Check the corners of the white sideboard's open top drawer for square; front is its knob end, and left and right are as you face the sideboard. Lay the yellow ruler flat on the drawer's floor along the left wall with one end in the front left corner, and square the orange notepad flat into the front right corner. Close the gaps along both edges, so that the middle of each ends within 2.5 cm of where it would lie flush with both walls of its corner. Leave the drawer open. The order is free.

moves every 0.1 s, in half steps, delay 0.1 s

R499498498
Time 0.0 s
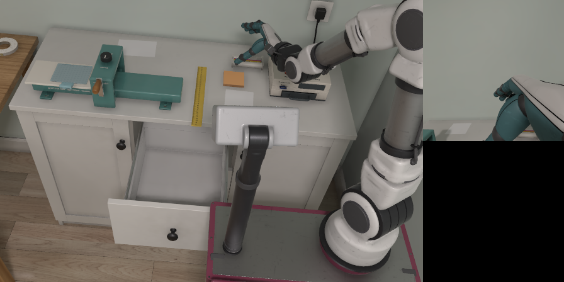C548 R531681504431560539519463591096t515488623i521606624m504606625r487607622e593593401

Rm500498500
Ri498500500m500481499r500489501
Ri496500500m500456485r500458494
Ri495500500m502445462r502437467
Rm502458456r503449447
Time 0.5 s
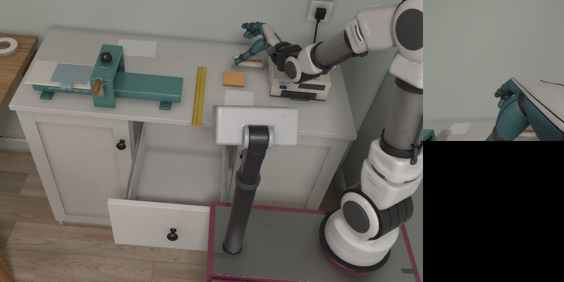C548 R531681504431560539519463591086t515488623i518605624m504573618r487578620e593593401

Ri498500500m502482468r502477457
Rr501496479
Rm500499494r500499493
Rm500500496r500500495
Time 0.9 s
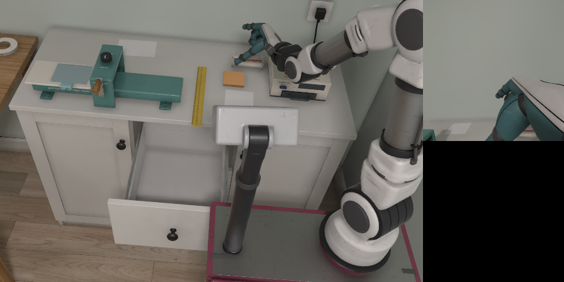C548 R531681504431560539519463591072t515488623i516605624m506544578r490540571e593593401

R497498497502500499500
R493506498503496492500
R486520502507490478500
R475536505513482463500
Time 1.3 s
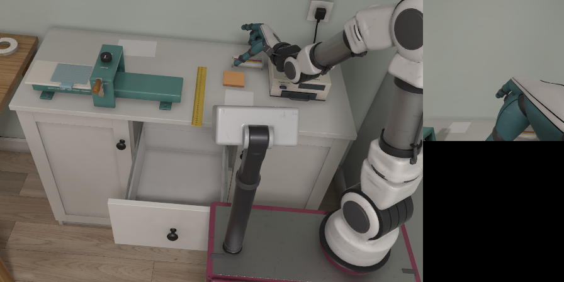C548 R530683505434564539513459590072t515488623i516605624m506544575r490540567e592593402

R468550506518474450500e459512535
R464560507525468440500e445516537
R458568507530462430500e433522536
R460572505536458425500e426526534
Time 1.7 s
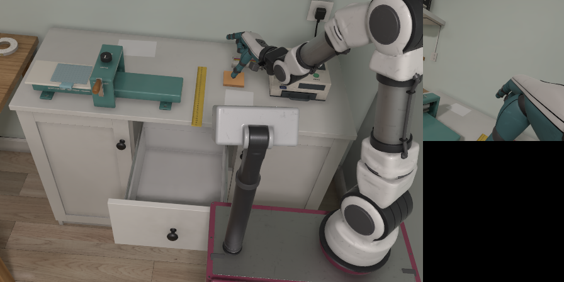C548 R524696507458582539473448581072t515488623i516605624m506544575r490540567e581597410

R457574505541452418500e416530527
R458568507545448417500e412534517
R463556506545448420500e413534506
R465546506546448424500e415534496
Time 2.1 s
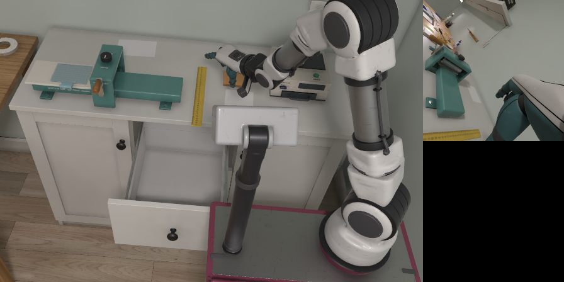C548 R517710509488584553425458551072t515488623i516605624m506544575r490540567e568602414

R467534504542454432500e426532490
R473522502535462446500e439528487
R477514501529468457500e450524485
R484506500519478470500
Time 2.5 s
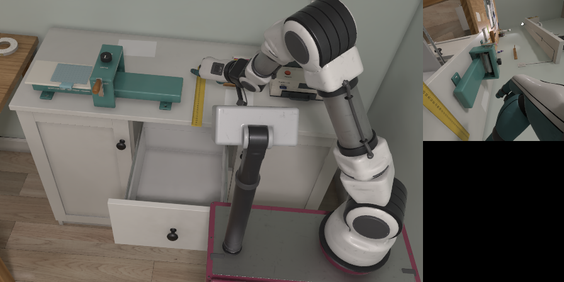C548 R511717511504565575401494511072t515488623i516605624m506544575r490540567e549610411

R492502499511488485500
hold
R500498497500500500500
hold
hold
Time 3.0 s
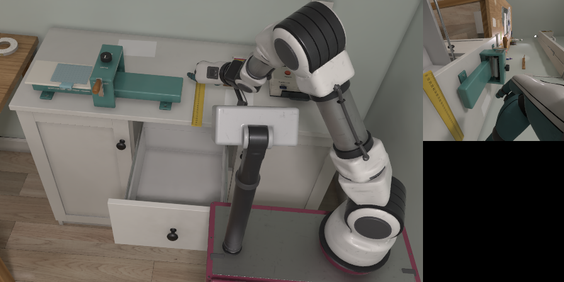C548 R509718511504562579400500505072t515488623i516605624m506544575r490540567e547611410

hold
R502496499
R503494497
R502494496
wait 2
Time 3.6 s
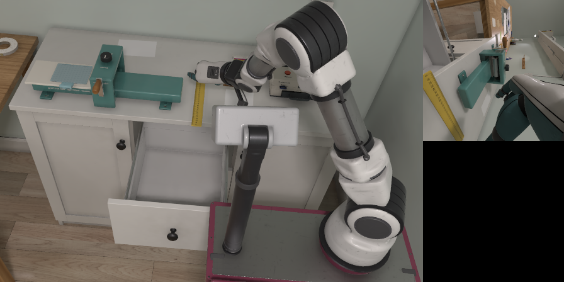C548 R510717511504562579400500505072t515488623i516605624m506544575r490540567e548610410

R501502504497500500500t500503501i500497501
R499508511490500501500t500512501i500489501
R498516523483500501500t500511501i500489501
R499522533476500502500t500512500i500487497
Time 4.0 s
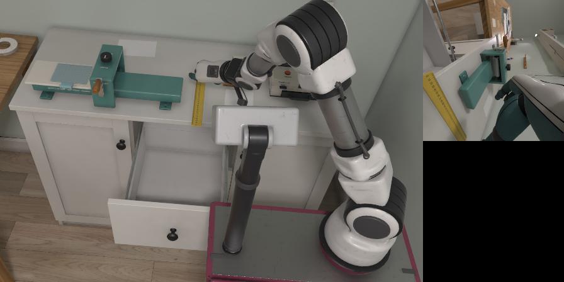C548 R510719513504565576400500505061t515495625i516598625m506544575r490540567e548611412

R498532541470500502500t500509496i500487489
R498536547466498503500t500511489i500486483
R499538551463498503500t501512483i501489486e539530595
R500536552463500503500t500510486i500497493e530538590
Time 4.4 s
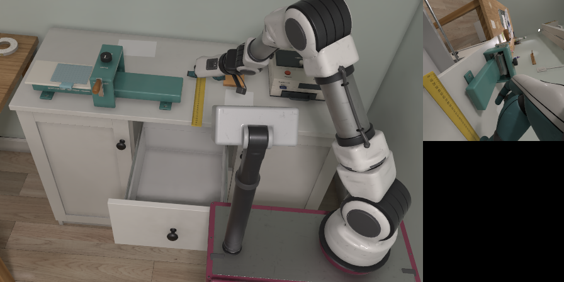C548 R509727522502581559400499505037t516510618i516579612m506544575r490540567e555613428

R496536551463500503500t500505492i500497498e512548582
R499538551463498503500t500503497e494558573
R499542551463498503500i501496499m500500499r500500499
R499542548464500501500t500506499i501492498m500500497r500500497
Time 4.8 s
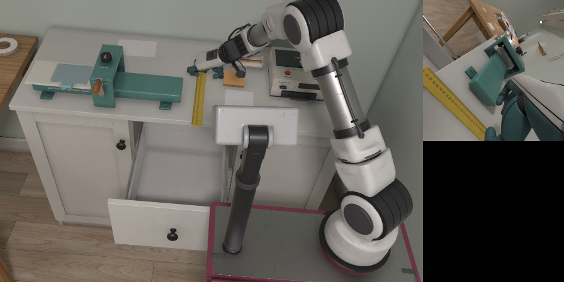C548 R508736532500594535400499504028t516517607i516575607m506544575r490540567e558623445

R498542547464500501500t500501500i500500501m500499500r500500499
R498540541469500503500i499502501m500500501r500500501
R500540537473500502500i499504501
R498536528480500501500
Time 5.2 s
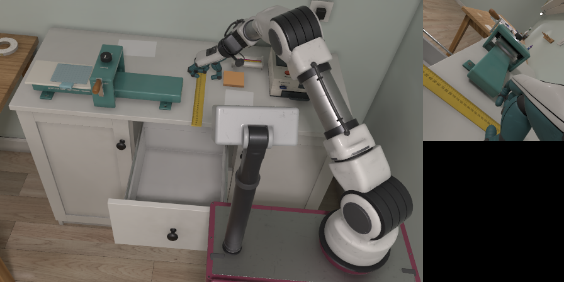C548 R508746541499599511400499505025t516519606i516574608m506543574r490540566e554640459

R500534521486500502500
R500530513491500502500
R500524506496500501500
R498518501
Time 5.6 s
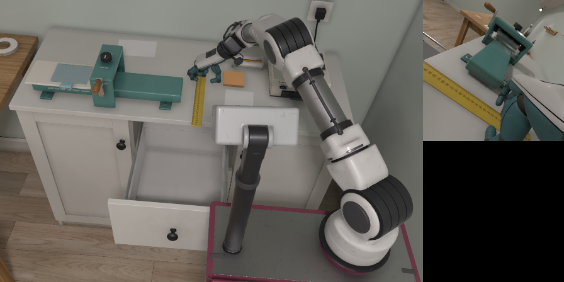C548 R508753545498600501400498505026t516519606i516575608m506544574r490540566e554653467

R499512498
R500506497
hold
hold
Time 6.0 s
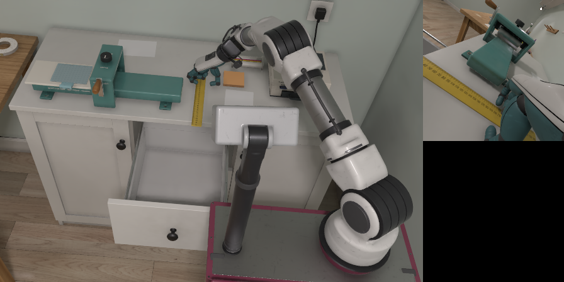C548 R508756545498600501400498505026t516519606i516575608m506544574r490540566e554655468

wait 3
R496498501
R491500502
R490502501
R491502502
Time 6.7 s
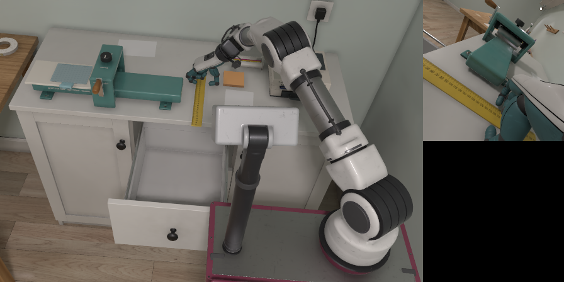C548 R507757546498600501400498505026t516519606i516575608m506544574r490540566e553656468

R493504501
R497506500
R499508498
R502508499
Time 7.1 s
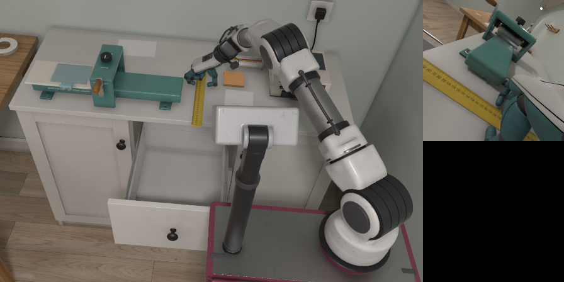C548 R506758546498600501400498505026t516519606i516575608m506544574r490540566e553658469

R502508499
R500496497
hold
hold
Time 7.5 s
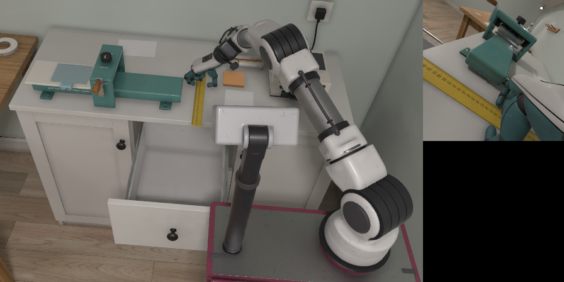C548 R505759546498600501400498505026t516519606i516575608m506544574r490540566e552658469

hold
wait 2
R506498495
R510498484
R508496467
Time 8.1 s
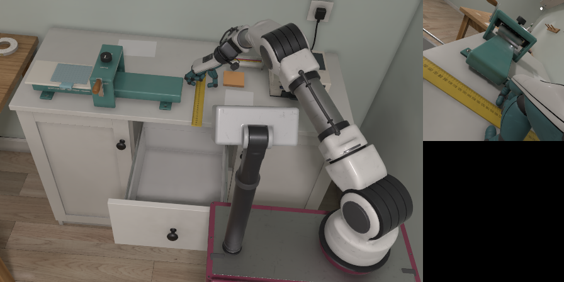C548 R507759545498600501400498505026t516519606i516575607m506544574r490540566e553657468

R503498448
R499498440
R499500443
R499500464
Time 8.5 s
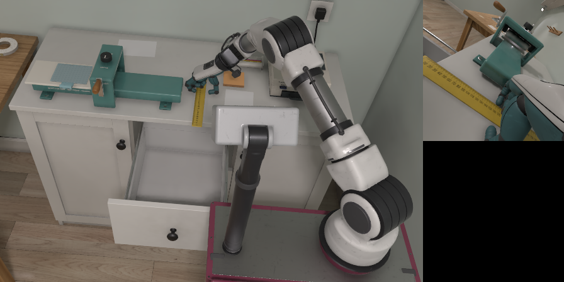C548 R507759535498600501400498505026t516519606i516575607m506544574r490540566e552650464

R500500484
Ri500501500
hold
Rt501505500i500495500
hold
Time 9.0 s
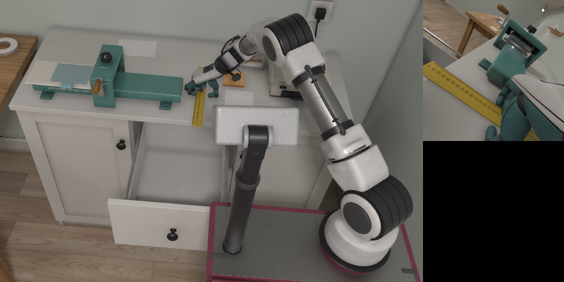C548 R506759532498600501400498505026t516519606i516575607m506544574r490540566e552647462

hold
Ri501495500
hold
Rt501502500i501495500
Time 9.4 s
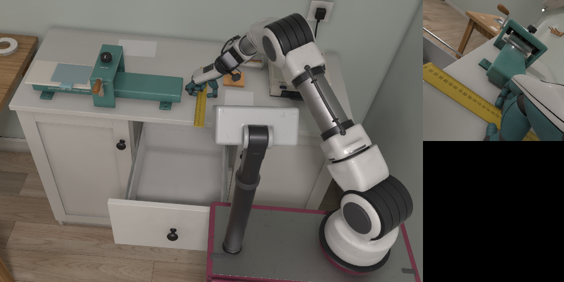C548 R506759532498600501400498505018t516523606i517569607m506544574r490540566e552647462

Rt500499500i500499500
Rt500502499i500497499m500500497r500500498
Rt500503499r500500497
Rt500504499i500496499m500500497
Rm500500497r500500497
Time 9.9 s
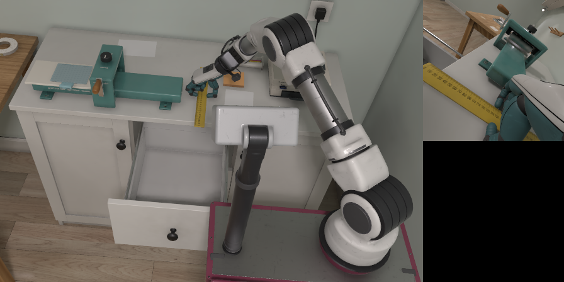C548 R506759532498600501400498505018t517524606i517568607m506544572r490540564e552647462

Rm500500497r500500497
Rm500500497
R500498497m500500497r500500497
Re523498512
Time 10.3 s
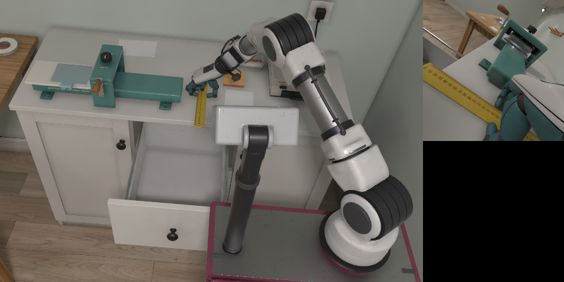C548 R507759532498600501400498505018t517524606i517568608m506544568r490540561e552647462

Rm500500497r500501498e546494524
Re557496530
R501498502e556500529
Rr500501499e555502527
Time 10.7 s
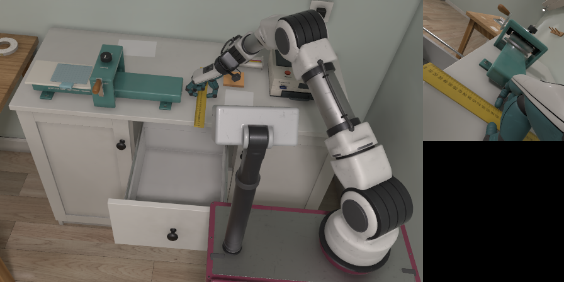C548 R506759532498600501400498504018t517524606i517569608m506544565r490541559e562645467

Re555506527
Re552508527
Re549510524
hold
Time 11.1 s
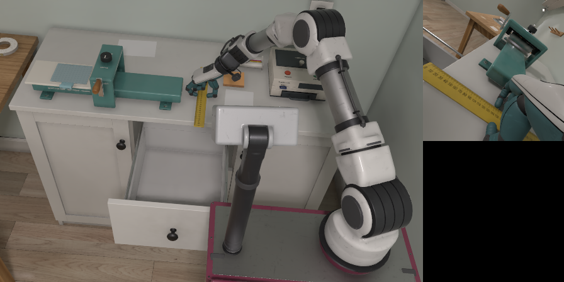C548 R507759532498600501400498505018t517524607i517569608m506544565r490542558e574646472

R499496498e512506508
R499492498
R500484500
R499474496
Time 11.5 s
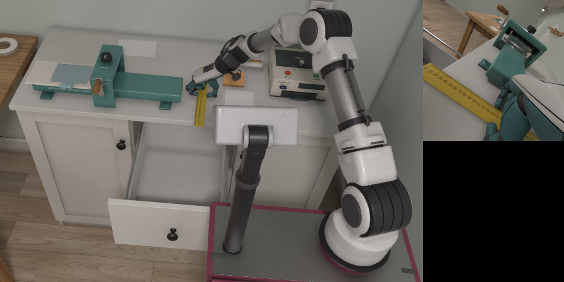C548 R507758532498600501400498505017t517524607i517569608m506544565r490542558e575646472

R498466491
R499458480503500500500
R500452466506500500500
R497450444512500498500
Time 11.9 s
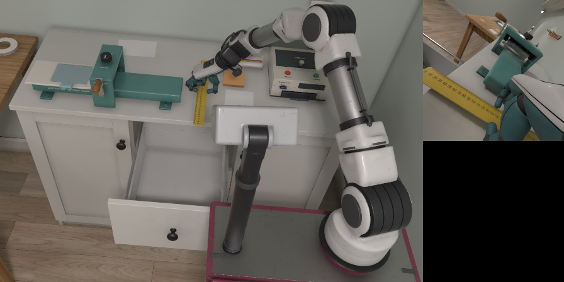C548 R506750529498600503400498505017t517524607i517569608m506544565r490542558e576638468

R496450424519500497500e524426448
R491456413523500496500e532428449
R489460404526500496500
R476472404524500498500
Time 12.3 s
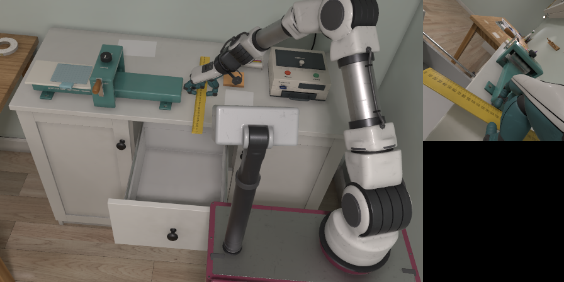C548 R505741514500599516400499505017t517524607i517569608m506544565r490542558e580626459

R465480406520500499500
R453488408517500499500
R446492406516500500500e505506509
R442496407514500498500e487512509
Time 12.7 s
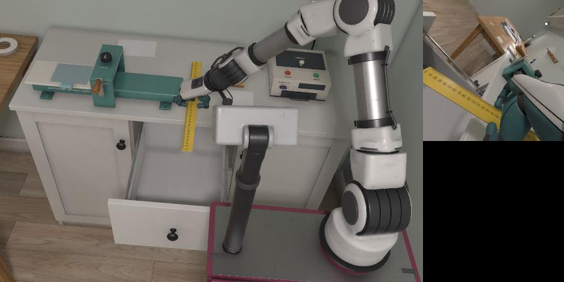C548 R497738495502595531400500505017t517524607i517569608m506544565r490542558e586621455

R440496412513500500500e469510503
R438502411513500500500e452512499
R437508417513500500500e441516498
R439514423511500501500e436522499
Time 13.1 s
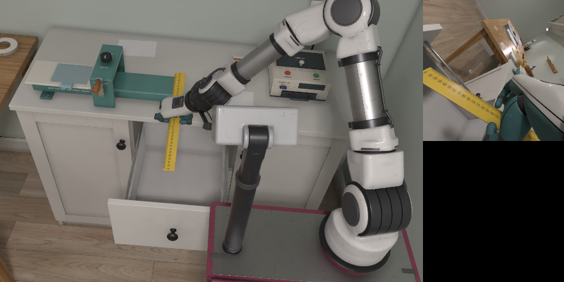C548 R484738477502592540400500505017t517524607i517569608m506544565r490542558e580623456

R445516436508500501500
R461514454506500500500
R473510468
R487504485
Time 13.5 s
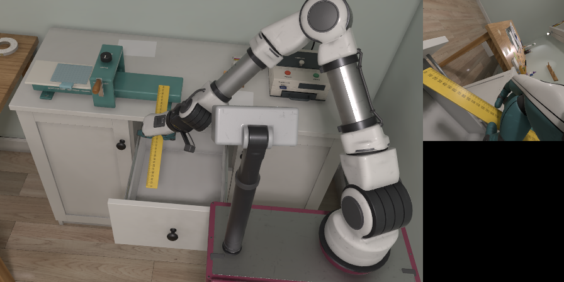C548 R473742465502589545400500505017t517524607i517569608m506544565r490542558e567628455

hold
hold
R502508499
R500524497
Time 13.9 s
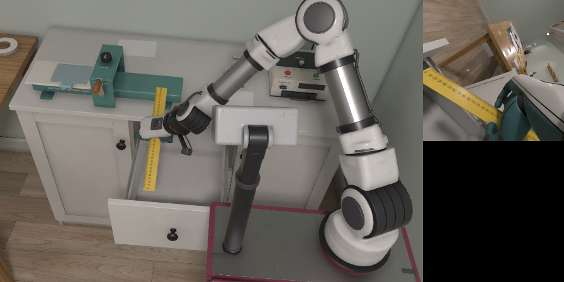C548 R472742464502589545400500505017t517524607i517569608m506544565r490542558e566628455

R502548499
R502570499t499502499i501494498
R503590497
R503600497498498501500
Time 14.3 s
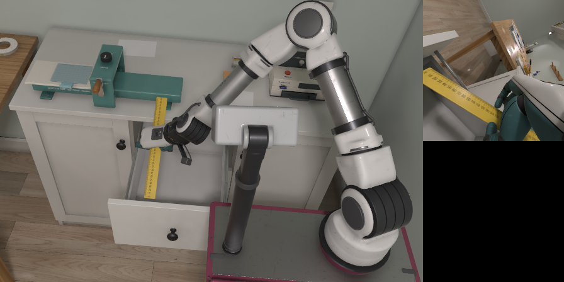C548 R472755464502589545400500505017t517524607i517568608m506544565r490542558e563637461

R503600497e477592544
R502596499e476588534
R500590497497500500500e481586530
R501584502494500500500
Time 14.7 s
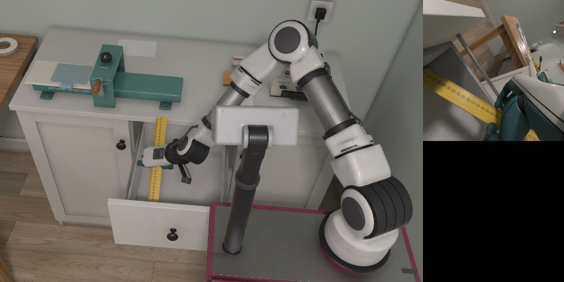C548 R473776464502590544400500505017t516524607i517568608m506544565r490542558e558656471

R502576506489500499500
R502570509480500501500
R500560513473500502500
R501556517467500502500
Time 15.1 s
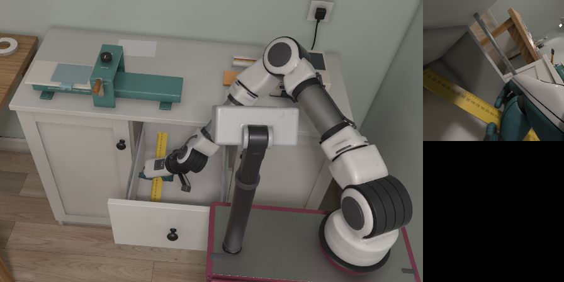C548 R473793465502594534400500505017t516524607i517568608m506544565r490542558e558672477

R500554516463500503500
R502554514463500503500e535564525
R502550509467500502500e530562519
R501540507472500501500e518548511
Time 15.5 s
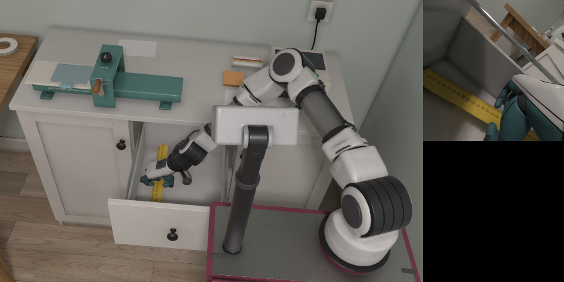C548 R473806468501600508400500505017t516524607i517568608m506544565r490542558e565685482

R501530504477500501500e505532503
R500516503486500502500
R500506500
hold
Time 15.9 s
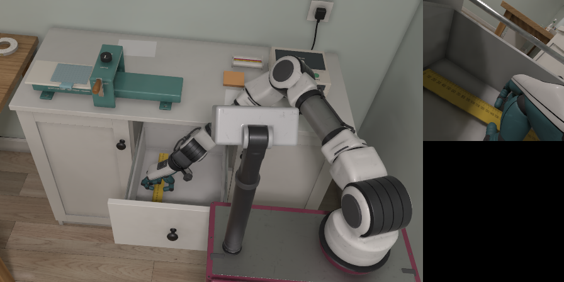C548 R473812468500600494400500505017t516524607i517568608m506544565r490542558e567692483

hold
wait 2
R500502497
R500506494
R499508493
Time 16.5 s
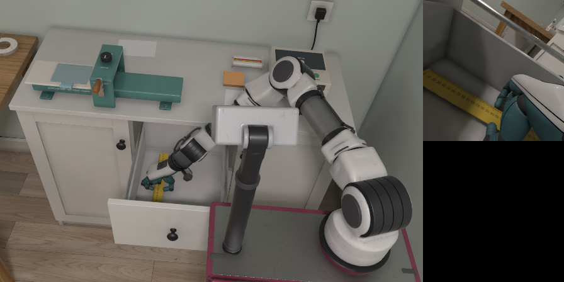C548 R473813468500600494400500505017t516524607i517568608m506544565r490542558e567693484

R499508493
R500508494
R502506499
R502496499
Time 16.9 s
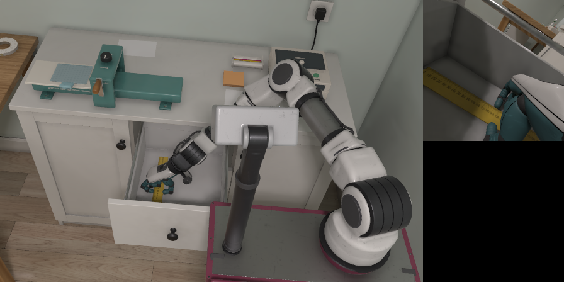C548 R473815467500600494400500505018t516524607i517568608m506544565r490542558e567696484

R502496499
hold
hold
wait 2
R500498494
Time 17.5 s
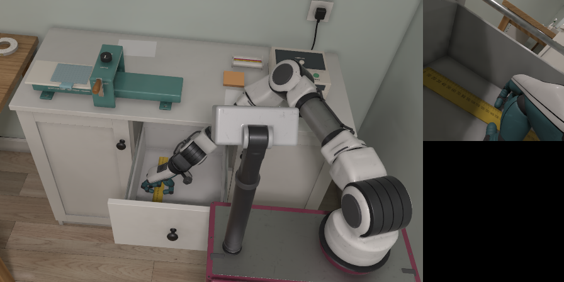C548 R473815467500600494400500505018t516524607i517568608m506544565r490542558e567695484

R499498490
R500498487
R499498490
hold
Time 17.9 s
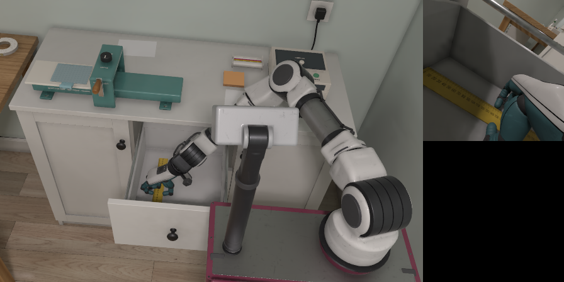C548 R473815465500600494400500505018t516524607i517568608m506544565r490542558e567696484

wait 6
Rt500501499i501497499
Rt500500499i500499500
Rt500498500i500502500
Rt499495501i499505500
Rt498490502i498512501m500500502r500499502
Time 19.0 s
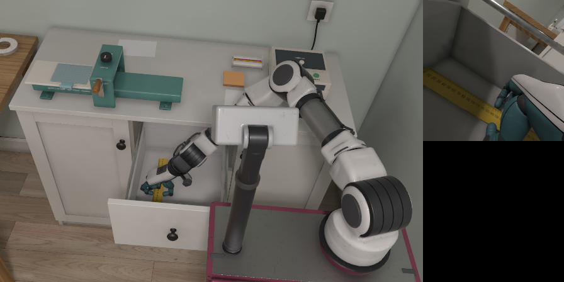C548 R473815465500600494400500505018t516523607i517568608m506544565r490542558e567696484

Rt499487510i498518514m500499506r500499505
Rt499478516i498518517m500500506r500499506
Rt499478515i499517516m500500506r500499505
Rt500480509i500520509m500500504r500499503
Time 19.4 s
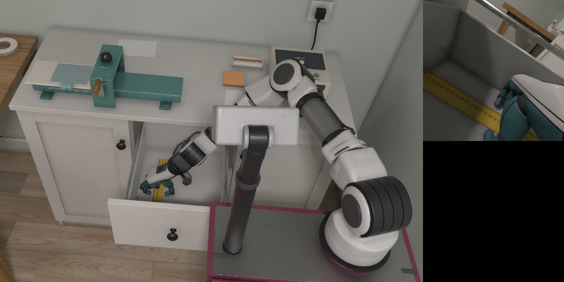C548 R472812465499600494400499505029t515515616i516573618m506543570r490541562e568695484

Rt501481502i501520502r500500502
Rt501482498i500506499
Rt501487498i499500499r500500501
Rt500497500i499499500
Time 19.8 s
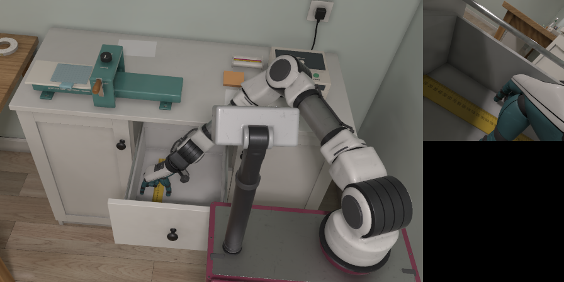C548 R472810465501600494400502505053t515503625i516597626m506543574r490540565e564690482

R507530499t500508501i500493501m500500497r500500497
Ri500493501
Rm500500497
R507526499m500500497r500500497
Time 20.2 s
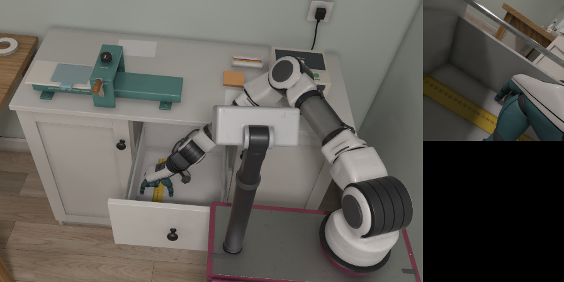C548 R472811465500600494400500505057t515498625i515597626m506543571r490540563e566692483

R510518499
R512504498m500500497r500500497
R514488498500500500500
R520474499506500498500t500505500i500493501m500500497r500501498
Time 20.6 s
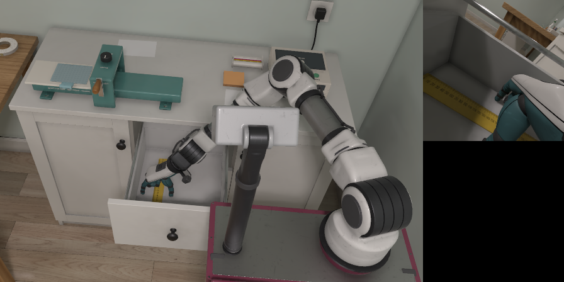C548 R473810465501600494400501505053t515502625i515596626m506543568r490540560e566691483

R528466499512498492500t500494499i500502499m500500506r500499506
R540470497515498487500i500504499r500499506
R546476498518498484500r500500506e484438485
R551480498521498482500t500498500m500501503
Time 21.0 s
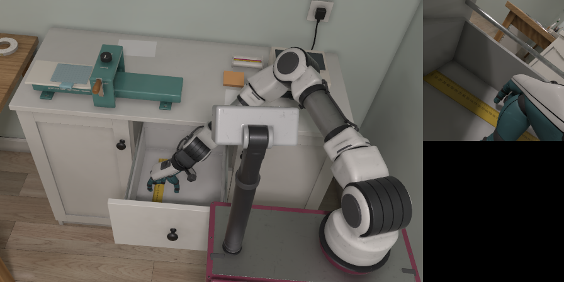C548 R479805465506600501400506504052t515501625i515593626m506543572r490540564e568684483

R548482498521498482500
R543492501518498484500
R530502498514498488500
R521512497509498492500
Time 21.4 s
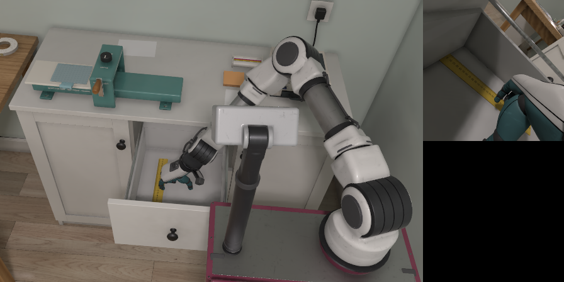C548 R489802466518597515402517504055t515499624i515594626m506544574r490540566e565673480

R509520498505500496500
R502522499
R496516498
R492508499
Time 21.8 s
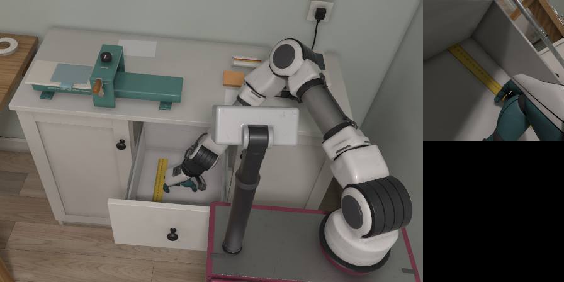C548 R492807466521596519402521505055t515499625i515594626m506544574r490540566e563677480

R485504497
R476502497
R468500496
R463500497i501504500
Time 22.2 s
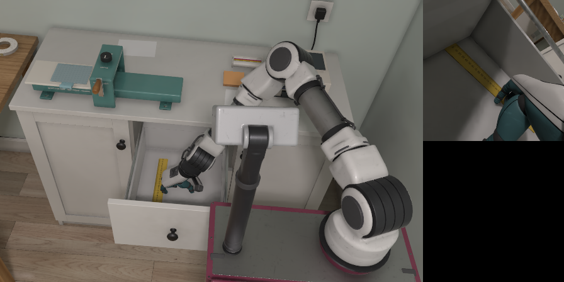C548 R489808466521596520402520505053t515499625i514591626m506544574r490540566e561677479

R461500497i501505499e458498478
R461500497
R464500494i501506499
R469500495
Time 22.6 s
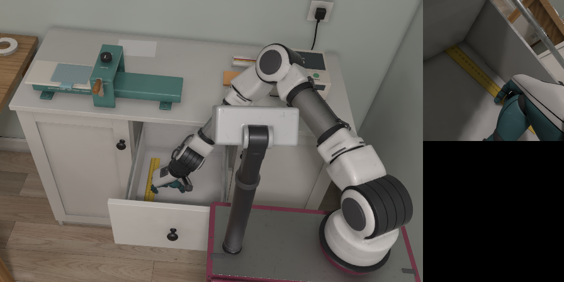C548 R481808465521596520402520505054t515499625i515593625m506544574r490540566e553677476

R475500498
R482500497
R489500499
hold
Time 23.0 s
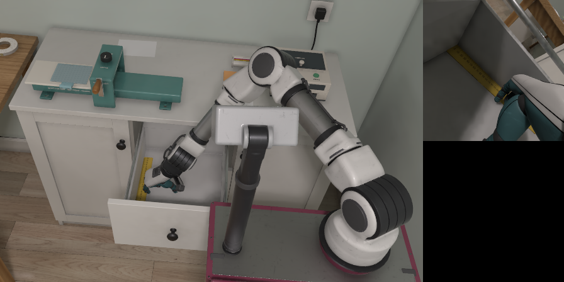C548 R476808465521596520402520505055t515499625i515594625m506544574r490540566e549677473

R497502497
Ri500506499
Ri501507499
Ri501508499
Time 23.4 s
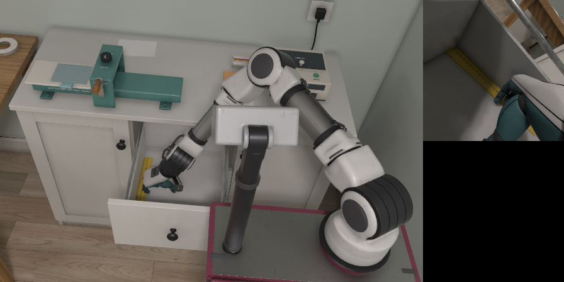C548 R475808465521596520402520505053t515499625i515591626m506544574r490540566e548677473

R502496499i501509499
R506490498i501509498
R509476498i500509498
R513456500503498500500
R517436504506498500500i499499500
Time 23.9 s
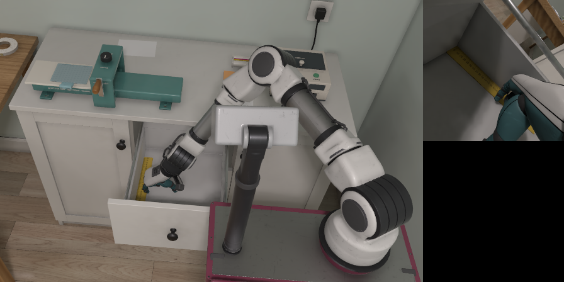C548 R476806465521596519402520505057t515499625i516599625m506544574r490540566e549675473

R522416507508498501500i500495501e522422486
R522404510511498501500i500494501e524410479
R523394515515498503500i500496501e530406474
R523396520517498501500
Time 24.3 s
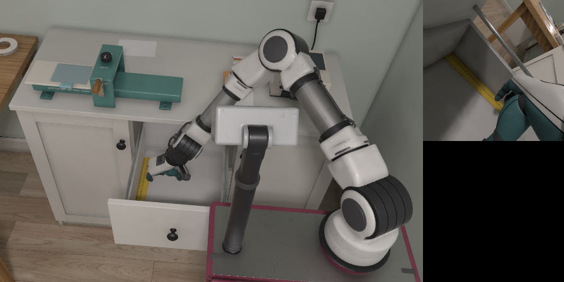C548 R480789467520595526402519504056t515499625i515596625m506544574r490540566e554660471

R526394525520496499500
R529400531520494496500
R534404540522494495500
R536410545523496493500
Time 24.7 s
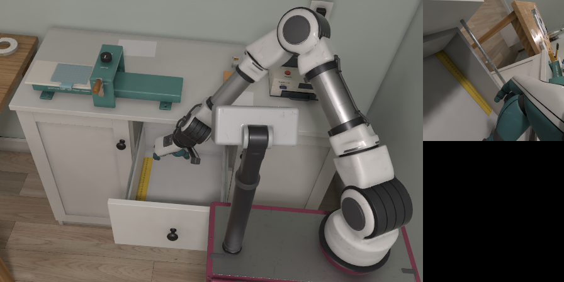C548 R486765474519589541402519504055t515499625i515594625m506544575r490540566e563636461

R540410550525496492500
R540418553525496492500
R544424557523496493500e530444456
R550432565523496496500
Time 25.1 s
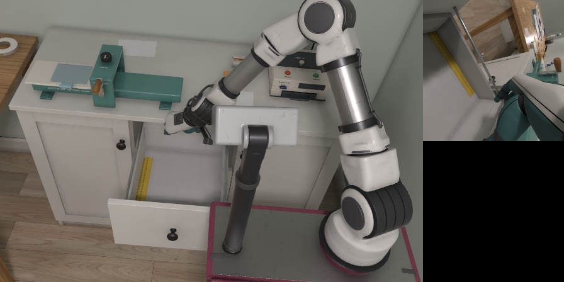C548 R494749484521581555403523504055t515499625i515594625m506544575r490540566e568624453

R555442571520496499500
R558452574517496501500
R560456580514496504500
R558464580508498506500
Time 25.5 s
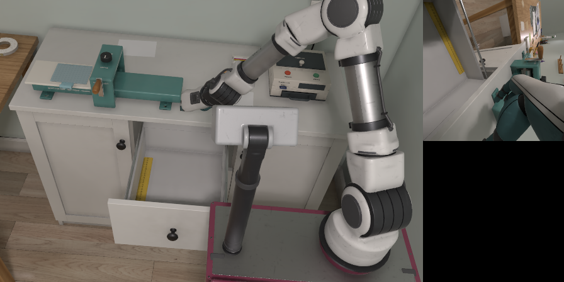C548 R505736500521572567403523505055t515499625i515594625m506544575r490540566e579617448

R559472581499500508500
R556482581487500509500
R552490582477502509500
R550496581469504510500
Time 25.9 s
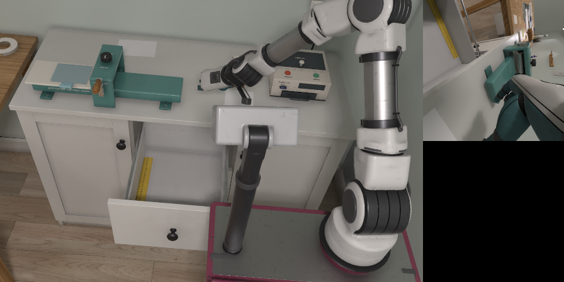C548 R518731517516573566402518504055t515499625i515594625m506544575r490540566e593616452

R552498582465504511500
R547500583464504513500e476522521
R543504579465504511500e481536537
R541514576464504510500
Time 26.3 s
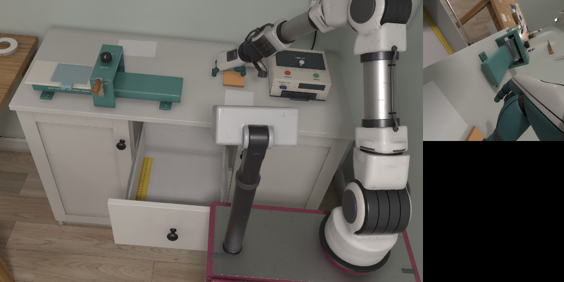C548 R528731534510588546401510503055t515499625i515594625m506544575r490540566e592619454

R528522570465502511500
R515530558469502510500
R510534549472504508500
R503530534480502507500
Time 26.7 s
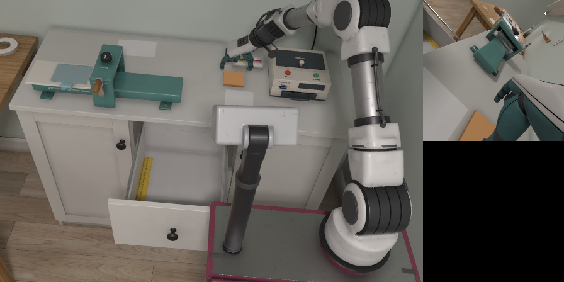C548 R535737549504598522400503503055t515499625i515594625m506544575r490540566e590632466

R501520523485502505500
R499510511
R497502503
R499498498500500500500
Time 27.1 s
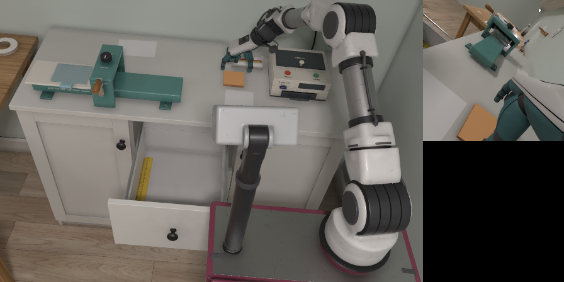C548 R536742554501599510400500505055t515499625i515594625m506544575r490540566e588642473

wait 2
Ri500501500
Rt500497500i501504500m500501509r500499505
Rt500493500i504508500m499513534r499502526
Rt500491499i505508499m498543548r498528551
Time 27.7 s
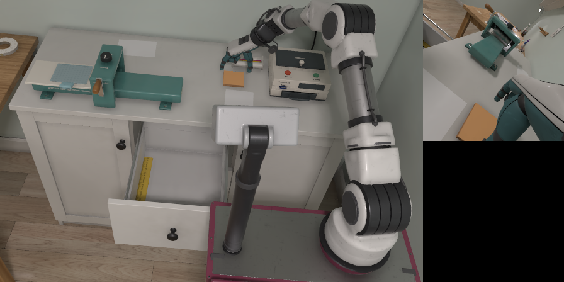C548 R536742554501599510400500505058t515498625i516597625m506544580r490539569e588642473

Rt500492499i504504500m498557539r498557549
Rt500495499i502504499m499550517r499558528
Ri501503499r499541505
Rm500509499
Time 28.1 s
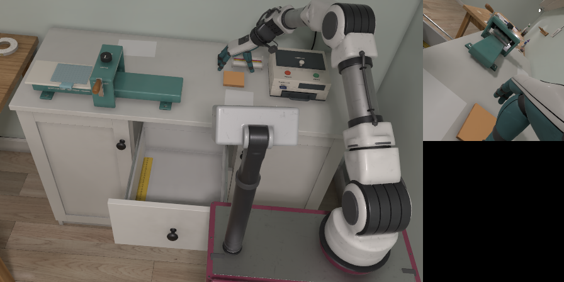C548 R536742554501599510400500505096t515489623i520605624m504601626r488594623e588642473

Rr500508498
R500500497t500505501i500496500m500496499r500497499
R500506497
R500518497m500495500
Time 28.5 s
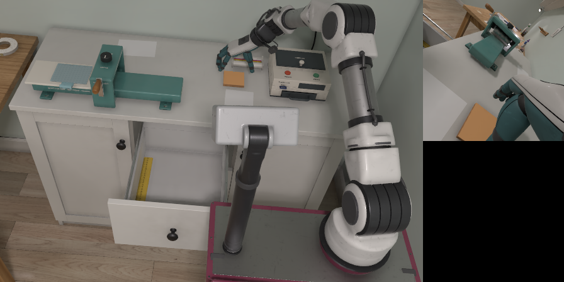C548 R536742554501599510400500505096t515491624i520599626m504604625r488603621e588642473

R499528496t500506501m500500501e509518513
R499534496t500501500i501505498m500499500
R500532497t500499500
R500528497
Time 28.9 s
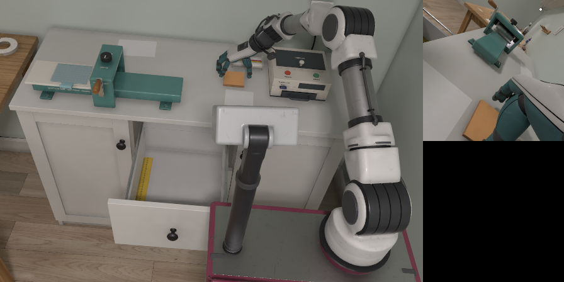C548 R536749554501599510400500505089t515495624i521596627m504601625r488601621e589645475

R500522500
R500514500
R499508498
hold
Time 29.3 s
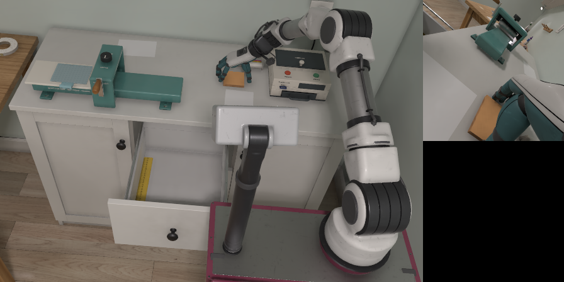C548 R536754554501599510400500505091t515493624i521597627m504600625r488601621e589648477

hold
hold
Rt500506500i500503498m500495500r500494500
hold
Rt500505500i500503498m500495500r500494500
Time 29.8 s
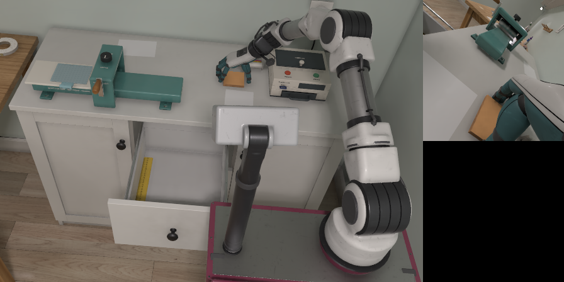C548 R536754554501599510400500505084t515498624i521596627m504597625r488596621e589648477

Rt500505500i500503498m500495500r500494500
Rt500505500m500495500r500494500
Rt500505500m500495500r500494500
Rt500505500i501508498m500495500r500495500
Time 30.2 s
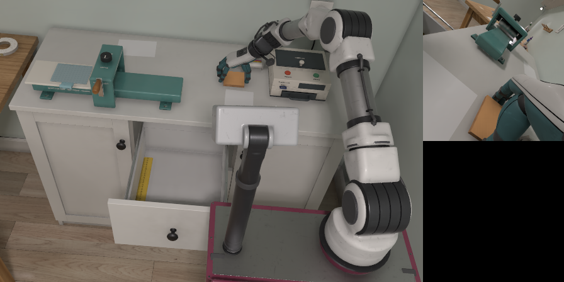C548 R535754554501599510400500505077t515503624i521596627m504592625r488589621e589648477

Rt500502500i500507498m500499500r500503500
Rt500507500i500502499m500499500r500505500
Rt500512500i500496501m500497500r500504500
Rt500514500i500495501m500496500r500501500
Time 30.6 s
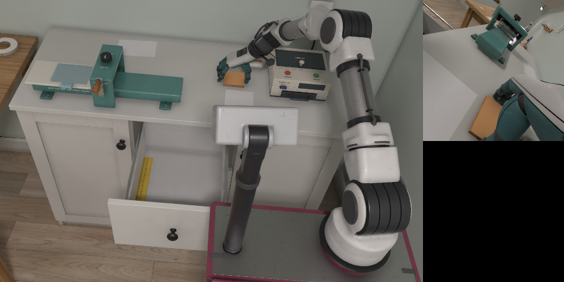C548 R536754554501599510400500505077t516504624i521600626m504592625r488592621e589648477

Rt500514500i500495502m500492500r500498500
Rt499512500m501490500
Rm501489500
Rm501488499r500497500
hold
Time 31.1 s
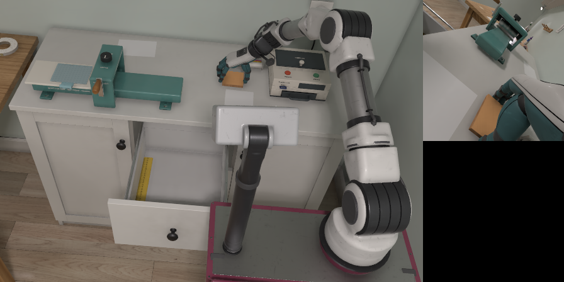C548 R535754554501599510400500505073t516507625i521596627m504593625r487591621e589648477

R500494497
R500486497
R500474497498504504500
R500462494495508507500
R503454492492512512500
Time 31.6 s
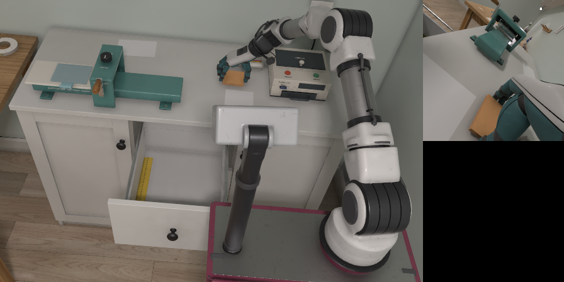C548 R535752553500600510400499506073t516507625i521596627m504593625r487590621e590647476

R501452489489516518500t498512500r500500501
R501456486485520523500
R499458483484522524500
R497462479481524527500e550486494
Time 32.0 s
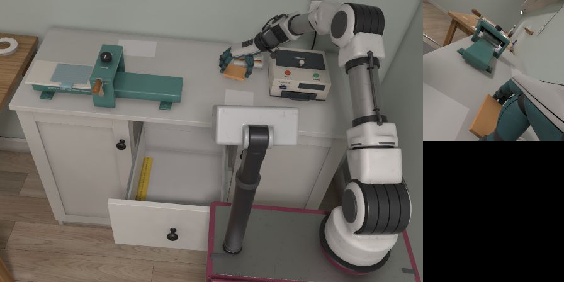C548 R535742551486599501403486520073t515507625i521596627m504593625r487590622e597641473

R496466477484522527500i500501500m501490500
R496470477484524527500
R492474475482524526500
R492474475481524527500i500497500m500489499r500501500
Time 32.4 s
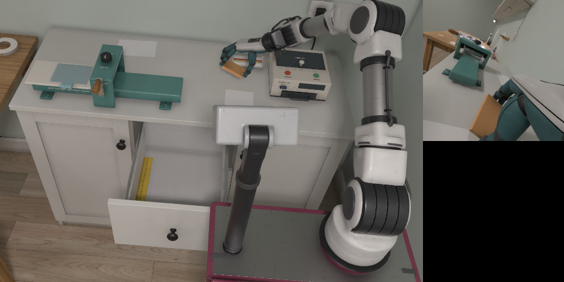C548 R534735546466594493413471539073t515507625i521597627m504593626r487590622e607638471

R492474475484524527500
R491474474484524527500
R491476474484524524500
R489478475487526524500
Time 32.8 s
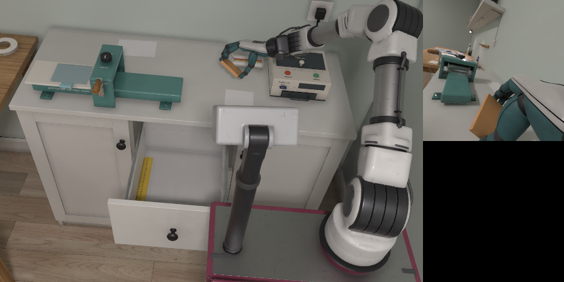C548 R532730541449586490426463556072t515507625i521595627m504593625r487591622e614637470

R491484477491528521500
R492490478495532515500
R492494478498534510500
R492500478501536507500
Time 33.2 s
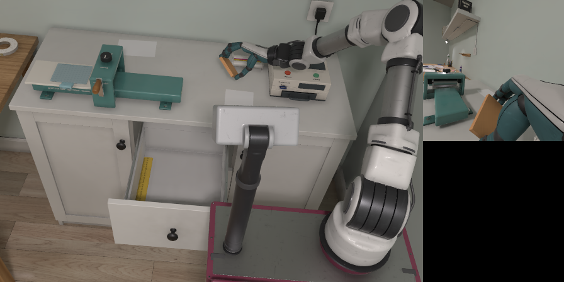C548 R529727537435576497446457572072t515507625i521595627m504593625r487591622e623636467

R492502478502538506500
R490502479502540506500
R492500481502540506500
R492500481504540505500
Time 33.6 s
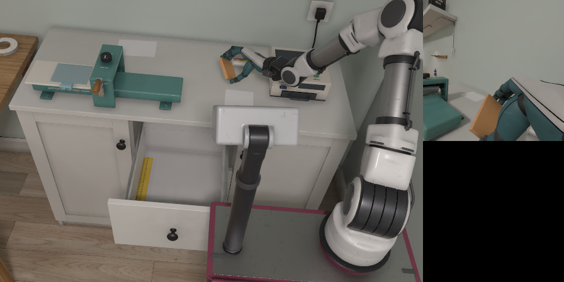C548 R528727533433573515469455584072t515507625i521595627m504593625r487591622e615629464

R492500481504540505500
R487502479501540504500
R486504475498540504500
R482508463494536500500
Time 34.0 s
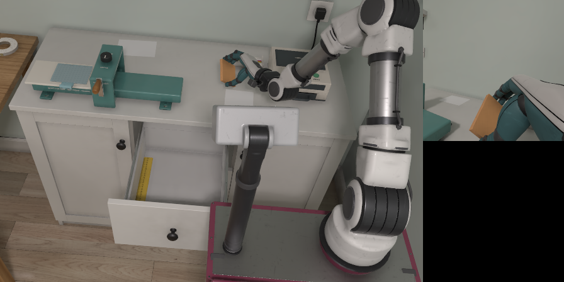C548 R526728530439570537500453588072t515507625i521595627m504593625r487591622e598625461

R477510454489534496500
R472512445482532494500
R468514438476532494500t500512499r500499500
R468516435475530495500
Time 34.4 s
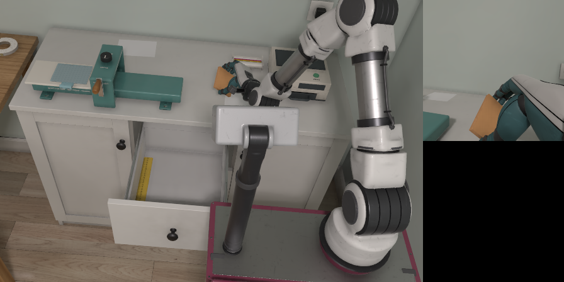C548 R522731521449574544518460590072t515507625i521595627m504593625r487591622e587622457

R467516434476530494500
R467518431475530492500
R467516434474530494500
R468516435474530494500
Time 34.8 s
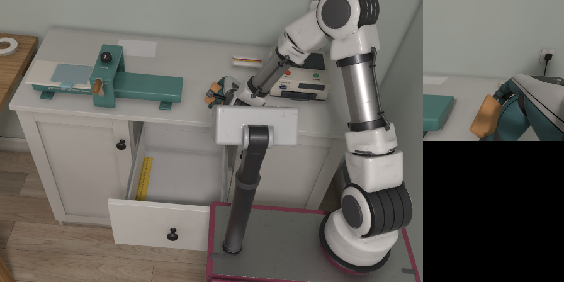C548 R516737505464585538539477589072t515507624i521595627m504593625r487591622e572619449

R468516435475530492500e460508490
R468518435475530492500
R470520434474530494500
R470520434474530494500
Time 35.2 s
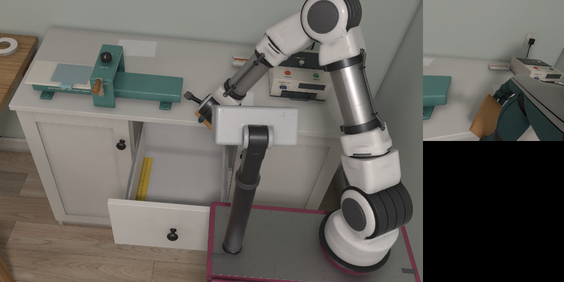C548 R509741492475593528558491581072t515507624i521595627m504593625r487591622e564621447

R471518435474530494500
R475516443476526494500
R480512452482522494500
R484510463486516496500
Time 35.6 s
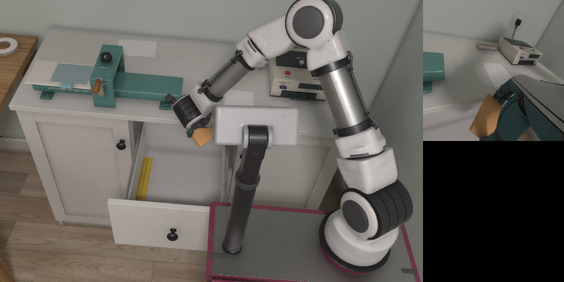C548 R504745480483597517571501570072t515507624i521595627m504593625r487591622e559625448

R492504478490510498500
R497500490
R499498496
hold
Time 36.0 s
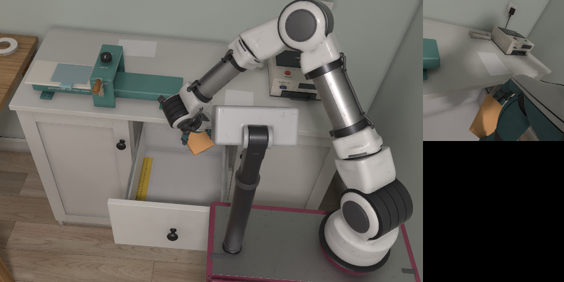C548 R502747474486598511577504563072t515507624i521595627m504593625r487591622e556628449

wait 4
R502496499
hold
hold
hold
R502502493499504498500
R503510485495510497500
R504520473492520497500
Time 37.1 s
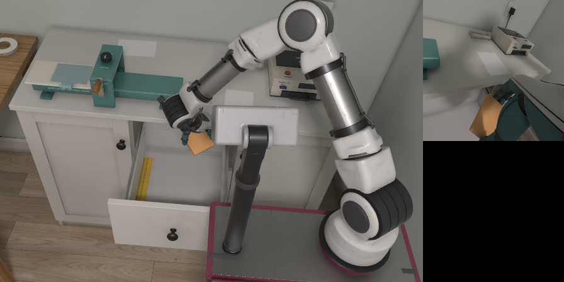C548 R502747474486599511578504563072t515507624i521595627m504593625r487591622e556628449

R503528466489528493500
R505534459486532493500
R505534459486534493500
R506534458486534493500
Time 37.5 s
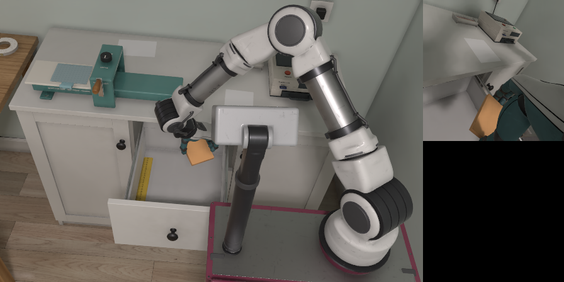C548 R503753467492600505588505547072t515507624i521595627m504593625r487591622e551634452

R506536458485534492500
R506536458485534492500
R506536458486534493500
R507538459488532495500
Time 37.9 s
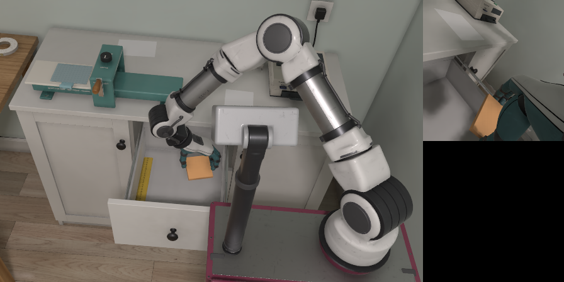C548 R505763457498600494598503519072t515507624i521595627m504593625r487591622e546645456

R506544461488528495500
R507560462490522495500
R507574465497516497500
R507588468502510499500
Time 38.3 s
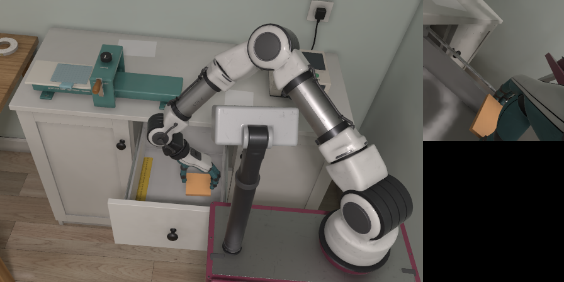C548 R506775448500599487600500500072t515507624i521595627m504593625r487591622e541656460

R507592471503506500500
R508592475
R504580480503502500500
R503568485
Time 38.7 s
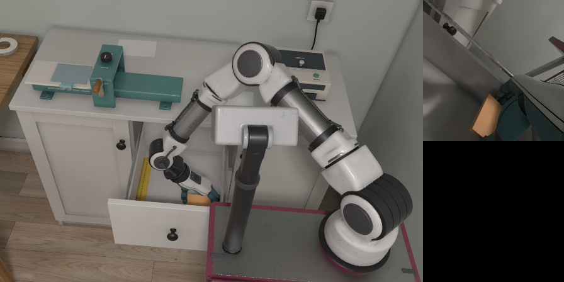C548 R507794443500599489600500496072t515507624i521595627m504593625r487591622e535670461

R501558489
R502544493
R502536493
R499526490
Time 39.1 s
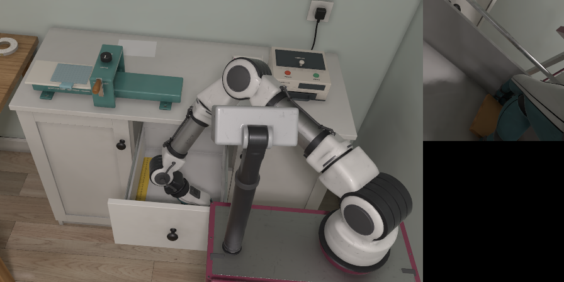C548 R507806441500599490600499495072t515507624i521595627m504593625r487591622e532677460

R501514489
R501504489
R501500489
R501498489
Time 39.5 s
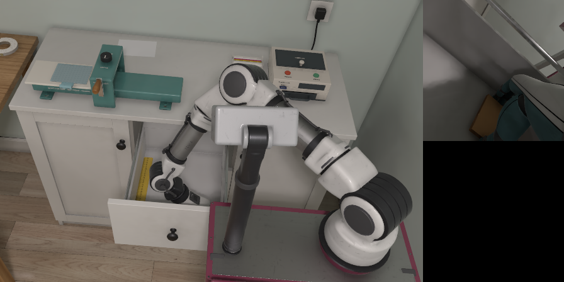C548 R507810439500599490600500495072t515507624i521595627m504593625r487591622e530681460

R501498492
hold
hold
Rt500509500m500492499
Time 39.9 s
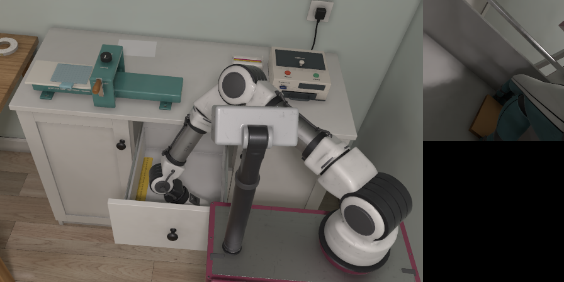C548 R507810438500599490600499495072t515507624i521595627m504593625r487591622e530681459

Rt500503500i500499500m500497500
Rt500499500i500501500m500501500r500501500
Rt500497500i500503500m500503500r500504500
Rt500495500i500505499m500505500r500506500
Rt500489500i500507499m500506500r500507500
Rt500491500i500506498m500503500
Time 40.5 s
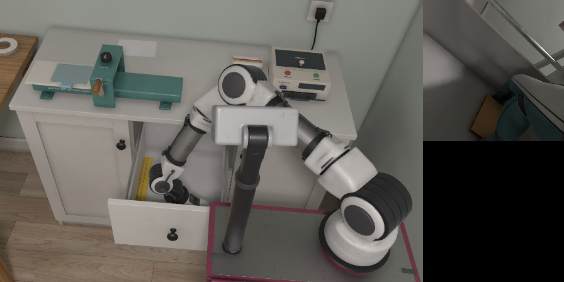C548 R507810438500599490600499495081t515502624i521598627m504597625r487596622e530681459

Rt500495500
Ri500502500m500499500
Ri500497501
R500496500i500494501
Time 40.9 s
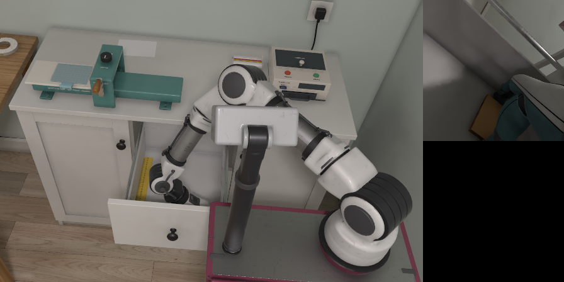C548 R507810438500599490600500495092t515495624i521604625m504599625r487599622e530681459

R500488500i500495500
R500480500i500499499
R493472501500500503500i500503498
R480466504498500507500i500504498
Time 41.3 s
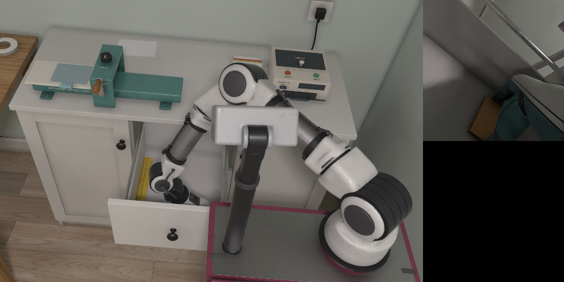C548 R507808438500599490600500495087t515495624i521594627m504599625r487599622e530679459

R459468504496500514500i500504498
R436474502496500520500i501504498
R422482501495500525500i501504498
R419488501494498526500i500504498
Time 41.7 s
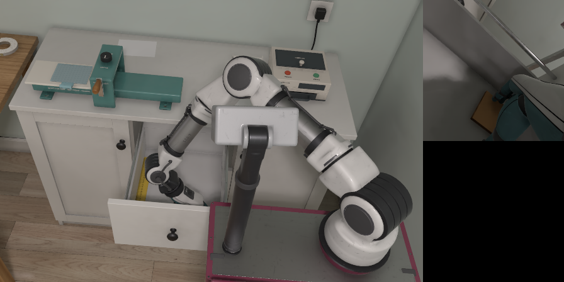C548 R496802439489599487599511495086t515495624i521594628m504599625r487599622e532675460

R432498500495498522500i500504498
R451508497497500515500i500504498
R473518496498500510500i500505498
R495524497i500505498
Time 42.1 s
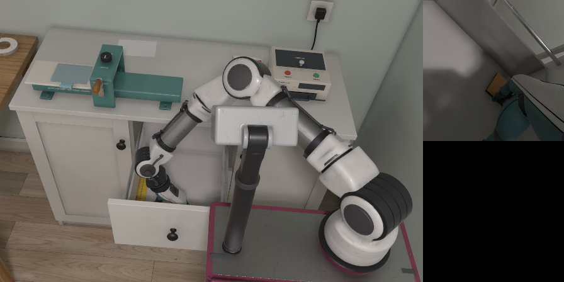C548 R482803439475595484597525495086t515495624i521594628m504599625r487599622e531678460

R512520495i500505498
R520510496i501504498
R530502495i501504498
R535498494i500504498
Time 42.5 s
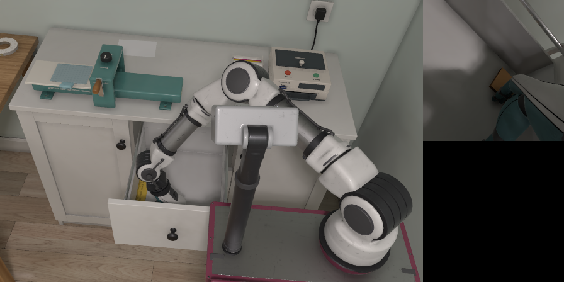C548 R484807438474595483597526495087t515495624i521594627m504599625r487599622e532680461

R536496493i500504498
R535496494i500504498
R529498494i500504498
R522498495i500504498
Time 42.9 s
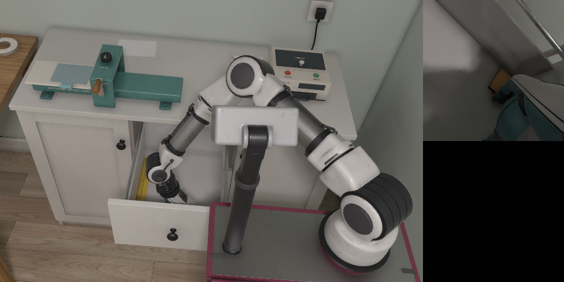C548 R491807437474595484597526495086t515495624i521594628m504598625r487599622e535677463

R513498497i500505498
R510498499i500505498
Ri501505498
Ri501504498m500505499
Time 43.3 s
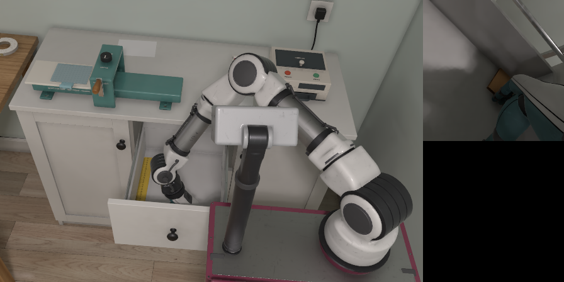C548 R494807437474595484597526495084t515495624i520594627m504595626r487599622e536676464

Ri500504498m500506499r500501499
Ri500504498m500507499
R502498499t500494499i500511497m501515499r500508499
R496494501t500493499i500512497m501517499r500508500
R490488503m501519498r500508500
R488472510503500500500i500508497m501518497
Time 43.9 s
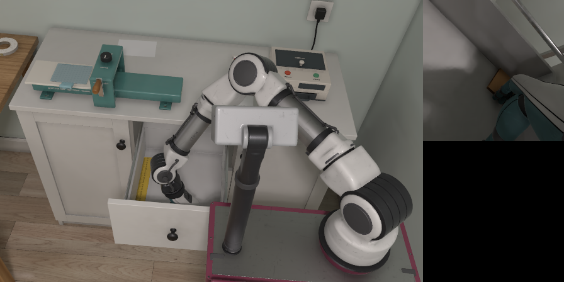C548 R493806437474595483597526495094t515490624i521599626m504599626r487604622e536675464

R484450521504498499500m501516497
R486426533509496498500t500499500i500503499m501513497
R488410539516496497500m499496501
R495402541520494496500i500502499m499490502r500499500
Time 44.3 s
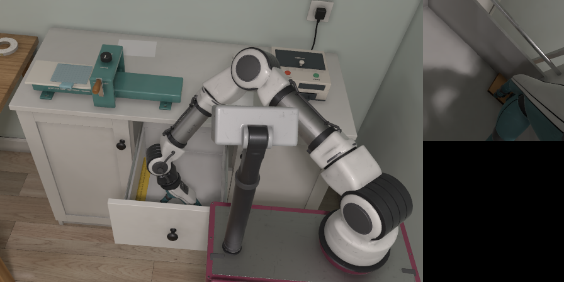C548 R490797442475596486597525497096t515488623i521604625m505617623r487607621e537669463

R501398544523492493500
R504398544525490495500m500495501
R505404543524490498500
R505408546527488504500
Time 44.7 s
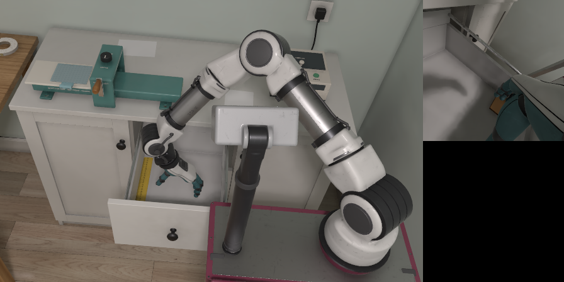C548 R490776452478598500597522506096t515488623i521606624m504607625r487606622e540652457

R506412547526484506500
R505414549526482512500
R505418549526480515500
R506420550526478518500
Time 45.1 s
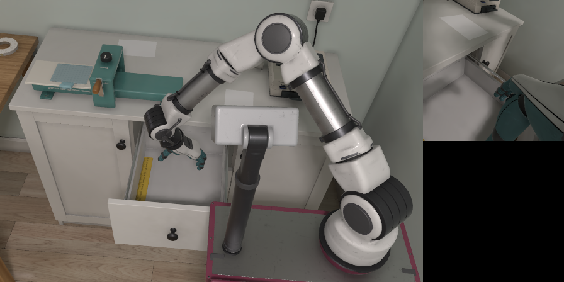C548 R491757463473595516595524521096t515488623i521606624m504607625r487606622e546636450

R507422549526478518500
R506428544524480516500
R506440537520484514500
R504456526515490511500
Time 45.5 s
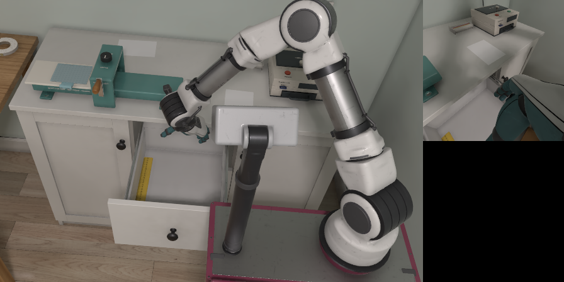C548 R492741474458587527587529540096t515488623i521606624m504607625r487606621e556622442

R502472514510494505500
R501484507504496502500
hold
hold
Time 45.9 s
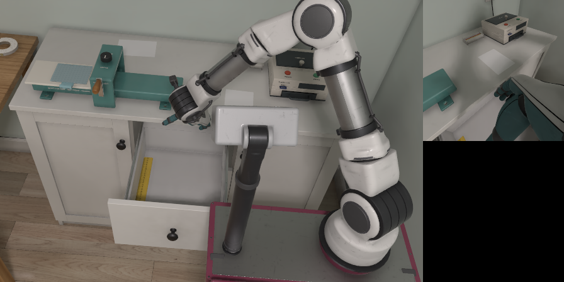C548 R492735478452582531582530548096t515488623i521606624m504607625r487606621e560617439

hold
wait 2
R499498498
hold
hold
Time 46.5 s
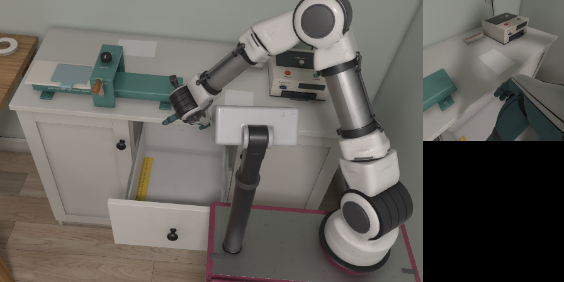C548 R492735478452582531582530548096t515488623i521606624m504607625r487606621e561617439

hold
hold
hold
hold
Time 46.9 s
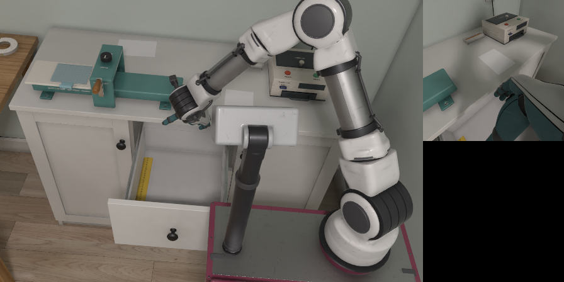C548 R492735478452582531582530548096t515488623i521606624m504607625r487606621e560617439

hold
hold
hold
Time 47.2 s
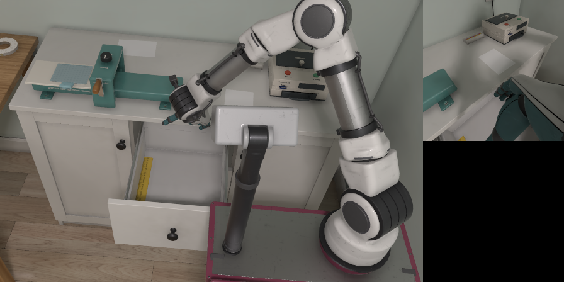C548 R492735478452582531582530548096t515488623i521606624m504607625r487606621e560617439

hold
hold
hold
hold
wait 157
done
